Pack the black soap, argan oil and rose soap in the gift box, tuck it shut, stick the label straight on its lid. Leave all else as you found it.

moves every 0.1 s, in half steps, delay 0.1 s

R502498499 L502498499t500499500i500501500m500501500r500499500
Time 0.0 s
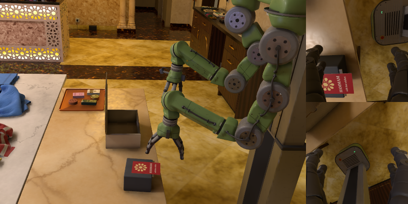C526 R536665609493600498544505590126t518426647i518574647m482574647r482426647e607626578 L527689521495600506599506489126t518574647i518426647m482426647r482574647e599639486

L487496493498504505500t500494500i500506500m500506500r500494500
L465490483495512516500t500488500i500512500m500512500r500488500
L437480469490520528500t500489500i500512500m500512500r500488500
L413466454483528539500t500491500i500511500m500511500r500489500
L400456448478532547500t500494500i500511500m500511500r500489500
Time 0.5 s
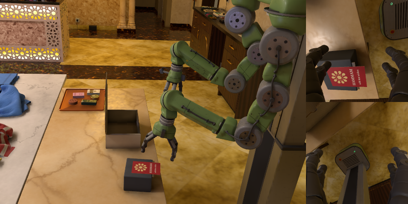C526 R536665609493600498544505590126t518426647i518574647m482574647r482426647e607626578 L517686517482598503596518478107t518562647i518439647m482439647r482561647e598639486

L397448445475532546500t500495500i500511500m500511500r500489500
L402438447472532545500t500495500i500511500m500511500r500489500
L407430447471530546500t500493500i500509500m500509500r500491500
L411424446466530546500t500492500i500504500m500504500r500496500
L415418446462528544500t500491500i500503500m500503500r500497500
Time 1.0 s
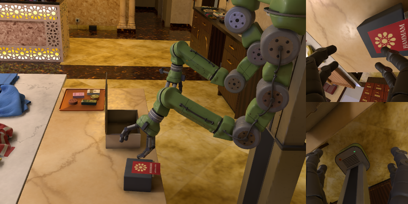C526 R536665609493600498544505590126t518426647i518574647m482574647r482426647e607626578 L491671503446584492573543447082t518552647i518454647m482454647r482546647e596639486

L423410447460526543500t500499500i500506500m500506500r500494500
L428406448460522543500t500490500i500523497m500523497r500477497
L434400452457520542500t500499500i500501500m500501500r500499500
L442396452456520540500t500493499i500504499m500504499r500496499
L449390453453518540500t500501500i500488501m500488501r500511501
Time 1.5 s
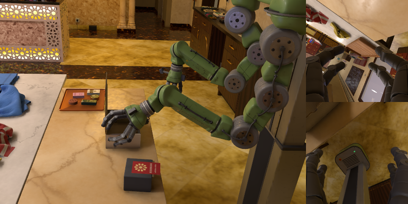C526 R536665609493600498544505590126t518426647i518574647m482574647r482426647e607626578 L470647490418554482543539419062t518543647i518465646m482465646r482535646e594638486

L457388455451514539500t500501500i500493500m500493500r500507500
L465384458448510538500
L472382458448508538500
L481380458448504538500
L489380456448498538500
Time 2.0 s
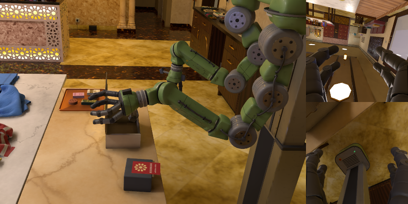C526 R536665609493600498544505590126t518426647i518574647m482574647r482426647e607626578 L460617478404515477525510404071t518544647i518457646m482457646r482543646e591638485

L499378457448494538500
L506378460448490538500
L514376467445490537500
L520376478442490536500
L524382489437492535500
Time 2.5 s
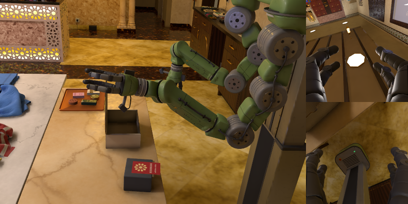C526 R536665609493600498544505590126t518426647i518574647m482574647r482426647e607626578 L460585469407472474533473409071t518544647i518457646m482457646r482543646e587637484

L523394504432492531500
L517420511440494519500
L509452513456496511500
L506474511466498505500
L504478511470498503500
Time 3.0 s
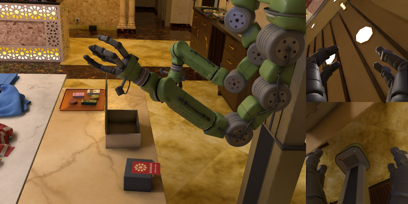C526 R536665609493600498544505590126t518426647i518574647m482574647r482426647e607626578 L464564471416447490545441433071t518544647i518457646m482457646r482543646e585634482

L504478511469498501500
L497486511457498496500
L487498514441496489500
L478514505434492479500
L473532492433488473500e502428492
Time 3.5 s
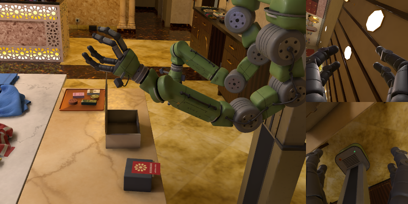C526 R536665609493600498544505590126t518426647i518574647m482574647r482426647e607626578 L462562475414450509543418462071t518544647i518457646m482457646r482543646e588619481

L471548473436484467500e500446491
L474556457436482462500e494460489
L482560443438482461500e491474487
L490558437436484462500e488488486
L499558432436488462500e483498482
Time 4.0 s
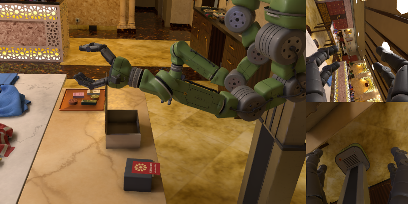C526 R536665609493600498544505590126t518426647i518574647m482574647r482426647e607625578 L455577466402486515516403519071t518544647i518457646m482457646r482543646e587606478

Re500502500 L509554429434492463500e478508480
L518552426434496463500
L527552421435498461500
L539550417437500457500
R503500501 L547552412438502454500
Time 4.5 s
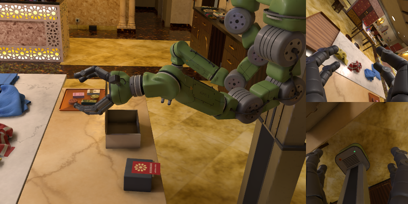C526 R536665609493600498544505590126t518426647i518574647m482574647r482426647e607626578 L458592446403525507486430570071t518544647i518457646m482456646r482543646e583606473

L556546407441504455500
L503498501500500500500
hold
hold
hold
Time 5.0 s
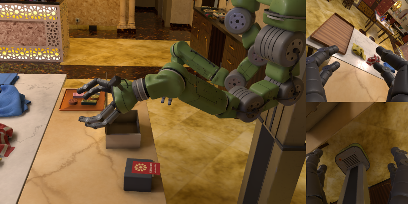C526 R536665609493600498544505590126t518426647i518574647m482574647r482426647e607626578 L462597439407538502479445581071t518544647i518456646m482456646r482543646e582603471

hold
hold
hold
hold
hold
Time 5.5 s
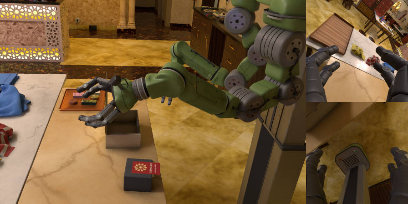C526 R536665609493600498544505590126t518426647i518574647m482574647r482426647e607626578 L462597439407537502479444580071t518544647i518456646m482456646r482543646e583603471

hold
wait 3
B500497500
B501490501
B502480501
B503470502
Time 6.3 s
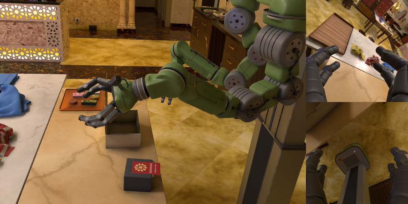C526 R536665610493600498543505590126t518426647i518574647m482574647r482426647e606626579 L462597440407537502479444580071t518544647i518456646m482456646r482543646e582603473

B504461502
B504453502
B505446502
B505441503
B506437504
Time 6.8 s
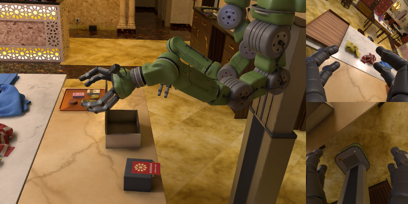C526 R532665633493600498543505590126t518426647i518574647m482574647r482426647e603626600 L458597463407537501479444580071t518544647i518456646m482456646r482543646e580603493

B506435504
B506434503
B506435503
B506437503
B506441503
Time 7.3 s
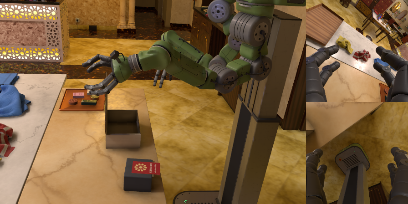C526 R525665665493600498542505591126t518426647i518574647m482574647r482426647e597626632 L454597494407537500478444580071t518544647i518456646m482456646r482543646e575603525

B505445503
B504452503
B504459502
B503468501
B502477501
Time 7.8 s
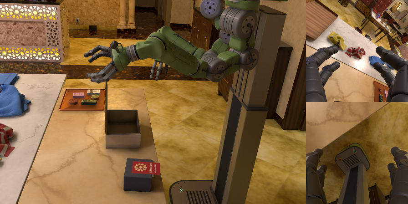C526 R520666690493600497541506591126t518426647i518574647m482574647r482426647e592626658 L451596518407537499477444580071t518544647i518456646m482456646r482543646e571603551

B501488501
hold
hold
B500500500 E501500
E516498
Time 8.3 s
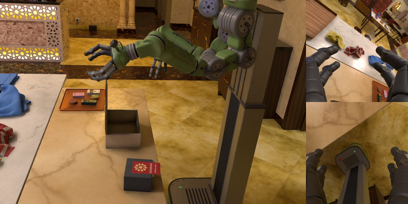C526 R519665693493600498541505591126t518426647i518574647m482574647r482426647e591626665 L450597521407537499477444579071t518544647i518456646m482456646r482543646e570603557

E543494
E570490
E581489
E568491
hold
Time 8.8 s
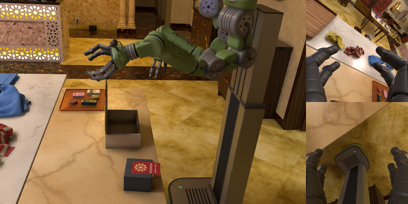C526 R519665694493600497541505591126t518426647i518574647m482574647r482426647e590626665 L450596522407537499477444580071t518544647i518456646m482456646r482543646e570603557

hold
hold
hold
hold
hold
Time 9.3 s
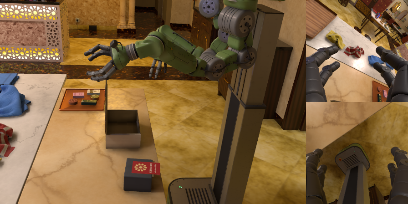C526 R519665693493600498541505591126t518426647i518574647m482574647r482426647e590626665 L450597521407537499477444580071t518544647i518456646m482456646r482543646e570603557

hold
R476492499500492504500t500505500i500495500m500495500r500505500 L509502493496500496500
R445482496499482508500t500511500i500489500m500489500r500511500e464494518 L516504484491502493500e497506494
R417474493499472512500t500511500i500489500m500489500r500511500 L522508476489502487500e495506488
R401470493500468516500t500509499i500489499m500489499r500511499e462498516 L525510471486502485500e491508487
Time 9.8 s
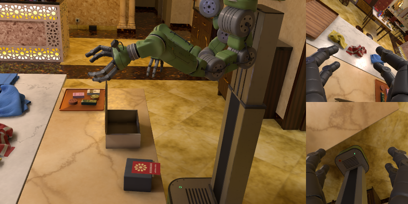C526 R512663693490599496533507594115t518434647i518566647m482566647r482434647e587626666 L452597519408540498476448582071t518544647i518456646m482456646r482543646e570604557

R390466492500464518500t500507500i500489500m500489500r500511500 L527512467484502484500e491508487
R388464492500464516500t500506500i500489500m500489500r500511500e452492517 L529510467484502484500e490508485
R390466492500464516500t500506500i500488500m500488500r500512500e459488512 L531510469484502484500e490508485
R391464494500464516500t500506500i500489500m500489500r500511500 L531510467484502484500
R389464494500464516500t500507500i500496500m500496500r500504500 L531512467484502484500
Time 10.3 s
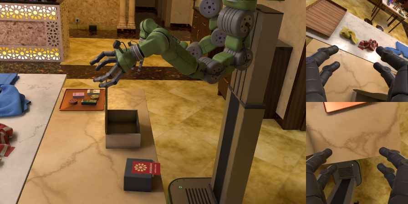C526 R483655690477597492501509600087t518446647i518549647m482549647r482451647e569622673 L459601511415552493471463588071t518544647i518456646m482456646r482543646e568606553

R389466494500464518500t500508500i500495500m500495500r500505500 L529512469484502484500
R391468494500464520500t500509500 L527510469484502484500
R391466494500464518500t500501500i500493500m500493500r500507500 L527510469484502484500
R391466494500464518500t500510499i500478497m500478497r500522497 L529512469484502484500
R390466492500464518500t500501500i500500499m500500499r500500499 L531514469484502484500
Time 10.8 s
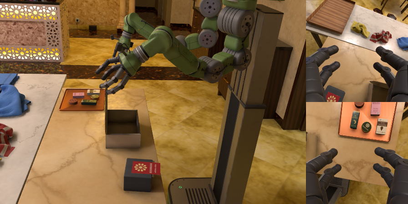C526 R454647688469593483468507595070t518455647i518540647m482540647r482460647e546615679 L466605502423562487469481593071t518544647i518456646m482456646r482543646e567604551

R391466494500464520500t500502500i500505500m500505500r500495500 L529512469484504484500
R393466493500466520500i500511501m500511501r500489501 L529510469484502484500
R407470496500470516500 L525508471486502485500
R429476496499476512500 L520508480489502489500
R462486498499486508500 L513504489
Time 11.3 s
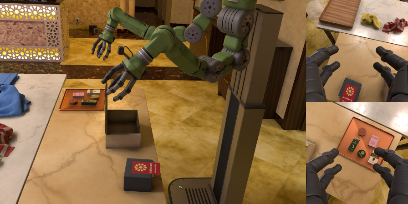C526 R427639686463589472442501581068t518458647i518541646m482541646r482459646e525603684 L472608494431570480470497595071t518544647i518456646m482456646r482543646e567603549

L508500497498500498500
hold
L504498502
hold
hold
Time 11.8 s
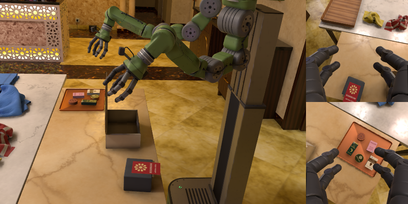C526 R424638686462588470438500579068t518458647i518542646m482542646r482458646e521600685 L473608494433571479470499595071t518544647i518456646m482456646r482543646e567603549

hold
Re494528501
Re494528501
Re494526501
hold
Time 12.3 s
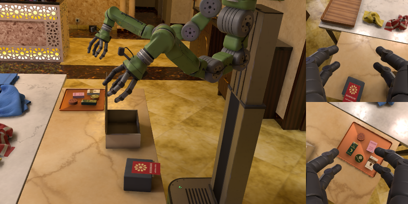C526 R424638686462588470438500579068t518458647i518542646m482542646r482458646e521601685 L473608494433571479470499595071t518544647i518456646m482456646r482543646e567603549

hold
R504502500 L502502500
R504508500e500510500 L502510500e498510498
R502520500e498522500 L502520500e498522498
R502532502e498534500 L502532500e498534498
R502540502e498540500 L502540500e498542500
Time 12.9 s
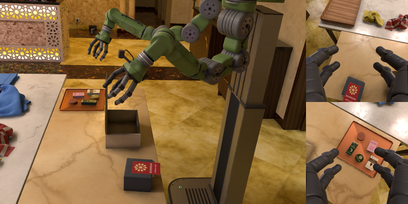C526 R424641686462588470438500579068t518458647i518542646m482542646r482458646e521603685 L473612493433571479470499595071t518544647i518456646m482456646r482543646e567605549

R502550500e500546500 L502550500e500548500
R502554500e500550498 L504554502e500552502
R504552500e500550498 L504554502e500550502
R502546500e500546500 L502548500e498548500
R502544500e498544500 L502544500e496544498
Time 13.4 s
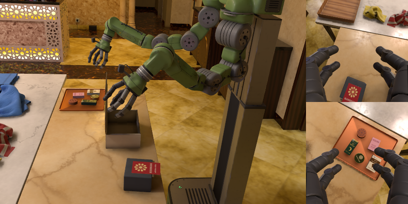C526 R424654686462588470438500579068t518458647i518542646m482542646r482458646e521615685 L473625494433571479470499595071t518544647i518456646m482456646r482543646e567617549

R502542500e498544500 L502542500e498544498
R504544500e500544500 L502544502e498546500
R502542500e500542500 L502542500e498544500
R502542500e498542500 L502540500e498542500
R502538502e498540500 L504538500e498542498
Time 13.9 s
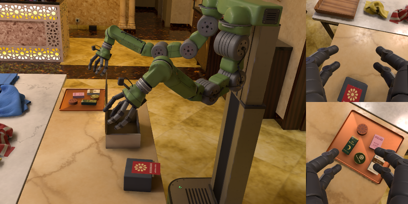C526 R424666686462588470438500579068t518458647i518542646m482542646r482458646e521627685 L473636493433571479470499595071t518544647i518456646m482456646r482543646e567629549

R504540502e500542500 L504542502e498544500
R502540500e500542500 L502542500e498544500
R502542500e498542498 L502542500e498542500
R502540500e498540500 L502538500e496542498
R502540500e500540500 L502540502e498542500
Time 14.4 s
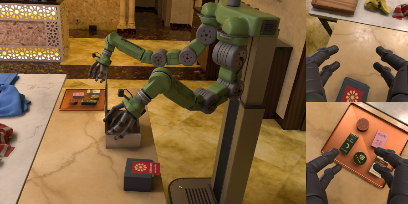C526 R424677686462588470438500579068t518458647i518542646m482542646r482458646e521638685 L473647493433571479470499595071t518544647i518456646m482456646r482543646e567640549

R502538500e500540500 L502540502e498542500
R502540500e498540500 L502540500e498542500
R502538500e498540500 L502538500e498540498
R502534500e498538500 L502534500e496538498
R502524500e498532500 L502526500e496534496
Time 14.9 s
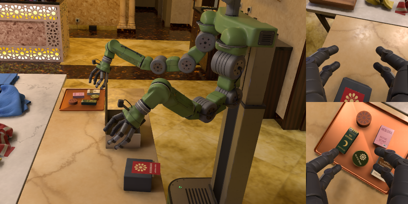C526 R424687686462588470438500579068t518458647i518542646m482542646r482458646e521648685 L473658493433571479470499595071t518544647i518456646m482456646r482543646e567650549

R502512500 L502512500
hold
hold
hold
hold
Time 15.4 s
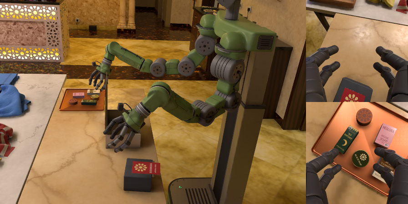C526 R424690686462588470438500579068t518458647i518542646m482542646r482458646e521653685 L473660493433571479470499595071t518544647i518456646m482456646r482543646e567655549

R502502500t500501500
R494514499
R488530497
R481544496500500502500
R479550496
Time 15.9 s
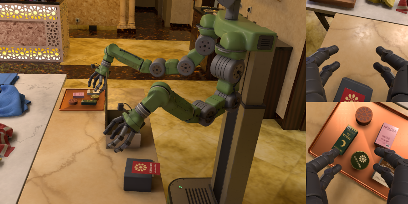C526 R422694685462588470438500579067t518459647i518542646m482542646r482458646e520653685 L473660493433571479470499595071t518544647i518456646m482456646r482543646e567655549

R486550498
R494540499
R502532500
R502522500
hold
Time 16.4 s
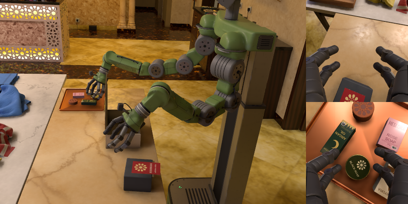C526 R419705685462587470438500579067t518459647i518542646m482542646r482458646e518654685 L473660493433571479470499595071t518544647i518456646m482456646r482543646e567655549

R502502500
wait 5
R504496502
hold
hold
R502498500
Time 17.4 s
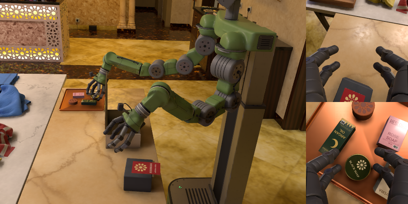C526 R419705685461587470438500579067t518459647i518542646m482542646r482458646e519655685 L473660493433571479470499595071t518544647i518456646m482456646r482543646e567655549

hold
Rt500505500i500495500m500495500r500505500
hold
Rt500505500i500495500m500495500r500505500
Rt500505500i500495500m500495500r500505500
Rt500505500i500495500m500495500r500505500
Rt500501500i500498500m500498500r500502500
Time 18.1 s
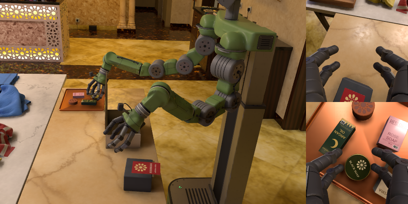C526 R419706685461587470438500579054t518466647i518536647m482536647r482464647e519655685 L473660493433571479470499595071t518544647i518456646m482456646r482543646e567655549

Rt500505499i500493499m500493499r500507499
Rt500508498i500488498m500488498r500512498
R504488500t500509498i500487497m500486497r500514497
R506468501t500497501i500503501m500498500r500501500
R512442501r500501500
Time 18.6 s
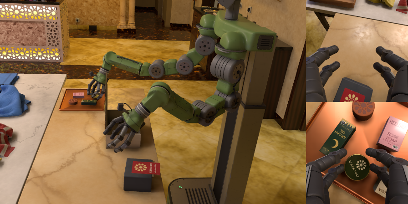C526 R420704685461587470438500579032t518475645i518523644m482533646r482467646e519655685 L473660493433571479470499595071t518544647i518456646m482456646r482543646e567655549

R520424496r500502500
R538426478500502500500t500498500r500503500
R561448453500506500500m500497500
R579472431500510498500r500504500
R582482421500512498500m500496500
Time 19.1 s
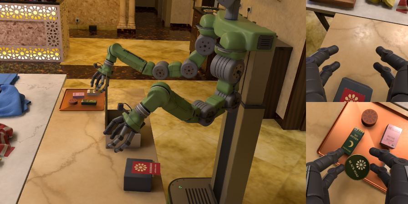C526 R429689679460587472441499581048t518468646i518532647m482534647r482466647e524656682 L473660494433571479470499595071t518544647i518456646m482456646r482543646e567655549

R579486415498514498500r500504500e566544455
R577488409498516498500m500495499r500505499
R572490406500516498500
R566486404500516498500m500495499
R562488401498518498500m500494499r500505499
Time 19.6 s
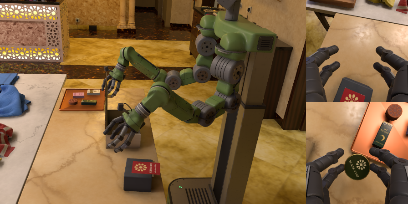C526 R448686657457587478453499588048t518468646i518532647m482533647r482467647e542666670 L473660493433571479470499595071t518544647i518456646m482456646r482543646e566655549

R558488399498518500500r500506499
R555488397500518500500
R553488396500518498500
R551488394498518498500m500493499e520498462
R547490396498518500500r500507499e514498460
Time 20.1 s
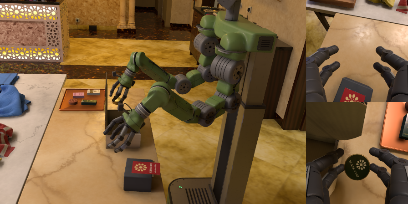C526 R462683631454587485468499595048t518468646i518532647m482533647r482467647e553668660 L473660493433571479470499595071t518544647i518456646m482456646r482543646e566655549

R547490396500518500500e510494461
R547490396500516500500m500492499e505490457
R549490396498516498500
R549490398498514498500r500508498
R546492407498512500500m500492498
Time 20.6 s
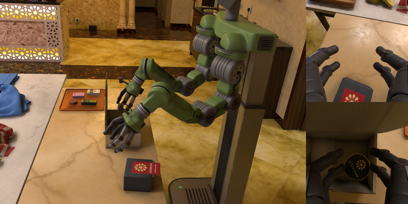C526 R473681604452587492483499599048t518468646i518532647m482533647r482467647e556666650 L473660493433571479470499595071t518544647i518456646m482456646r482543646e566655549

R538492423498510500500
R527494449m500491498
R514496478500502500500r500509499 L502498504
hold
hold
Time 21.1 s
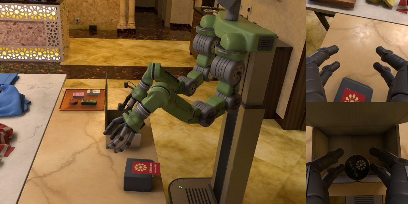C526 R480680590451587495489499599048t518468646i518532647m482533647r482467647e557662642 L473660493433571479470499595071t518544647i518456646m482456646r482543646e566655549

hold
Rm500491498r500510498
hold
Rm500490498
hold
Rr500511498
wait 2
R498518502m500489498
R496540502
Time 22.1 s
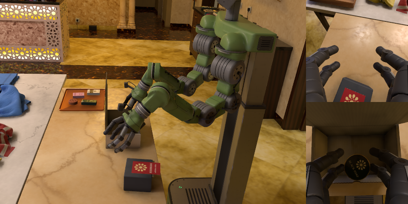C526 R480680590451587495489499599048t518468646i518532647m482533646r482467647e557663642 L473660493433571479470499595071t518544647i518456646m482456646r482543646e567655549

R494562503r500512498
R494570503498500500500
R494574503
R496568502
R500556502m500488498
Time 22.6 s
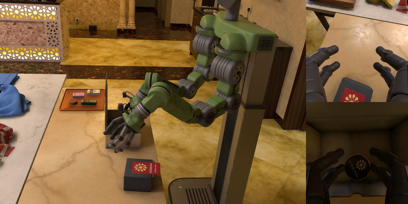C526 R478695590452587495489500599048t518468646i518532647m482533646r482467647e559668644 L473660493433571479470499595071t518544647i518456646m482456646r482543646e567655549

R502544502
R502530502r500513497
R502518502
R502506502
Rm500487498
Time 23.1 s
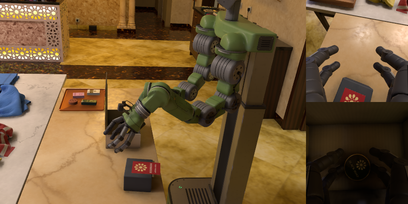C526 R478706590452587495489500599048t518468646i518532647m482533647r482468647e561672646 L473660493433571479470499595071t518544647i518456646m482456646r482543646e567655549

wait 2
Rt500494500i500506500m500493499r500506498
Rt500492500i500509500m500497499r500502499
Rm500499499r500501499
R500500502m500500499r500500499
Rm500501500r500499500
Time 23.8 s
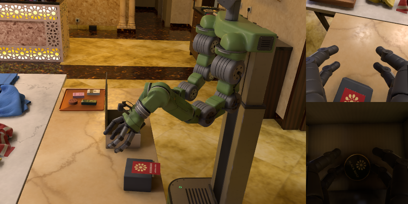C526 R478706590452587495489500599062t518461646i518539647m482534646r482466646e561672646 L473660493433571479470499595071t518544647i518456646m482456646r482543646e567655549

Rt500499500m500502500r500498500
Rm500503501r500497501
Rm500504501r500496501
R502496502m500504500r500495501
R502494502m500503500
R502486502m500502500
R502472502e493496495
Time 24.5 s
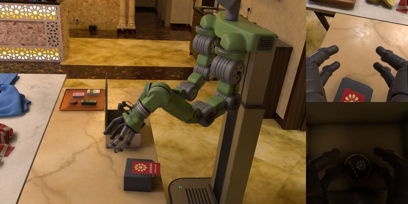C526 R478706590452587494489500599065t518460646i518540647m482539647r482461647e561672646 L473660493433571479470499595071t518544647i518456646m482456646r482543646e567655549

R506450503m500501500e493490493
R514426502e493482489
R521408504
R525396507
R517412528
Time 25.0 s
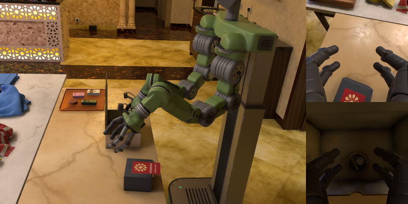C526 R480692590451587494489500599065t518460646i518540647m482540647r482460647e560668644 L473660493433571479470499595071t518544647i518456646m482456646r482543646e567655549

R499446564500502502500
R482482594
R473502607500502502500
R467510608500502504500
R463514605e506526538 Le500498500
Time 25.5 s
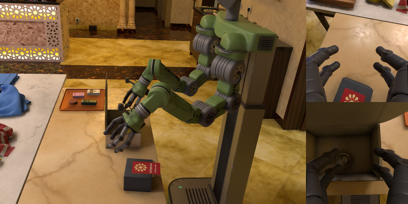C526 R479680606450586494489501599065t518460646i518540647m482540647r482460647e561666651 L473660493433571479470499595071t518544647i518456646m482456646r482543646e567655549

R459516601500502504500
R454518599501502506500
R448520596501502506500
R444520593501502506500
R437520589501504506500
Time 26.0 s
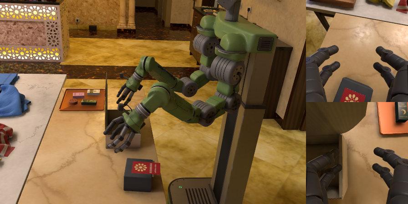C526 R467684632447585495491500600065t518460646i518540647m482540647r482460647e562671660 L473660493433571479470499595071t518544647i518456646m482456646r482543646e567655549

R433520586501504506500
R428518580501502506500
R422516577501502506500
R417514569501504506500
R410512564501504508500
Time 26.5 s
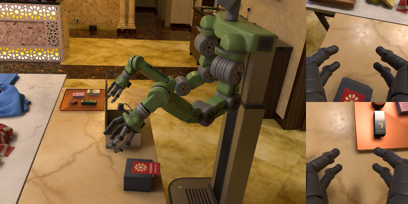C526 R449689653444582496492500600065t518460646i518540647m482540647r482460647e553672665 L473660493433571479470499595071t518544647i518456646m482456646r482543646e567655549

R405506554501502508500
R403502549499502506500
R410496538499502506500
R423494528501502506500
R447494516
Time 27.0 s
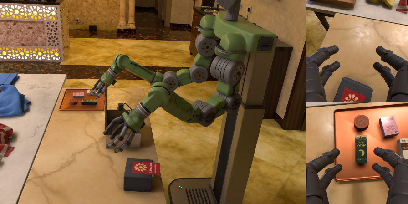C526 R425691667440580496495501600065t518460646i518540647m482540647r482460647e536666669 L473660493433571479470499595071t518544647i518456646m482456646r482543646e567655549

R477496507
R496498498
R502496498
hold
hold
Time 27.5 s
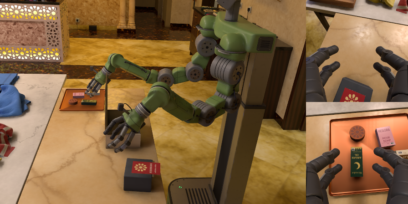C526 R418691669439579497495500600065t518460646i518540647m482540647r482460647e530663670 L473660493433571479470499595071t518544647i518456646m482456646r482543646e567655549

hold
R500498498
hold
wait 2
R496514500t500505500i500495500m500495500r500505500
R488530499
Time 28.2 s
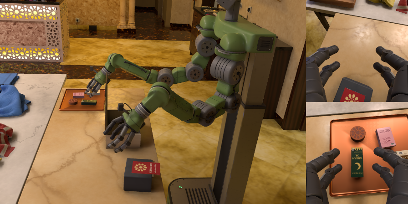C526 R418691669439579497495500600065t518460646i518540647m482540647r482460647e530663669 L473660493433571479470499595071t518544647i518456646m482456646r482543646e567655549

R482546500t500505500i500495500m500495500r500505500
R480548500t500504500i500494499m500494499r500506499
R488548499t500513498i500481496m500481496r500519496
R496538500t500503499i500495499m500495499r500505499
R502530500t500497501i500504501m500504501r500496501
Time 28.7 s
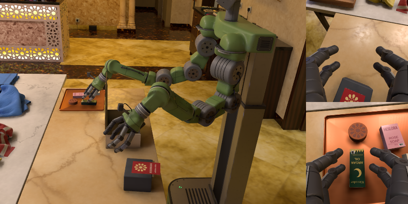C526 R413701669439579497495500600046t518469646i518530646m482530646r482470646e528664669 L473660493433571479470499595071t518544647i518456646m482456646r482543646e567655549

R502520502m500510502r500490502
R502512500t500497501
hold
Rm500501500
hold
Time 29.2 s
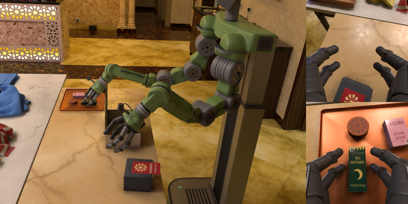C526 R413706668439579497495500600051t518466647i518534647m482534646r482467647e529665669 L473660493433571479470499595071t518544647i518456646m482456646r482543646e567655549

Rt500503500i500497500m500497500r500502500
Rt500509500i500492500m500492500r500508500
Rt500511500i500488500m500488500r500511500
Rt500504499i500495499m500495499r500506499
Rt500507498i500489498m500489498r500511498
Rt500510497i500486496m500486496r500515496
R502498502
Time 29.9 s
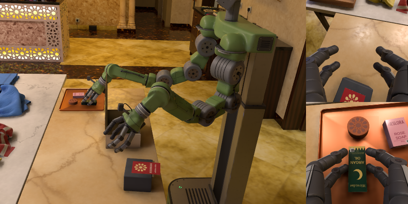C526 R413706668439579497495500600031t518476646i518523646m482525646r482475646e529665669 L473660493433571479470499595071t518544647i518456646m482456646r482543646e567655549

hold
R502496502t500494503i500508504m500498501r500502501
R504478502t500493503i500510504m500497501
R508456501
R516434498
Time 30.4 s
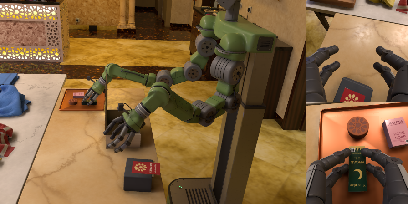C526 R414705669439579497495500600022t518480646i518518646m482525647r482476647e529665669 L473660493433571479470499595071t518544647i518456646m482456646r482543646e567655549

R530424495m500495499r500504499
R555436486r500505499
R582456477m500494499r500506499
R599476465500498500500
R602482457m500493498r500506498
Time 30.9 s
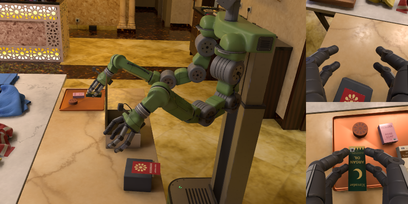C526 R424690666438579497495500600027t518478647i518521647m482524648r482476648e536666668 L473660493433571479470499595071t518544647i518456646m482456646r482543646e567655549

R599488449r500507498
R594488442498498498500m500493498
R587488434500496498500m500493498r500508498
R583488427500496498500m500492498
R576488419m500492497r500509497
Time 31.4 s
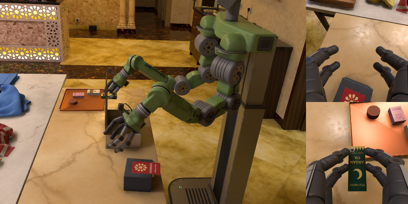C526 R448686653438578496493500600027t518478647i518521647m482524647r482476647e555672665 L473660493433571479470499595071t518544647i518456646m482456646r482543646e567655549

R569488412498498498500
R558488407500496500500m500491497
R550490402r500509497
R541492397m500490497r500510497
R535490394498498498500
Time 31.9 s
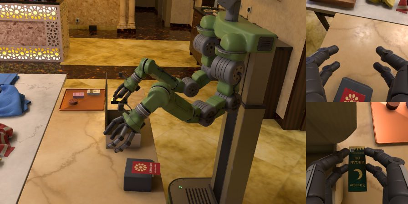C526 R464683630438578495491499600027t518478647i518521647m482524647r482476647e565672660 L473660493433571479470499595071t518544647i518456646m482456646r482543646e567655549

R527488393
R519490393m500489497r500511497
R511492392500498500500
R506492391m500488497
R500492391498496500500r500512497
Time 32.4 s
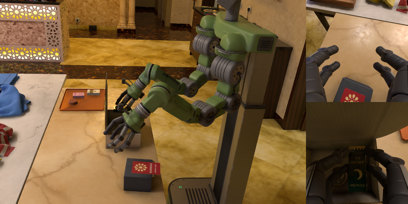C526 R470681602438579495490499600027t518478647i518521647m482524647r482477647e561668650 L473660493433571479470499595071t518544647i518456646m482456646r482543646e567655549

R497492396
R495494412
R495494432m500487496r500513496
R498496462
R501498488
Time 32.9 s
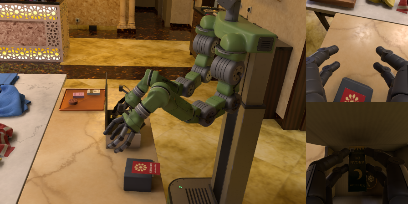C526 R469680578439579494489499599027t518478647i518521647m482524647r482477647e554661635 L473660493433571479470499595071t518544647i518456646m482456646r482543646e567655549

Rm500486496
Rr500514496
hold
Rm500485496e491520489
Rr500515496e491520489
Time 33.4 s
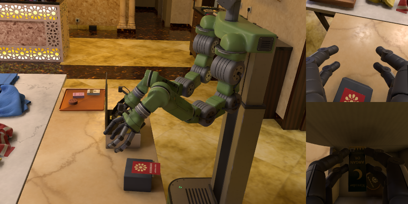C526 R469680576439579493489500599027t518478647i518521647m482523647r482477647e554661634 L473660493433571479470499595071t518544647i518456646m482456646r482543646e567655549

hold
Rm500485495r500515495e493514491
R502502502r500516495
R498520502m500484495
R496540502
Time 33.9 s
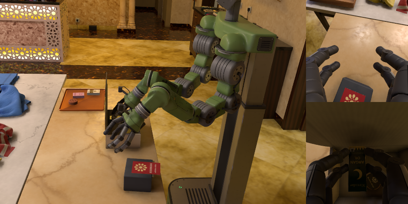C526 R469680576439579493489500599027t518478647i518521647m482523647r482477647e553662634 L473660493433571479470499595071t518544647i518456646m482456646r482543646e567655549

R492560503
R492572503r500517495
R494574503m500483495
R498568502500500500500m500483494r500517494
R500556502
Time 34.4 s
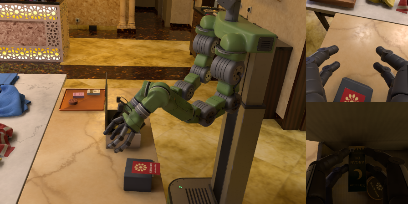C526 R467695576439579493489500599027t518478647i518521647m482523647r482477647e554667636 L473660493433571479470499595071t518544647i518456646m482456646r482543646e567655549

R502544502
R502528502m500482494r500518494
R502518502
hold
Re500514500
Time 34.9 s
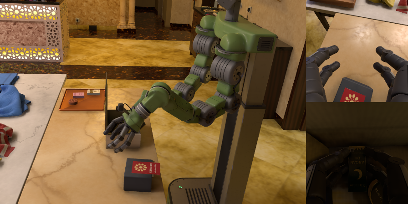C526 R466706576439579493489500599027t518478647i518521647m482523647r482477647e555670637 L473660493433571479470499595071t518544647i518456646m482456646r482543646e567655549

hold
Rm500481494r500519494
hold
Rm500481493r500519493
hold
R502498504r500520493
Rm500480493
hold
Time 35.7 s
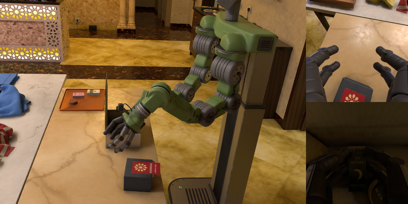C526 R467706576439579493489500599027t518478647i518521647m482523647r482477647e555671637 L473660493433571479470499595071t518544647i518456646m482456646r482543646e567655549

hold
Rt500497500i500503500m500483494r500517494
Rt500491500i500509500m500489495r500511495
Rm500491495r500509495
Rm500492495r500508495
Rm500493496r500507496
Rm500494498r500506498
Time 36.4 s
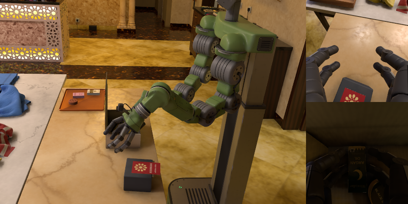C526 R467706576439579493489500599044t518470647i518529647m482524645r482476645e555671637 L473660493433571479470499595071t518544647i518456646m482456646r482543646e567655549

Rm500496499r500505499
R502496502m500497499r500504499
R502490502m500498500r500502500
R502476502m500499500r500501500
R506460503m500500501r500500501
R512434503m500500501r500499501
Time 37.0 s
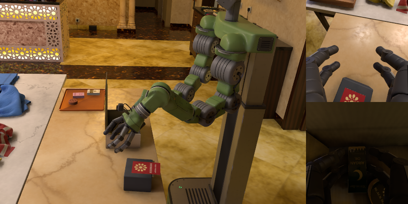C526 R467704576439579493489500599045t518470647i518530647m482525645r482475645e555670637 L473660493433571479470499595071t518544647i518456646m482456646r482543646e567655549

R519412504m500501501r500499501
R523394508m500502501r500498501
R526400521500500500500m500504501r500496501
R520428556500498502500m500504501
R514464593500498504500m500503500r500497500
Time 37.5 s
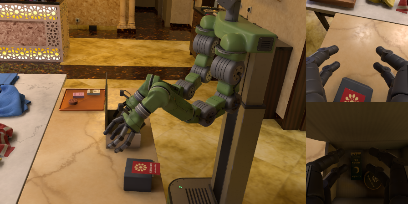C526 R471683578438578493489500599045t518469647i518530647m482527646r482473646e555665636 L473660493433571479470499595071t518544647i518456646m482456646r482543646e567655549

R504492614501498506500m500502500r500498500
R497504619499498506500
R489510618500498504500
R482512615500498504500
R476514613500498504500
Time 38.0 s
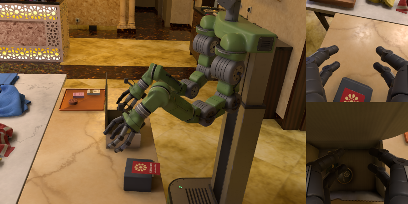C526 R471679604435576490486501599045t518469647i518530647m482530647r482470647e563671652 L473660494433571479470499595071t518544647i518456646m482456646r482543646e567655549

R470516612500498504500
R464516611500498504500
R459516607500498504500
R453516604500500504500
R448516600500500504500
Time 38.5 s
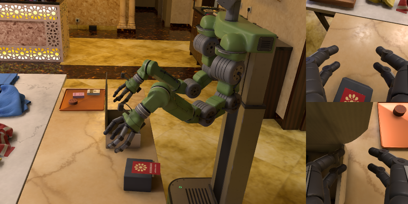C526 R463683632433574488483500599045t518469647i518530647m482530647r482470647e568674663 L473660493432571479470499595071t518544647i518456646m482456646r482543646e567655549

R440514597498500504500
R436514593498498504500
R431512592500498504500
R427512588500500504500
R422510583500500504500
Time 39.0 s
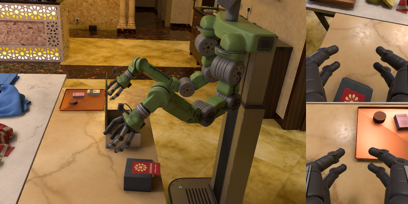C526 R447688656432572487482501598045t518469647i518530647m482530647r482470647e560674667 L473660493433571479470499595071t518544647i518456646m482456646r482543646e567655549

R420508579500500504500
R415506573
R413504570500500504500
R409502566500498504500
R406502562
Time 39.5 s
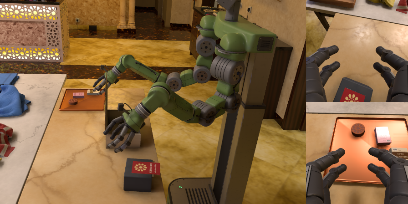C526 R425690676430570486481500598045t518469647i518530647m482530647r482470647e542669674 L473660493433571479470499595071t518544647i518456646m482456646r482543646e567655549

R404498559500500504500
R407498554500500504500
R420496545
R439496533
R467496516500500502500
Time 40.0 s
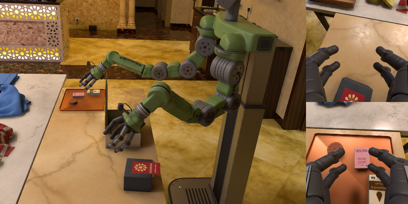C526 R402690691429569485480500598045t518469647i518530647m482530647r482470647e521656683 L473660494433571479470499595071t518544647i518456646m482456646r482543646e567655549

hold
hold
hold
hold
hold
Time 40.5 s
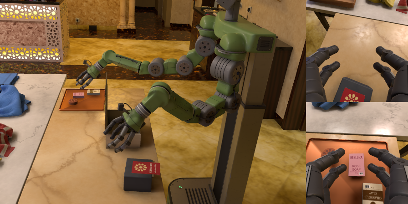C526 R397690693428568485480500598045t518469647i518530647m482530647r482470647e517652684 L473660494433571479470499595071t518544647i518456646m482456646r482543646e567655549

R500500498
R502500496
hold
hold
hold
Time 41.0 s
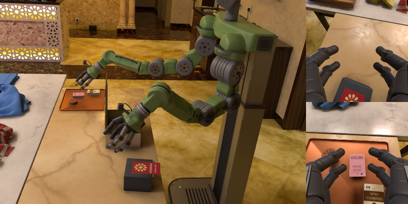C526 R397690693428568485480500598045t518469647i518530647m482530647r482470647e517652684 L473660494433571479470499595071t518544647i518456646m482456646r482543646e567655549

R500500500
R496508498t500494500i500506500m500506500r500494500
R492520497t500491500i500510500m500510500r500490500
R485534496
R483540496
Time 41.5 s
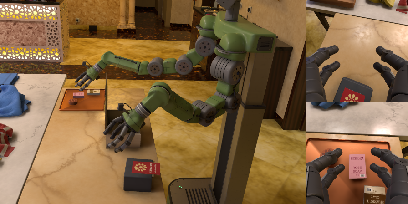C526 R396693692428568485480500598058t518463647i518537647m482537647r482463647e516652684 L473660494433571479470499595071t518544647i518456646m482456646r482543646e567655549

R486538498t500498500
R494534499
R498528498
R502526498
R502518500
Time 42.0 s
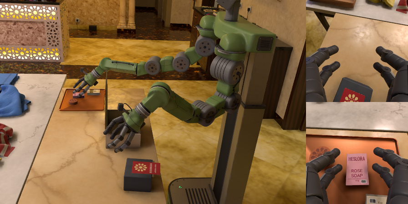C526 R393703692429568485480500598064t518460647i518540647m482540647r482460647e513650684 L473660494433571479470499595071t518544647i518456646m482456646r482543646e567655549

R504516500
R504506500
R504502500
hold
hold
hold
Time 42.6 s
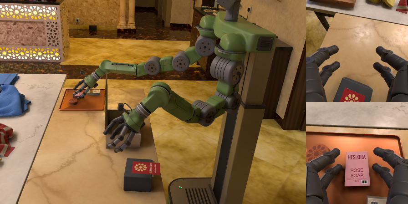C526 R393706692428568485480500598064t518460647i518540647m482540647r482460647e512650684 L473660494433571479470499595071t518544647i518456646m482456646r482543646e567655549

hold
R504496502
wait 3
R504498500t500503500i500497500m500497500r500503500
Rt500509500i500492500m500492500r500508500
Rt500505500i500496500m500496500r500504500
Rt500505499i500493499m500493499r500507499
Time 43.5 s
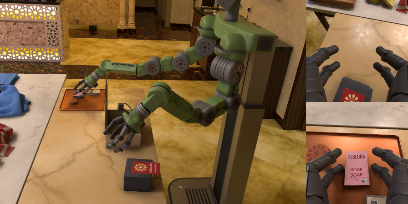C526 R393706692428568485480500598054t518465647i518536647m482536647r482464647e512650684 L473660494433571479470499595071t518544647i518456646m482456646r482543646e567655549

Rt500502500i500498500m500498500r500502500
Rt500505500i500495500m500495500r500505500
Rt500505500i500495500m500496500r500504500
Rt500501500i500499500m500499500r500501500
Rt500503499i500495499m500494499r500506499
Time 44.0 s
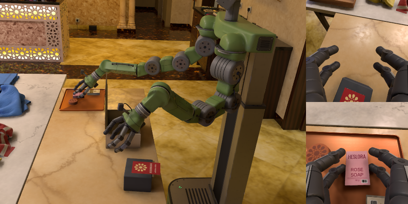C526 R393706692428568485480500598042t518471647i518530647m482531647r482469647e512650684 L473660494433571479470499595071t518544647i518456646m482456646r482543646e567655549

Rt500506499i500490498m500489498r500511498
Rt500509498i500487497m500486497r500514497
Rt500506498
R504494500t500496501i500506502m500498500r500502500
R506476501t500493502m500497500r500503500
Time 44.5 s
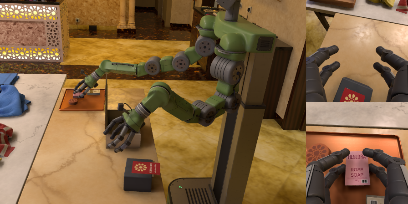C526 R393706692428568485480500598023t518479645i518518644m482530646r482470646e512650684 L473660494433571479470499595071t518544647i518456646m482456646r482543646e567655549

R510454501
R520430496m500496500r500504500
R533424488m500495500r500505500
R557438472r500506500
R581464453500502500500m500494499r500506499
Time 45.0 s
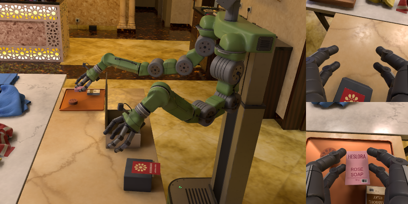C526 R398692691428568485480500598039t518472647i518527647m482530647r482470647e517652683 L473660494433571479470499595071t518544647i518456646m482456646r482543646e567655549

R596484441r500506499
R600488439m500493499r500507499
R600492437m500492498r500507498
R598494435500502500500
R595494431r500508498
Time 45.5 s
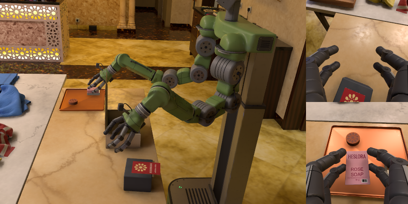C526 R422688676428568487481500598039t518472647i518527647m482530647r482470647e538666675 L473660493433571479470499595071t518544647i518456646m482456646r482543646e567655549

R593492430500502498500m500491498
R593490428r500509498
R591490426498502498500
R586490422498502500500m500491498r500510498
R582490417500502500500m500490497r500510497
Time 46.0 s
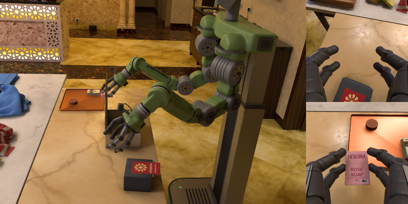C526 R445686658428568488484500599039t518472647i518527647m482530647r482470647e559672668 L473660493433571479470499595071t518544647i518456646m482456646r482543646e567655549

R573488412500502500500
R566486406500502498500m500489497r500511497
R558486399498502498500
R547486394498502500500
R534488390500502500500r500512498
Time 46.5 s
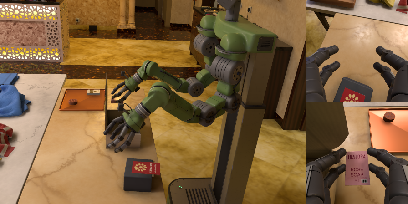C526 R462683634427568490486500599039t518472647i518527647m482530647r482470647e572673665 L473660493433571479470499595071t518544647i518456646m482456646r482543646e567655549

R524488389500502500500m500488497r500512497
R512488388r500513497
R504488389498502498500m500487497
R500490403
R498492426r500514497
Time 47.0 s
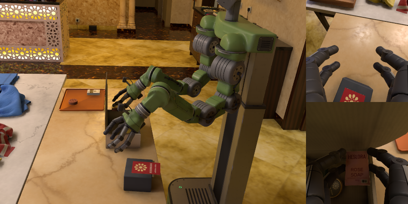C526 R465680606427568492489500599039t518472647i518527647m482530647r482470647e566670656 L473660493433571479470499595071t518544647i518456646m482456646r482543646e567655549

R500496460m500486497
hold
R502498502r500515497
Rm500485497
hold
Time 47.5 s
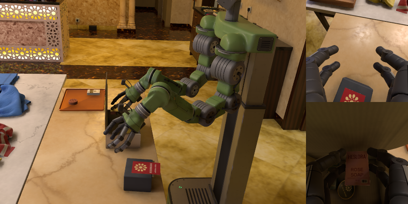C526 R465679598428568492489500599039t518472647i518527647m482530647r482471647e563668650 L473660493433571479470499595071t518544647i518456646m482456646r482543646e567655549

hold
R500498504m500484497r500516496
hold
R500500504m500484496
Rr500517496
Rm500483496
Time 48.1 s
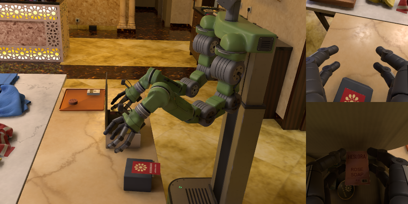C526 R465679598428568491489500599039t518472647i518527647m482529647r482471647e563668651 L473660493433571479470499595071t518544647i518456646m482456646r482543646e567655549

hold
R500508502m500483495r500518495
R498526502
R494550503m500482495
R492568501
R492574501500500502500m500482495r500519495
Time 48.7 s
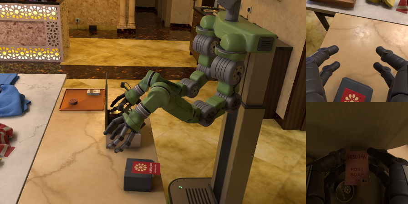C526 R464685598428568492489500599039t518472647i518527647m482529647r482471647e563670651 L473660493433571479470499595071t518544647i518456646m482456646r482543646e567655549

R496572500
R500564502
R502552502m500481494r500520495
R502538502
R502524502r500520494
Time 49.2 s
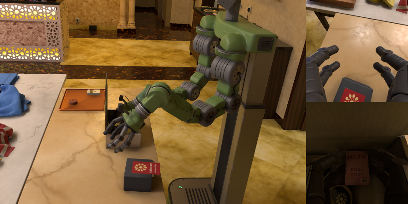C526 R462702598427568492489500599039t518472647i518527647m482529647r482471647e565674653 L473660493433571479470499595071t518544647i518456646m482456646r482543646e567655549

R500512502m500481494r500521494
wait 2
Rm500480494
Rr500522494
Rt500494500i500506500m500486495r500516495
Rt500491500i500509500m500490496r500512496
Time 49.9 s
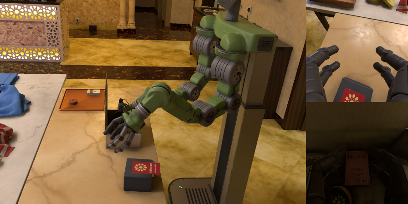C526 R462706598427568492489500599039t518472647i518527647m482529647r482471647e565675653 L473660493433571479470499595071t518544647i518456646m482456646r482543646e567655549

Rm500491496r500511496
Rm500492497r500509497
R502498502m500493498r500507497
Rm500494498r500506498
Rm500494499r500504498
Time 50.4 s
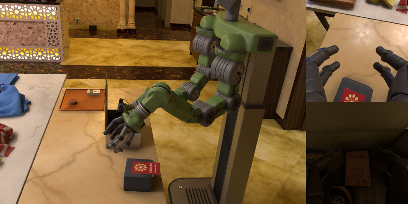C526 R462706598427568492489500599056t518463647i518536647m482531645r482471645e565675653 L473660493433571479470499595071t518544647i518456646m482456646r482543646e567655549

Rm500495499r500503499
Rm500497500r500502500
R502494502m500498500r500501500
R502484502m500499500r500500501
R504470502m500500501r500499501
R508448503m500501501r500499501
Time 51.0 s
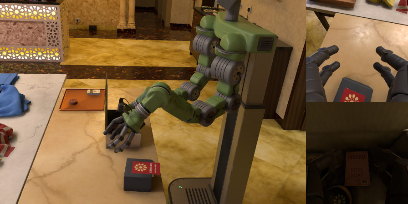C526 R462704598427568492489500599057t518463647i518536647m482531645r482469646e565675653 L473660493433571479470499595071t518544647i518456646m482456646r482543646e567655549

R516422502m500502501r500498500
R523402504m500504500r500496500
R529390505m500504500r500496500
R529398505m500504500
R525412503
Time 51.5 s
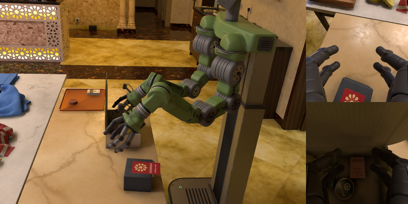C526 R467682599427568491488500599057t518463647i518536647m482535646r482465646e565670653 L473660493433571479470499595071t518544647i518456646m482456646r482543646e567655549

R517440504
R508470503
hold
hold
hold
B496501500
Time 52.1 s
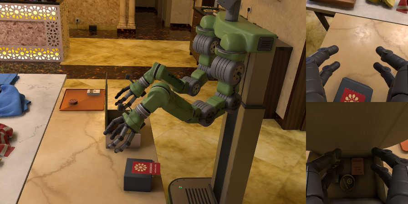C526 R470672599427568492489500599057t518463647i518536647m482536646r482464646e564666651 L473660493433571479470499595071t518544647i518456646m482456646r482543646e567655549

B485503501
B470505503
B456508505
B446510506
B441511506
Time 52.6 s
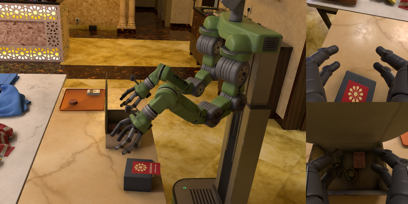C526 R479673597428568491488500599057t518463647i518536647m482536646r482464646e575666650 L483661492433571478469500595071t518544647i518456646m482456646r482543646e578655548

B442510505
B451508505
B463506504
B479504503
hold
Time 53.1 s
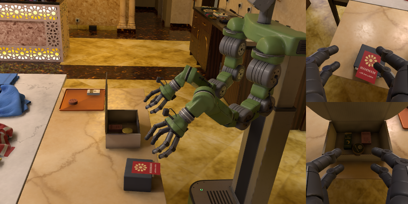C526 R509671592427567490486500599057t518463647i518536647m482536646r482464646e601666647 L515660487433570477467499594071t518544647i518456646m482456646r482543646e606655545

hold
hold
hold
hold
hold
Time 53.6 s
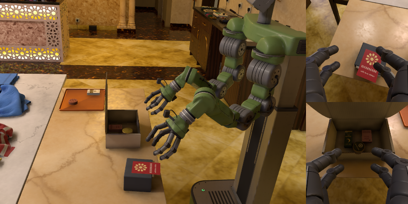C526 R508673592428568490486500599057t518463647i518536647m482536646r482464646e602666647 L514661487433571477467499594071t518544647i518456646m482456646r482543646e607655545

hold
hold
hold
hold
R490484503t500498500i500503500m500502500r500497500 L492498525498502504500
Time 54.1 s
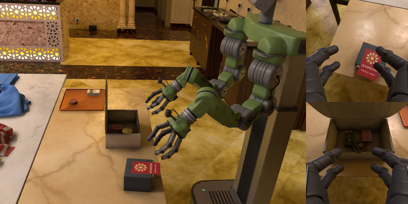C526 R509672592427568490486500599057t518463647i518536647m482536646r482464646e603666647 L516660487433571477467499594071t518544647i518456646m482456646r482543646e608655545

R478466504500500502500t500493500i500508500m500508500r500492500 L480498552497502510500
R464450505498502504500t500493500m500507500 L468500577497504514500
R456442507498502506500 L459500592495506516500
R452438506498502506500 L456502598495506518500
R452438506498500506500 L454502600496506520500
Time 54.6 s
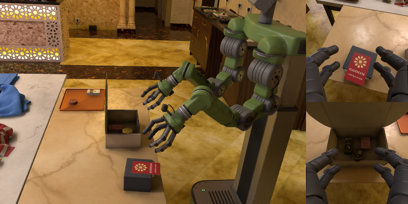C526 R502664593426566490487500599070t518457647i518543647m482543646r482457646e597662643 L509660500427564477470499595071t518544647i518456646m482456646r482543646e610659552

R452438506498500506500 L456502598496506520500
R452436506 L456500598496508520500
R452436506500502506500 L456502598495508518500
R452438506498502506500 L456502598495508518500
R452440506498502506500 L454500598496506520500
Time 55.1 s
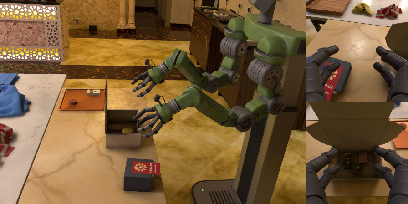C526 R489648593423563490487500599071t518456647i518544647m482543646r482457646e587654638 L497661525416550479475498597071t518544647i518456646m482456646r482543646e614665560

R452436506498500506500 L454502598498506520500
R452436504498500506500 L456502600496506520500
R452438504498502506500 L456502598496508520500
R448444500 L456502598496508520500
R442450497500500504500 L456502598495508518500
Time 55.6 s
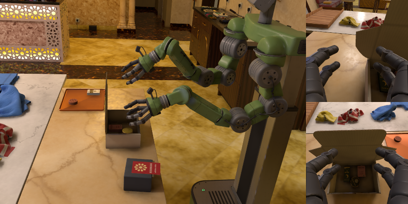C526 R476632594420560491489500599071t518456647i518544647m482543646r482457646e576643634 L484661550408534482480498598071t518544647i518456646m482456646r482543646e613670565

R435462489498500504500 L456502598495506518500
R432474481498500504500 L454502598496506520500
R430486477 L456502598496508520500
R432494473 L457502596495508518500
R442498475 L462500581497506516500
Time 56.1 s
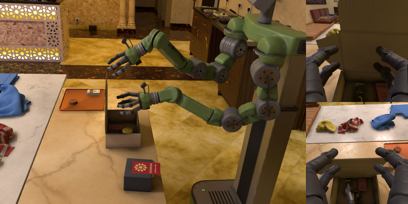C526 R459624591419558491489500599071t518456647i518544647m482543646r482457646e565630630 L472662575403518486486499599071t518544647i518456646m482456646r482543646e606673571

R456498479 L471500565497504514500
R477498490 L487498537
hold
hold
hold
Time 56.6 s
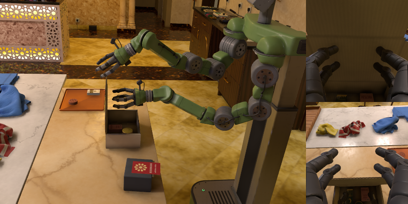C526 R449624587419558491489500599071t518456647i518544647m482543646r482457646e559623627 L466662588401509489489500599071t518544647i518456646m482456646r482543646e600674575

hold
L500500500
R502500500
R502500500
R504500500
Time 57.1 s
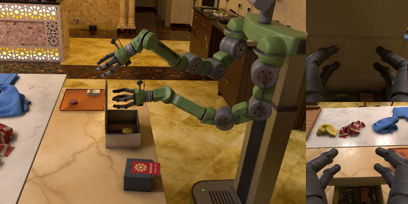C526 R449624586419558491489500599071t518456647i518544647m482543646r482457646e559624627 L466662588401509489489500599071t518544647i518456646m482456646r482543646e600674575

hold
hold
hold
R494508500 L488498499
R486520499 L474498496
R486530499 L468498497
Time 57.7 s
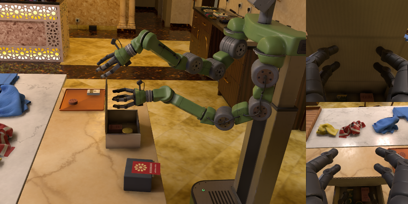C526 R449625586419557491489500599071t518456647i518544647m482543646r482457646e559624627 L465662588401509489489500599071t518544647i518456646m482456646r482543646e600674575

R492532501 L472500496
R504528502 L482498499
R514518503 L492498501
R524508502
R532504503
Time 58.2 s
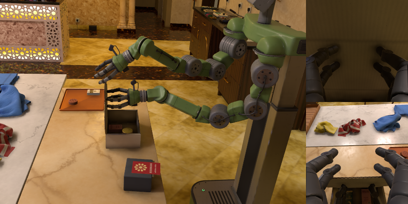C526 R447632586419558491489500599071t518456647i518544647m482543646r482457646e559628628 L458662587401509489489500599071t518544647i518456646m482456646r482543646e594672576

R539510505
R543514505
R543522505
R543530505m500501501r500499501 Li500499501
R537536505502500496500
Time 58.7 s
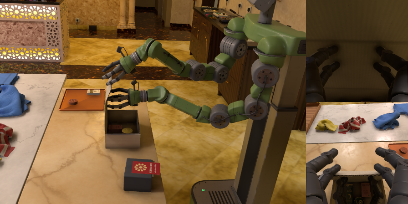C526 R456634587418557491489500599071t518456647i518544647m482544646r482456646e565635629 L459662587401509489489500599071t518544647i518456646m482456646r482543646e594672576

R532540503502500494500 L498502500
R524540502501500490500 L498510500
R520540502503500486500 L500520500
R514538503503500484500 L500524500
R510540501503500484500 L500526500
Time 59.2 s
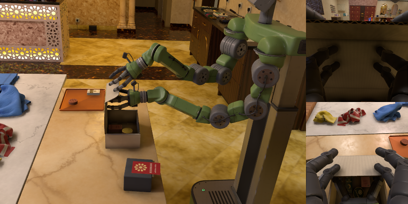C526 R464642588422562491489500599071t518456647i518544647m482544647r482455647e569640631 L459663587401508489489500599072t518544647i518456647m482456646r482543646e594672576

R506542502503500484500m500500499r500501499 L498528500
R502542500503500484500 L498530502
R498538500501500484500 L498528500
R494534500501500486500 L500524500
R496524500 L500516500i500501500
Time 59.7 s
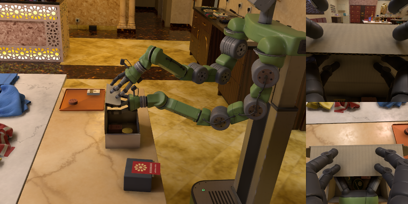C526 R465651588431572492489500599071t518456647i518544647m482544646r482456646e568638631 L459670587401508488488500599072t518544647i518455647m482456646r482543646e595675576

R500508500
R506486502500500506500 L502502502
R508464501499500512500r500500501 L504502502
R502446502497500518500m500500501 L514500503
R498440502498498520500 L524498502498502500500
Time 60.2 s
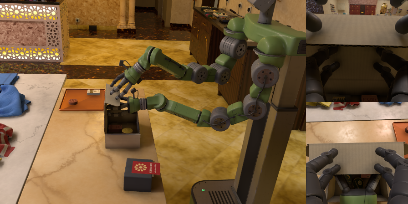C526 R465650588430571493489500599071t518456647i518544647m482544646r482456646e568638631 L459673587401509489489500599072t518544647i518456647m482456646r482543646e595675576

R509448517505492516500 L540498493490508497500
R527458536515482511500e514520519 L553498480479514494500e525502488
R545458557523474508500 L572496468467520493500
R552456568527468508500 L583496461459526491500
R544464573531464510500 L585496455455528490500
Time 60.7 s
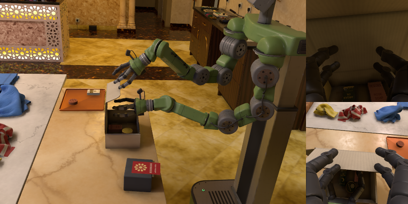C526 R469638594423563489478491597071t518456647i518544647m482544647r482456647e572642634 L469673584401512496498513599072t518544647i518456647m482456646r482543646e607677572

R528478574533462509500 L574492452455528490500
R510498571533462507500e504512528 L556490447455528490500e545480482
R495510569533462507500 L536488443455530490500e517486487
R485520567533462509500 L517484436455530490500e489488485
R481524566533462509500 L507484433455530490500
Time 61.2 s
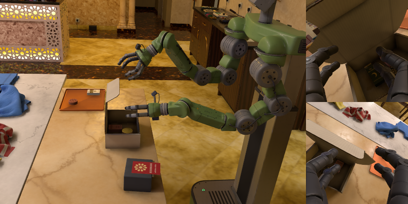C526 R475633612423561481451463579072t518456647i518544647m482544647r482456647e575647646 L486671572404523514524549584072t518544647i518456647m482456646r482543646e622672566

R481522564533462509500 L499478432455530490500
R481526564533462509500 L494478430455528490500
R479526564531462510500 L492476428453528490500
R477526562531462510500 L490478429455528488500
R475526560533462509500 L486478429455528488500
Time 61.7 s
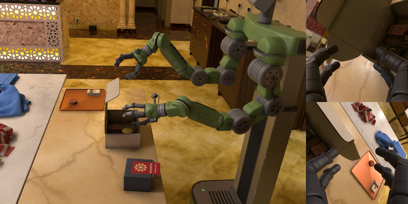C526 R469640628426561472434440544072t518456647i518544647m482544647r482456647e574652656 L486667554412539525547573550072t518544647i518456647m482456646r482543646e611668560

R470528555533462509500 L478478429455528488500
R460530547533462509500 L461480435455528488500
R447536536533462509500 L439482445457526489500
R431540520531464510500 L415486463463522491500
R418544505529466508500 L396490478471516492500
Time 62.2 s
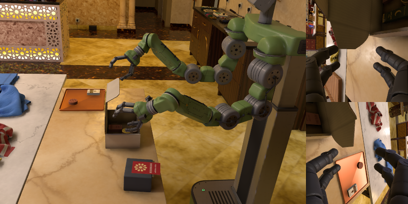C526 R460648640432565466431428502072t518456647i518544647m482544647r482456647e566651663 L477663537423558527562579505072t518544647i518456647m482456646r482543646e591656549

R411544491525470508500 L387492489477512494500
R410542483523472508500 L389494495480510496500
R424536480519478507500 L406494497482510497500
R442526483515484507500 L428494498486506499500
R469512490508492505500 L462496499492502501500
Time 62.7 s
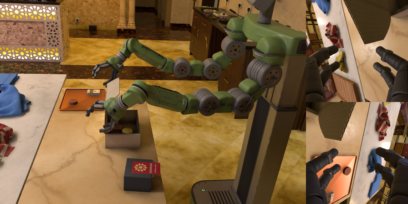C526 R438660639437569463439427469072t518456647i518544647m482544647r482456647e551641663 L450662533431568524565573480072t518544647i518456647m482456646r482543646e566636543

L488496503
R504496498 L502498504
R506498498500500500500
hold
hold
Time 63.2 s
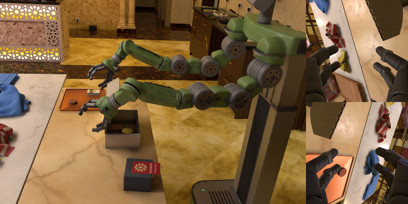C526 R433661637437569463442427464072t518456647i518544647m482544647r482456647e548639663 L445661533431569522565573477072t518544647i518456647m482456646r482543646e561631543

hold
L504498502
R504496502 L506496504
hold
hold
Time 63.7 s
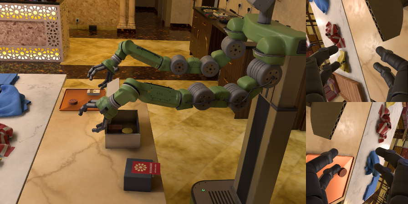C526 R433662637438569463442427463072t518456647i518544647m482544647r482456647e548639663 L445662533431569522565573477072t518544647i518456647m482456646r482543646e561631543

hold
R505500490500500498500 L503500510500502498500
R511500481502502496500 L501500518500502496500
R514500477 L506500524
R515498481500500498500 L510500523500500498500
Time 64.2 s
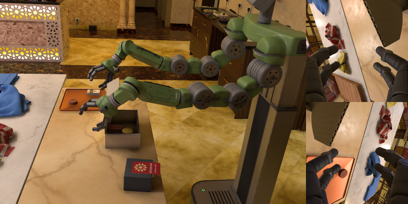C526 R434662635439570464440429463072t518456647i518544647m482544647r482456647e548638662 L445662536432570523566572477072t518544647i518456647m482456646r482543646e561631544

R517500483 L514500521
R515496489 L513496515
R518498495 L517498511
R522500498 L521498510
R528498498 L525498510
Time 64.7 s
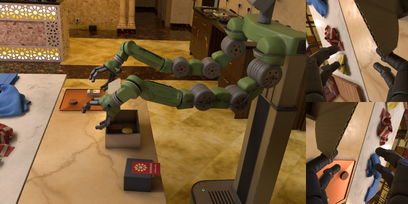C526 R438662632439570464440429463072t518456647i518544647m482544647r482456647e550640660 L448662539433570523566571476072t518544647i518456647m482456646r482543646e563633546

R532498495 L529498512
R532498493 L531498516
R533500489 L532498522
R535500481t501502500 L530500528
R536500477 L528500530t501498499
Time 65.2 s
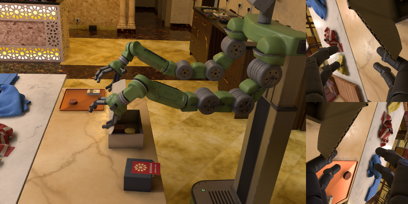C526 R445662631439571463440429463073t518454647i518544647m482544647r482456647e555645660 L455662542433570523566571476073t518545647i518456647m482456646r482543646e568639548

R534498471t501503500 L525498534t501497499
R532498467 L523500536
R526498468 L519500537t500498500
R522500468 L515502535t500499501
R518498470t500502500 L513500531
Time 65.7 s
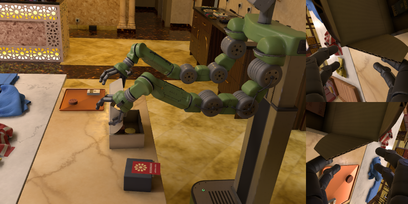C526 R452662624439570463440429463072t519456646i518544647m482544647r482456647e560650657 L461662550433570523566571476071t519543646i518456647m482456646r482543646e573643552

R516500473 L510498529
R512498477 L506498530
R508498479 L504498528
R505498486 L501500518t500499500
L501500510
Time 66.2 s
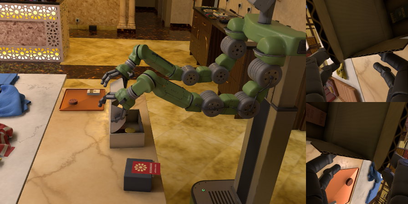C526 R455662618439571464440429463071t518456646i518544647m482544647r482456647e562651654 L462662556433570523566571476072t518544647i518456647m482456646r482543646e575645555

hold
Lt501499500
hold
R506500502498500502500 L506500506500498502500
R520502504499496510500 L531502510501494510500
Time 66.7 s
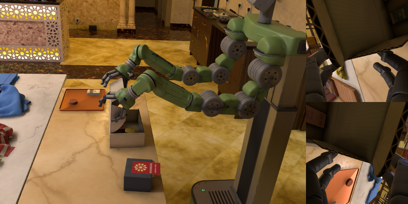C526 R455662618439570464440429463071t518456646i518544647m482544647r482456647e562651654 L462662556433570523566571476072t518544647i518456647m482456646r482543646e575645556

R537504505497490518500t501501501 L557506514499490518500
R543506507496492524500 L561508513498492524500
R541506507494496529500 L549508512496496528500
R537512505494500531500t500501500 L537512509496498530500t501501500
R534518503494500531500 L535516507497500532500
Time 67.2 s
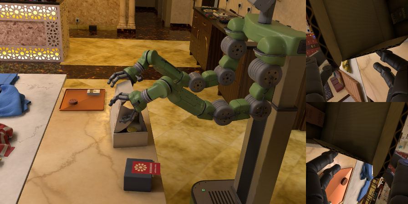C526 R463663619429557459456419462071t519457647i518544647m482544647r482456647e573662656 L473663558420557517553581477070t518542647i518456647m482456646r482543646e590658559

R532520503494500531500 L533520507497500532500t501502500
R533520505495500533500t500499500 L533520505496500530500
R533520505494500531500t501498499 L531520506496500528500t501502500
R528520504494500527500 L528520504496500526500
R522518502496500522500 L522518504498500522500
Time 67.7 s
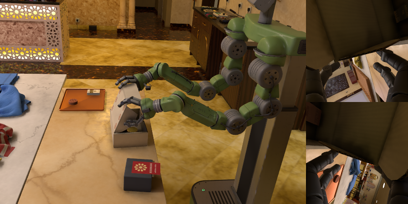C526 R470667620417535457479408466072t519457647i518545647m482544647r482456647e590675659 L480667560408536516531591474071t519543646i518456647m482456646r482543646e608671562

R516514503497500518500t500499500 L516514503499500518500t500502500
R510510501i500498500 L510508501
L504504500500498504500
hold
hold
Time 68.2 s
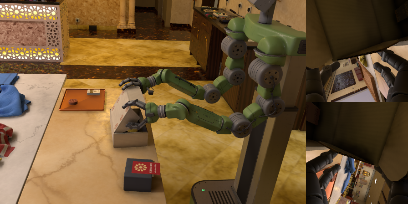C526 R473669621414526456488406467073t518456646i518545647m482544647r482456647e598680661 L483669560405526515522594473072t519545646i518456647m482456646r482543646e615676563

R496490522 L508500501500498502500
R491474543500502498500i500497500 L516498503500496502500
R496440546497508490500 L520498504500494500500t500500501
R507408534496516480500i500500499 L523498506500494500500
R516390521498520474500t500501500i500501500
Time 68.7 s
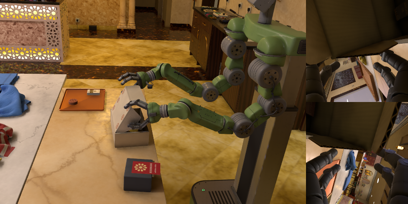C526 R472661628414530459482407469071t519455646i518543647m482544647r482456647e595678662 L486669560404526512522594473073t519545647i518455647m482456646r482543646e618676564

R520392504500522470500e440440481
R526414470500522470500
R531446431498522470500 Lt500497499i500505499m500506500r500494500
R535478405498520472500 Lt500492499i500512499m500513499r500487499
R536492395498518474500 L504498500t500489498i500518498m500518498r500482498
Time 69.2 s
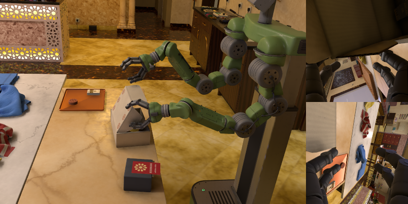C526 R478641621418551474454414477072t519456646i518544647m482544647r482456647e583664655 L487669561404526511523594474072t519544647i518456646m482459646r482541646e620676565

R536504395498518476500 Lt500494499i500512499m500509499r500491499
R534504397498516478500 Lt500492499i500511499m500506499r500494499
R527504412499512482500 Lt500495500i500506500m500501501r500499501
R523504432499510486500 Lt500497500i500505500m500499501r500501501
R515516463 Lt500500501i500503500m500497501r500503501
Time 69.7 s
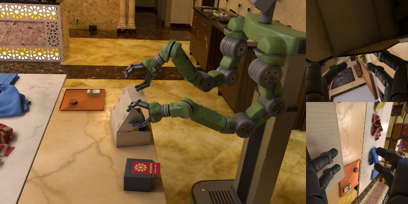C526 R486642596426565484437424485072t519456646i518544647m482544647r482456647e580653639 L487669560404526511522594474055t518535646i518464646m482472645r482528645e620676565

R511524487 L502500502500500498500i500502500m500496500r500504500
R512530503 L500498504503500484500t500501500
R519532507498500498500 L502498506508500469500i500502500m500497500r500503500
R523538508500500496500 L512502505506500471500
R527544506501500492500 L524506504503500482500t500507501i500493501m500490501r500510501
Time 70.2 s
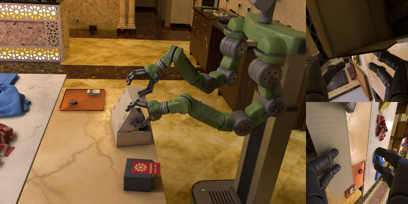C526 R489649593427567485434426487070t519458646i518544647m482544647r482457647e583655638 L487669561408538512535591477055t518536646i518465646m482468646r482532646e617673564

R525548506503500486500 L531512506501500490500t500504501i500495501m500492501r500508501
R518550505504500478500t500497501 L533512507503500492500t500507500i500491500m500490500r500510500
R508554503506500469500r500498499 L531516506503500492500i500494500
R500556502507500463500 L526516504501500490500i500495500r500504500
R496556500509500461500t500498500 L524518502501500490500i500497500
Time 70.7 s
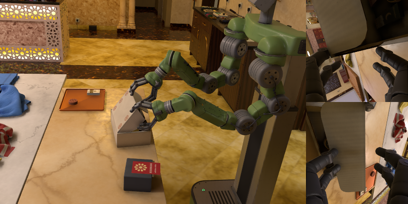C526 R494662594441580488422440484072t519456647i518544647m482544647r482456647e584656639 L495673562413547513544587479073t518544647i518455647m482457646r482543646e620672565

R492552501509500459500 L522516504501500490500
R490546499509500459500 L520514502501500490500i500501499
R492538499507500463500r500501501 L516510503501500492500t500499500i500503499
R496524500504500478500 L510506501i500503500
R500510502501500492500 Li500503500
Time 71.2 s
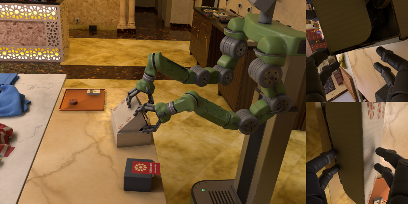C526 R492675594472596494406471481073t519454647i518544647m482544647r482456646e573644635 L499677562417554513551584480074t518544647i518454646m482456646r482544647e623671565

Rt500503500i500495500m500495500r500505500
Rt500507499i500490499m500491499r500510499 Li500503500
hold
Rm500491499 Li500504500
Rt500504500
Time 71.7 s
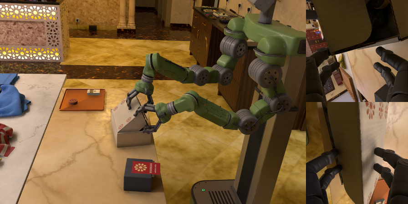C526 R492675594473596495406472481066t519458646i518540646m482542647r482461646e571643635 L499677562417554513551584480073t518544647i518455646m482456646r482544647e623671565

R502498502r500504500
Rt500501500i500496500m500496500r500502500 Li500503501
R500496506502496494500t500503500i500493500m500492499r500504500
R499492510503492486500
R499496512r500505500 Li500503500
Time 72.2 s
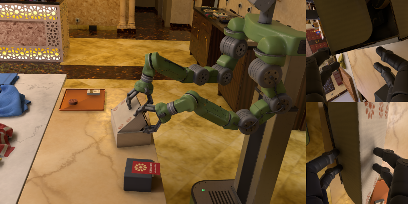C526 R492675595476597495405475479063t519460646i518538646m482539646r482461646e571642635 L500677562417554513551584480071t518544647i518456647m482456646r482544647e623671565

R503504510500498502500m500496500
R509512507497500514500i500496499m500498500
R510516505494500521500r500505499 Li500499500
R508518505494500525500 Li500498500
R506518504494500525500i500497500e537562515 Le498498500
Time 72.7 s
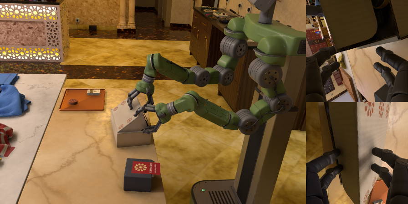C526 R493676596469595492408468478059t519461646i518536646m482537646r482463646e573645636 L500677562417554513551584480070t518544647i518458647m482456646r482544647e623671565

R504518504496500522500r500503500
R504516504496500520500m500498500
R504512502495498516500
R504510502497498514500t500507499i500492499m500492499r500509499
R504510502499500510500
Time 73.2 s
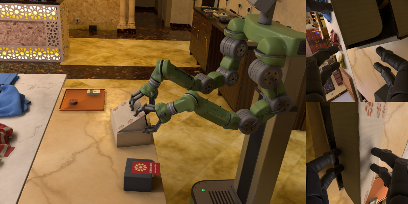C526 R494680596454588489414453479057t519462646i518535646m482535646r482464646e581657640 L500677562417554513551584480071t518544647i518457647m482456646r482544647e623671565

R506512504499500508500t500506500i500492499
R508516503497500508500t500503500i500492499m500493499r500506500
R510518503497500510500
R510518503497500510500
R508518503497500512500
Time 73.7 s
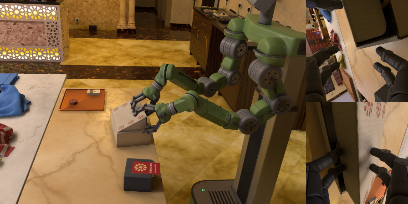C526 R495683596447584487419445480051t519466646i518533646m482533646r482467646e586662642 L499677562417554513551584480071t518544647i518457647m482456646r482544647e623671565

R506512502
R506506502500500504500
hold
hold
Ri500494499 L502498500m500501500
R504500504502498494500t500501500i500497500m500497500r500503500 L497492490t500494500i500506500m500506500r500494500
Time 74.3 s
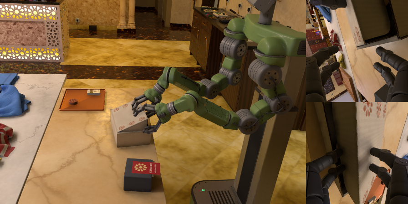C526 R495685597443581486421441481050t519466646i518533646m482533646r482467646e590666644 L499677562417554513551584480071t518544647i518457647m482456646r482544647e623671565

R507500507503496486500t500499500i500501500m500501500r500499500 L490486479t500488500i500512500m500512500r500488500
R509500509504498480500 L485480461t500488500i500512500m500512500r500488500
R513504507506500477500t500498500i500500499m500501500r500499500 L486476447t500488500i500512500m500512500r500488500
R515508507506500479500t500498500i500499500m500500499r500499500 L498474428t500488500i500512500m500512500r500488500
R517516507505500484500t500497500i500501500m500501500r500497500 L515474411500500502500t500497499i500505498m500504499r500495499
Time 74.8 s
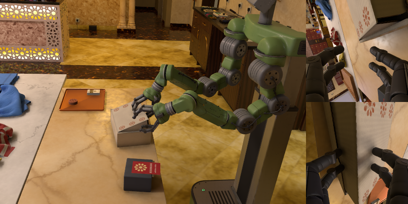C526 R497685598453588488415452478056t519465646i518537646m482537646r482465646e586662643 L497674555417554513551584480046t518531647i518469647m482468646r482532647e618670563

R516522505t500492500i500506500m500506500r500491500 L530478401502498504500t500487496i500520494m500518495r500481494
R514528505502500496500i500507500m500507500 L536482401502498506500t500498500i500503500m500503500r500496500
R512530505500500498500i500506500m500506500 L542490402501498508500t500494499i500508498m500508498r500491498
R508530503m500504501 L547498404501496510500t500485495i500520492m500520492r500480492
R504528502 L553508410503494512500t500502501i500496502m500497502r500503502
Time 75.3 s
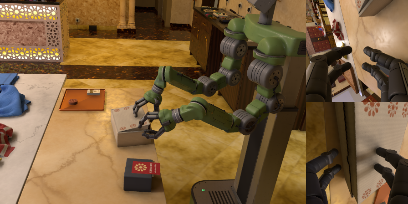C526 R501691599460591490412459477073t519457646i518545646m482545646r482457646e586662643 L503669530415550514547586481021t518520645i518482645m482481645r482519645e618669558

R502522502 L557520413505494516500
R500518502i500499500 L564532421506494520500
R500514502m500498500 L569542430508492523500
R500508500i500498501 L570556442508490527500
R500502500m500497500 L566568453508490529500
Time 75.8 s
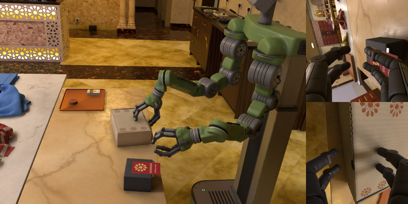C526 R501696599460591490412459477074t519456646i518546646m482547647r482457646e588664644 L518674508407536511535593488026t518521646i518479647m482479647r482521647e625673558

R500490502i500498501 L555574465509488531500r500501500
R498472504498502498500i500497500m500496500 L542574473511488533500
R492442521492508497500m500498500 L523564482508490529500
R483422541485514493500i500499500 L509546489506492524500
R468420557475522488500 L504524496503496514500
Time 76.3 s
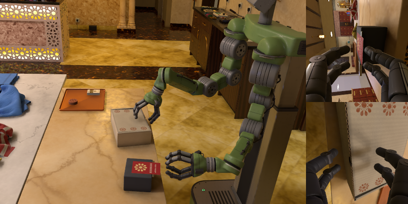C526 R501691600461591489411460480072t519456646i518544647m482544647r482457646e587662644 L530692499401509504509600498027t518522646i518479647m482478647r482522647e631682563

R455432560467528485500
R442452551465532483500
R435470539463534483500
R430482532463534483500
R430488530463534483500
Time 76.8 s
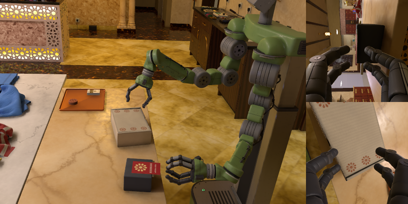C526 R488676612469591472405471512072t519456646i518544647m482544647r482456646e575651650 L531695498400503503503600500027t518522646i518479647m482478647r482522647e630683563

R432488527463534483500e446480526 Le500498500
R434488527463534485500
R444490523467530487500
R455494518475524490500
R477496510486514495500
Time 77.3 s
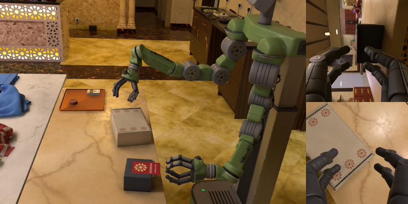C526 R471673618471583453411495545072t519456646i518544647m482544647r482456646e562644657 L530695498400503503503600500027t518522646i518479647m482478647r482522647e631683563

hold
hold
hold
hold
hold
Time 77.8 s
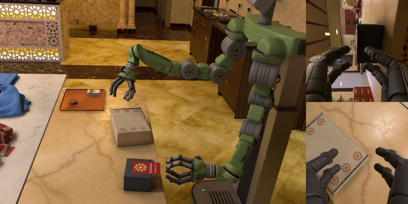C526 R468672619470581449414500551072t519456646i518544647m482544647r482456646e561643659 L531695498400503503503600500027t518522646i518479647m482478647r482522647e631683563

L476498502500498500500e493488491
L454498504e487488483
L450498504e484492481
L462502503e487502485
L478498502e491500491
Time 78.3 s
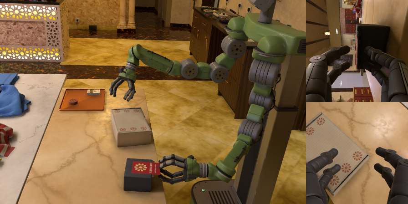C526 R468673619470581450414500551072t519456646i518544647m482544647r482456646e561643659 L522695499400503502503600500027t518522646i518479647m482478647r482522647e628682561

Le496500496
hold
R502498502
hold
hold
Lt500485499i500510500m500509500r500490500
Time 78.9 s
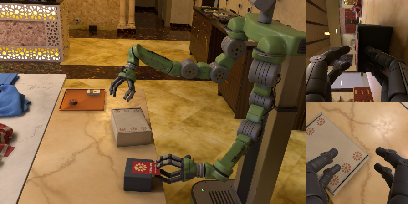C526 R468672619470581449414500551072t519456646i518544647m482544647r482456646e561643659 L520695499400503502503600500027t518522646i518479647m482478647r482522647e627682560

hold
Li500510500m500510500r500490500
Lt500495500i500509499m500510499r500490499
Li500507498r500493498
Lm500505499
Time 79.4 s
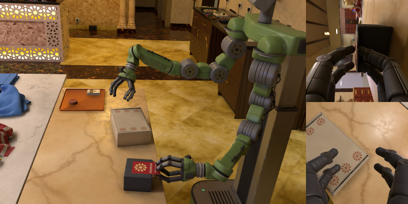C526 R468673619470581449414500551072t519456646i518544647m482544647r482456646e561643659 L520695499400503502503600500001t518507645i518489647m482489647r482511647e627682560

Li500504498r500498499
Lt501499500i500505498m500504499
Lt501499499i500507497m500505497
Lt501498499i500508497m500507497
Lt501497498i500509496m500507496r500497499
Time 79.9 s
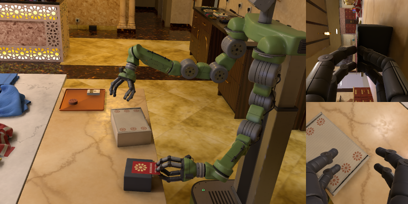C526 R468673619470581449414500551072t519456646i518544647m482544647r482456646e561643659 L520695499400503502503600500000t518507646i518493646m482493646r482507646e627682560

Lt501496498m500507496r500496499
Rt500503500i500497500m500497500r500503500 L502496502t500495497r500494498
Rt500505500i500495500m500495500r500505500 L500486502
Rm500495500r500505500 L498472500
Rt500505500i500495500m500495500r500505500 L494452500
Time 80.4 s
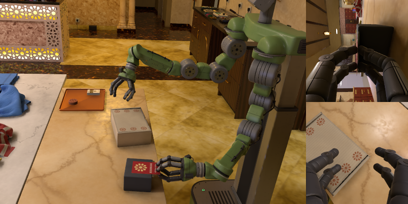C526 R468673619470581449414500551067t519459646i518542647m482542647r482459646e561643659 L520694499400503502503600500000t519507645i518494645m482494645r482507646e628682560

Rt500505500i500495500m500495500r500505500 L486436503500500500500t499499500i500499500m500499501r500499499
Rt500505500i500495500m500495500r500505500 L467428511500498498500t499498501m500499502r500498499
Rt500504500i500495500m500495500r500505500 L443428521502498496500t498498502i500498501m500498503r500497499
Rt500504500i500495500m500495500r500505500 L424434532502496496500t498497501m500500502r500496499
Rt500504500i500495500m500495500r500505500 L415442541500494494500i500501500
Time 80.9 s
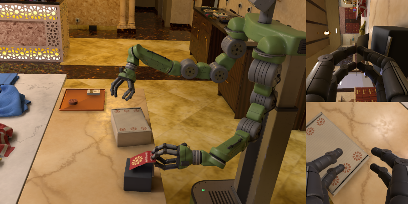C526 R468672619470581449414500551053t519466646i518535647m482535647r482466646e561643659 L513679500400505501505600500000t518506646i518492646m482492647r482506645e626678559

Rt500504500i500495500m500495500r500505500 L414450553499492492500t500498499i500504499m500504498
Rt500504500i500494500m500495500r500505500 L417452567501490492500
Rt500504500i500494500m500495500r500505500 L428458580501490490500
Rt500504500i500494500m500495500r500505500 L439466591501490490500
Rt500504500i500494500m500495500r500505500 L452476602501488490500
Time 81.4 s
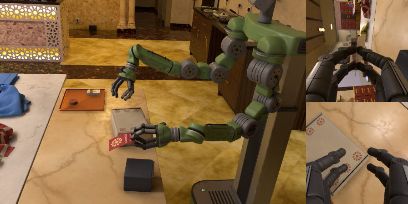C526 R468673619470581450414500551039t519472646i518527647m482528647r482473647e561643658 L492667515401512494512599502000t518506647i518492647m482492647r482506645e619672558

Rt500504501i500494500m500495500r500505500 L465484611501488490500
Rt500504501i500494500m500495500r500505500 L479492616501490488500
Rt500505500i500494500m500495500r500505500e498498500 L491498615501492490500e502488522
Rt500506500i500494500m500495500r500505500e498496500 L501506614501492490500e502504522
Rt500506500i500494500m500495500r500505500 L507510614501492492500
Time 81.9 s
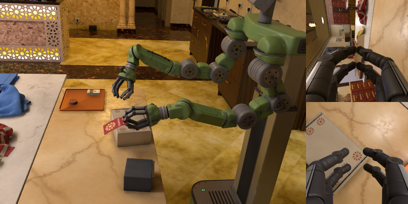C526 R468673619470581449414500551024t519478647i518519647m482520647r482480647e561643659 L483664542403521486521598504000t518506647i518492647m482492647r482506645e619664564

Rt500505500i500494500m500495500r500505500 L513512611502492494500
Rt500506500i500495500m500495500r500505500 L517516611502492494500
Rt500506500m500495500r500505500 L521518611500494494500
Rt500502499i500497499m500498499r500502499 L523518611500494494500
Rt500508497i500488495m500488496r500512496 L527524610502496494500
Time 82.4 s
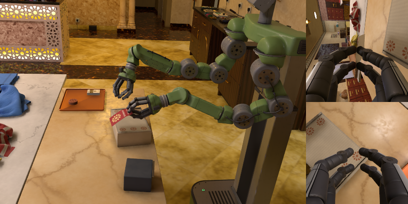C526 R468673619470581449414500551007t519488647i518511647m482513647r482487647e561642658 L486667571406527479527596506000t518506647i518492647m482492647r482506645e619667569

Rt500501500i500499500m500498500r500502500 L529524606502496496500
Rt500505498i500493497m500493497r500507497 L525522592
Rt500498501i500505502m500503502r500497502 L520514571502498498500
Rt500499501i500504501 L513508539
hold
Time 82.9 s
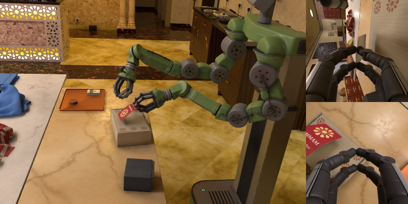C526 R468673619470581449414500551000t519492645i518506645m482507645r482493645e561642658 L492673596408530476530595508000t518506647i518492647m482492647r482506645e617668575

L502500500
hold
hold
hold
hold
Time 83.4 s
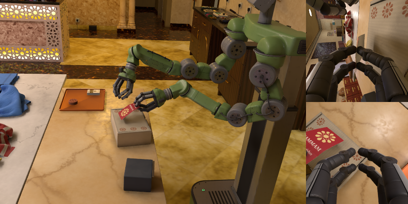C526 R468673619470581449414500551004t519490647i518510646m482510647r482490647e561642659 L493674598408531476530595508000t518506647i518492647m482492647r482506645e617668575

R504498498 L502500496
hold
hold
hold
R505504484502500500500 L502506498502506500500
R505510465506500498500 L500514496504510498500
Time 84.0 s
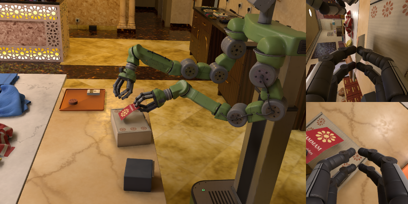C526 R468673619470581449414500551004t519490647i518510646m482510647r482490647e561642658 L492674597408531476530595508000t518506647i518492647m482492647r482506645e617668575

R506516445508498495500 L500520496507510489500
R507518433510498495500 L502524496509508481500
R508524429511498493500 L504524498508504475500
R508524429512498495500 L504524500508502473500
R509524431510498495500 L506522502508500469500
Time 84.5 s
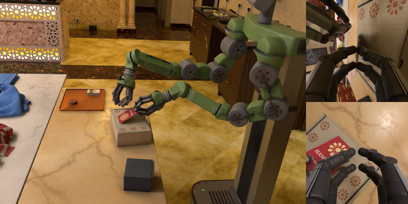C526 R469678604475586456413500550004t519490647i518510646m482510647r482490647e559641651 L493680597412545485543589511000t518506647i518492647m482492647r482506645e617667574

R509524437510498495500 L508522501507500467500
R506528455 L508516501508500471500
R506530475 L506512502506500477500
R505530492
R504520498500500500500 L504500502502500496500
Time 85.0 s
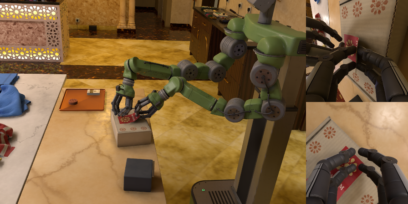C526 R470685592478589460413500549004t519490647i518510646m482510647r482490647e557639643 L494686597425565488563576516000t518506647i518492647m482492647r482506645e611662575

R504514500
R502508500
hold
Lt501501497i500503498m500504497r500501500
Lt502501496i500504497r500502500
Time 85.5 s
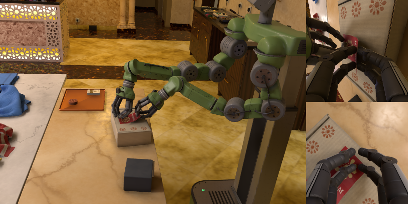C526 R471688592478589460413500549004t519490647i518510646m482510646r482490647e557640642 L494686597425565488563576517000t518506647i518492647m482492647r482505645e611661576

Lt502500495i500505496m500504497r500502500
Lt501504496i500493499m500493499r500508502
Lt500505498i500493499m500493499r500511503
L502496502t499505500i500491500m500492499r500513503
R504506500 Lt498502503i500493502m500493501r500511503
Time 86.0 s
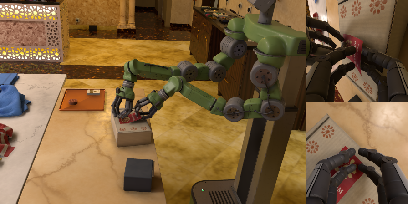C526 R470688592478589460413500549004t519490647i518510646m482509646r482490647e557640642 L494686597425565488563576517008t519514644i518489644m482488645r482514647e611661576

Rm500502501 Lt497497505i500496502m500496502r500504502
Lt497491503m500499502r500496500
Lt498491503i500500501r500494500
Lt501498498
Lt503504496i500501500
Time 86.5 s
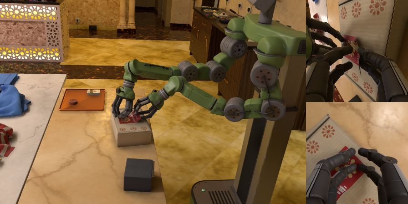C526 R471688592478589460413500549004t519490647i518510646m482510646r482490647e557640642 L494686597425565488563576517007t516508649i518484646m482484646r482515648e611661576

Lt505510497
Lt504510496
Rm500502501 Lt502504496
Lt500496497r500498500
Lt499489498r500497500
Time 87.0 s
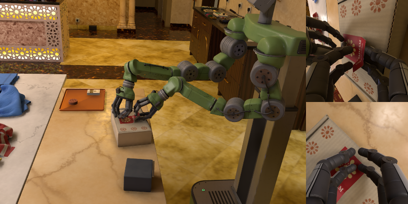C526 R471688592478589461413500549004t519490647i518510646m482509646r482490646e557640642 L494686597425565488563576517019t521520644i518485646m482484646r482515649e611661576

Rm500503502
R502508500 Lr500498499
R502510500 Lt499495498r500498500
Rm500504502 L504496502t499495498r500499500
Rr500499501 L506496502t500494497
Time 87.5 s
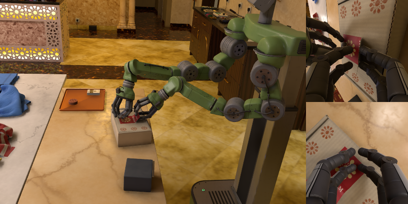C526 R471688592478589460413500549004t519490647i518510646m482509646r482490646e557640642 L494686597425565488563576517010t519511644i518485646m482484646r482511648e611661576

Rm500505502 L506496502t500494497
L506498502
L504500502i500499501
Rm500505502 L504500502
hold
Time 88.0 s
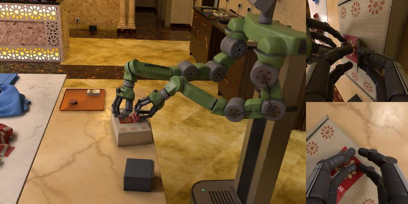C526 R471688592478589460413500549004t519490647i518510646m482509646r482491646e557640642 L495686597425565488563576517005t519505641i518484646m482484646r482511649e611661575

L502500500
Rm500506502 L502500500
Rr500498501 L504500500
hold
L502498502
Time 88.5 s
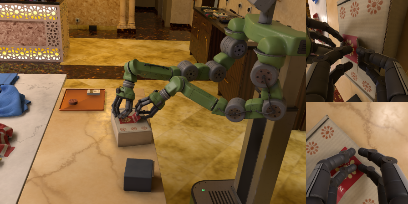C526 R471688592478589460413500549004t519490647i518510646m482509646r482491646e557640642 L496686597425565488563576517005t519505641i518484647m482484646r482511649e612662575

Rm500506503 L502498502
hold
Rr500497501 L504500500
hold
Rm500507503
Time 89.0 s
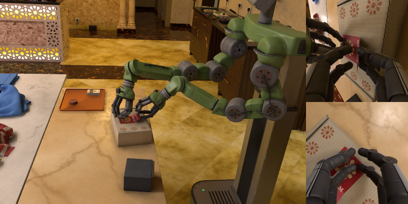C526 R471688592478589460413500549004t519490647i518510646m482509646r482490646e557640642 L496686598425565488563576517005t519505641i518484647m482484646r482511649e612662575

L502500502
L504500502
Rm500508503
hold
L502500500
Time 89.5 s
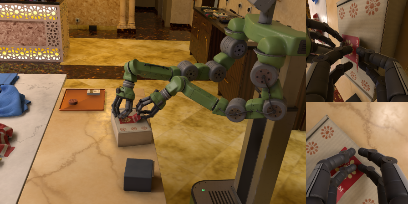C526 R471688592478589460413500549004t519490647i518510646m482509646r482490646e557640642 L497686598425565488563576517005t519505641i518484647m482484646r482511649e613662575

L504500500
Rm500509503
hold
L502498500
Rm500509504r500497502 L504500502
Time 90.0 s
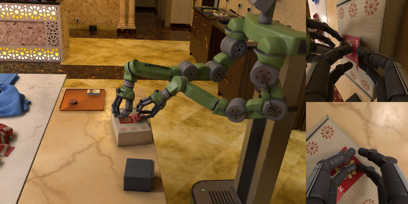C526 R471688592478589460413500549004t519490647i518510646m482509646r482490646e557640642 L497686598425565488563576517005t519505641i518484647m482484646r482511649e613662575

hold
hold
Rm500510504r500496502 L502498500
hold
hold
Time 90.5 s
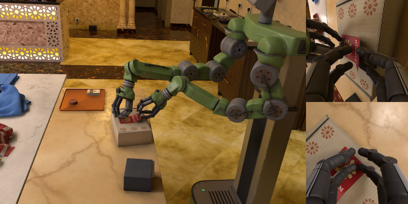C526 R471688592478589460413500549004t519490647i518510646m482509647r482491647e557640642 L498686598425565488563576517005t519505641i518484647m482484646r482511649e614662575

L504500500
Rr500496501
hold
hold
Rm500510503r500496501
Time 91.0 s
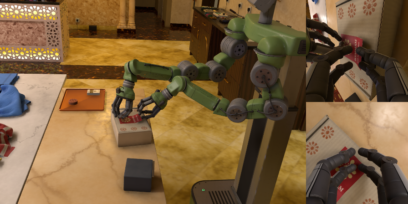C526 R471688592478589460413500549004t519490647i518510646m482509647r482490647e557640642 L499686598425565488563576517005t519505641i518484647m482484646r482511649e614662575

hold
Rm500511503 L500500502
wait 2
Rm500510504 L500500500
hold
Rr500497502
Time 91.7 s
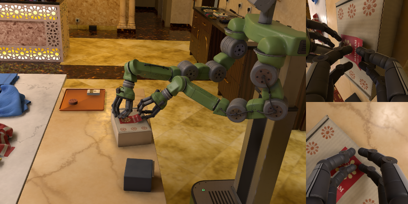C526 R471688592478589460413500549004t519490647i518510646m482510646r482489646e557640642 L498686599425565488563576517005t519505641i518484647m482484646r482511649e614662575

Lr500499500
L502500500
Rr500498501
L502500500
L502500500
L504500502
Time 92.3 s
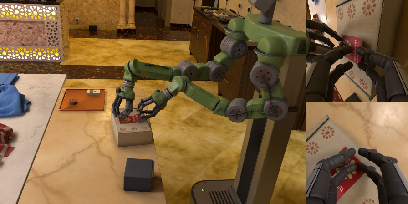C526 R471688592478589460413500549004t519490647i518510646m482511647r482490647e557640642 L499686599425565488563576517005t519505641i518484647m482484646r482510649e614662575

hold
L504498502
Rm500509504 L504498500
L506500502
L506500502
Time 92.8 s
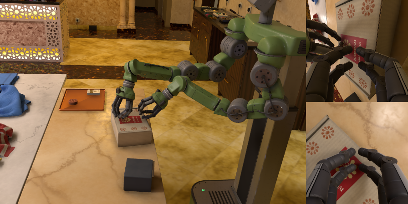C526 R471688592478589460413500549004t519490647i518510646m482510647r482490647e557640642 L500686599425565488563576517005t519505641i518484647m482484646r482510649e615662575

Rr500499500 L506500502
Rm500509503 L506500502
L508500501
L506500502
Rr500501500
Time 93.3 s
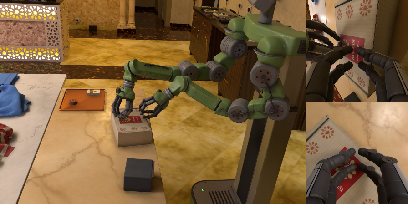C526 R471688592478589460413500549004t519490647i518510646m482510647r482489647e557640642 L501686599425565488563576517005t519505641i518484647m482484646r482510649e616662574

hold
hold
R502500502 L519506507498496502500
R504490498500502500500 L539514515494494504500
R507484483498506502500 L558530521491492507500
R514484469496512502500m500504501 L562542523489490511500
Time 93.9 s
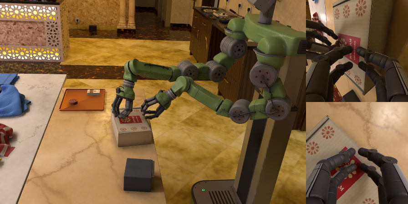C526 R471687592478589461413500549004t519490647i518510646m482515649r482490647e557640642 L505687601425564486562577517005t519505641i518484647m482484646r482510649e619663574

R517494465494516502500m500495498 L539558515491492517500
R515508467496516502500m500492497 L508564503493496519500
R506518479498512502500 L490548497495500512500
R501516492 L486522495
R502510500498502500500 L490502497500500502500
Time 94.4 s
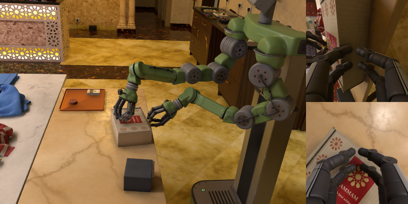C526 R473687585472588461419500559004t519490647i518510646m482512647r482490647e561643639 L511700603419554477552584514005t519505641i518484647m482484646r482510649e625669572

R506508504500502500500m500499500
R516508505500504500500
R529508508500504500500
R543508513500506498500
R551508516500510498500
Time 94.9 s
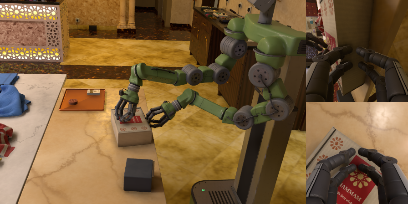C526 R475688585469587461421499561004t519490647i518510646m482510646r482491646e564645640 L510700602418553477551585514005t519505641i518484647m482484646r482510649e624670572

R557506516502510498500
R557506516502510498500r500498500
R557506516500510498500
R551502516500510500500m500501501
R527488516
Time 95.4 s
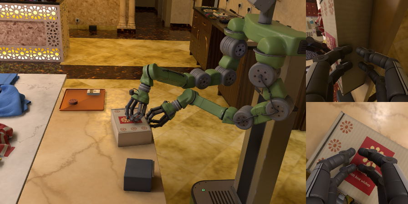C526 R488688588466587464427500568004t519490647i518510646m482509646r482490646e577652643 L510700602418553477551585514005t519505641i518484647m482484646r482510649e624670572

R493476515502504498500
R447476514500502498500r500501500
R415490515
R405500514
R417508511m500500499
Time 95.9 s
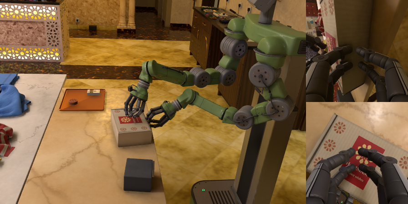C526 R482685592466588466429500570004t519490647i518510646m482510647r482490646e572648644 L510700602418553477551585514005t519505641i518484647m482484646r482510649e624670572

R452514508
R484518505
R512512503
R527506506
R541506509m500500501
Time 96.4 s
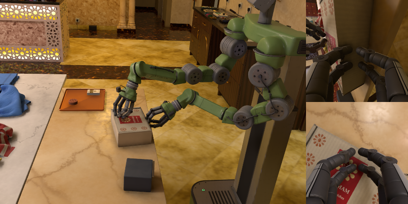C526 R471688594466587466429500570004t519490647i518510646m482510646r482491646e564645643 L510700602418553477551585514005t519505641i518484647m482484646r482510649e624669572

R547506512r500499501
R553506512
R555506514
R555506514
R551504512
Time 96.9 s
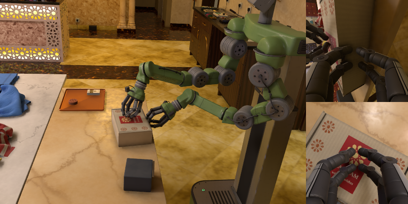C526 R482688597465587466429499570004t519490647i518510646m482510647r482490647e574650646 L510700602418553477551585514005t519505641i518484647m482484646r482510649e624670572

R541496511r500499500
R529484510 L502500502
R513472507 L508500503
R500470506 L516500505
R498478502 L514498503
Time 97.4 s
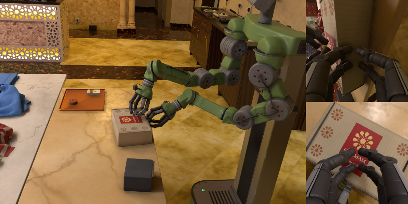C526 R490685599465587466429500570004t519490647i518510646m482510647r482490647e581652649 L510701603418553477551585514005t519505641i518484647m482484646r482510649e625670572

hold
hold
L502500500
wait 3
L504498502
hold
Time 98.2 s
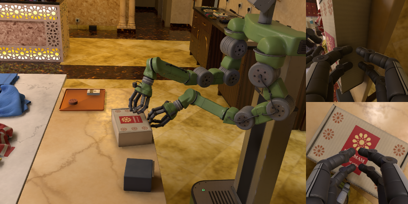C526 R490683599466587466429500570004t519490647i518510646m482510647r482490647e580650648 L512701603418553477551585514005t519505641i518484647m482484646r482510649e626670572

hold
hold
R497480514496502504500t500495500i500505500m500505500r500495500 L515480493500502498500t499515506i500496500m500496500r500510498
R492460531493506509500t500489500i500511500m500511500r500489500 L529458484502502496500t499520506i500491500m500490500r500515498
R486444549491512511500t500484500i500516500m500516500r500485500 L537440463503502492500t500523504i500486500m500485500r500519498
R483440560491516511500t500483500i500518500m500518500r500482500 L536436443503502488500t500520501i500483500m500482500r500520500
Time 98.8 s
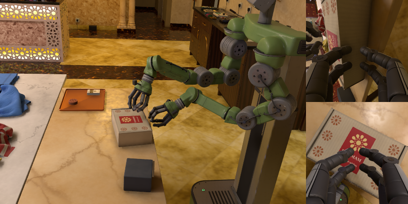C526 R489679602463586464430500572013t519485647i518514646m482514647r482486647e581650650 L515697602419554478552584514020t518517646i518481647m482481646r482517647e628668570

R476442572493520511500t500482500i500519500m500519500r500482500 L528440424503500484500t500514500i500486500m500486500r500515500
R472450578493524509500r500486500 L519448410505500482500
R472456582495526508500 L512452405505500482500
R472456580495526508500 L513454407505498484500i500498500
R477460568497522508500 L512460419503498486500r500501500
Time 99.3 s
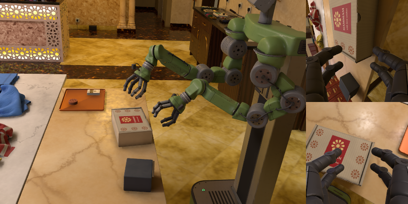C526 R482666620450580466444500583058t519463647i518537646m482537647r482463647e582648656 L521683583427566482564575516058t518538647i518463647m482463646r482537647e636662565

R482470554496518506500 L511468437501498488500
R490484531 L505480465
L503492488
L502500498500500500500
R504498500500502500500 L502500500
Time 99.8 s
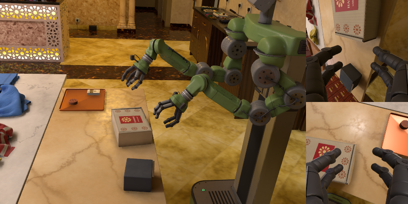C526 R478659632442576471455500589060t519462647i518538646m482538647r482462647e582647659 L523677570432572483569570518059t518538647i518462647m482462646r482538647e636659566

R504498500
hold
hold
hold
hold
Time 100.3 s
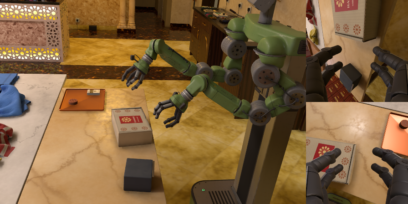C526 R478659632442576471456500590060t519462647i518538646m482538647r482462647e582647659 L523677570432572483569570518059t518538647i518462647m482462646r482538647e636659566

hold
hold
hold
hold
hold
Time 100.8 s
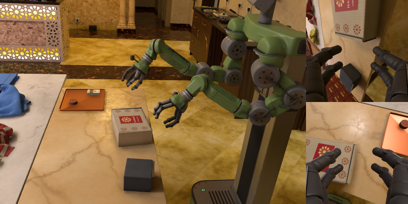C526 R478659632442576471456500590060t519462647i518538646m482538647r482462647e582647659 L523677570432572483569570518059t518538647i518462647m482462646r482538647e636659566

hold
hold
R502498500
done
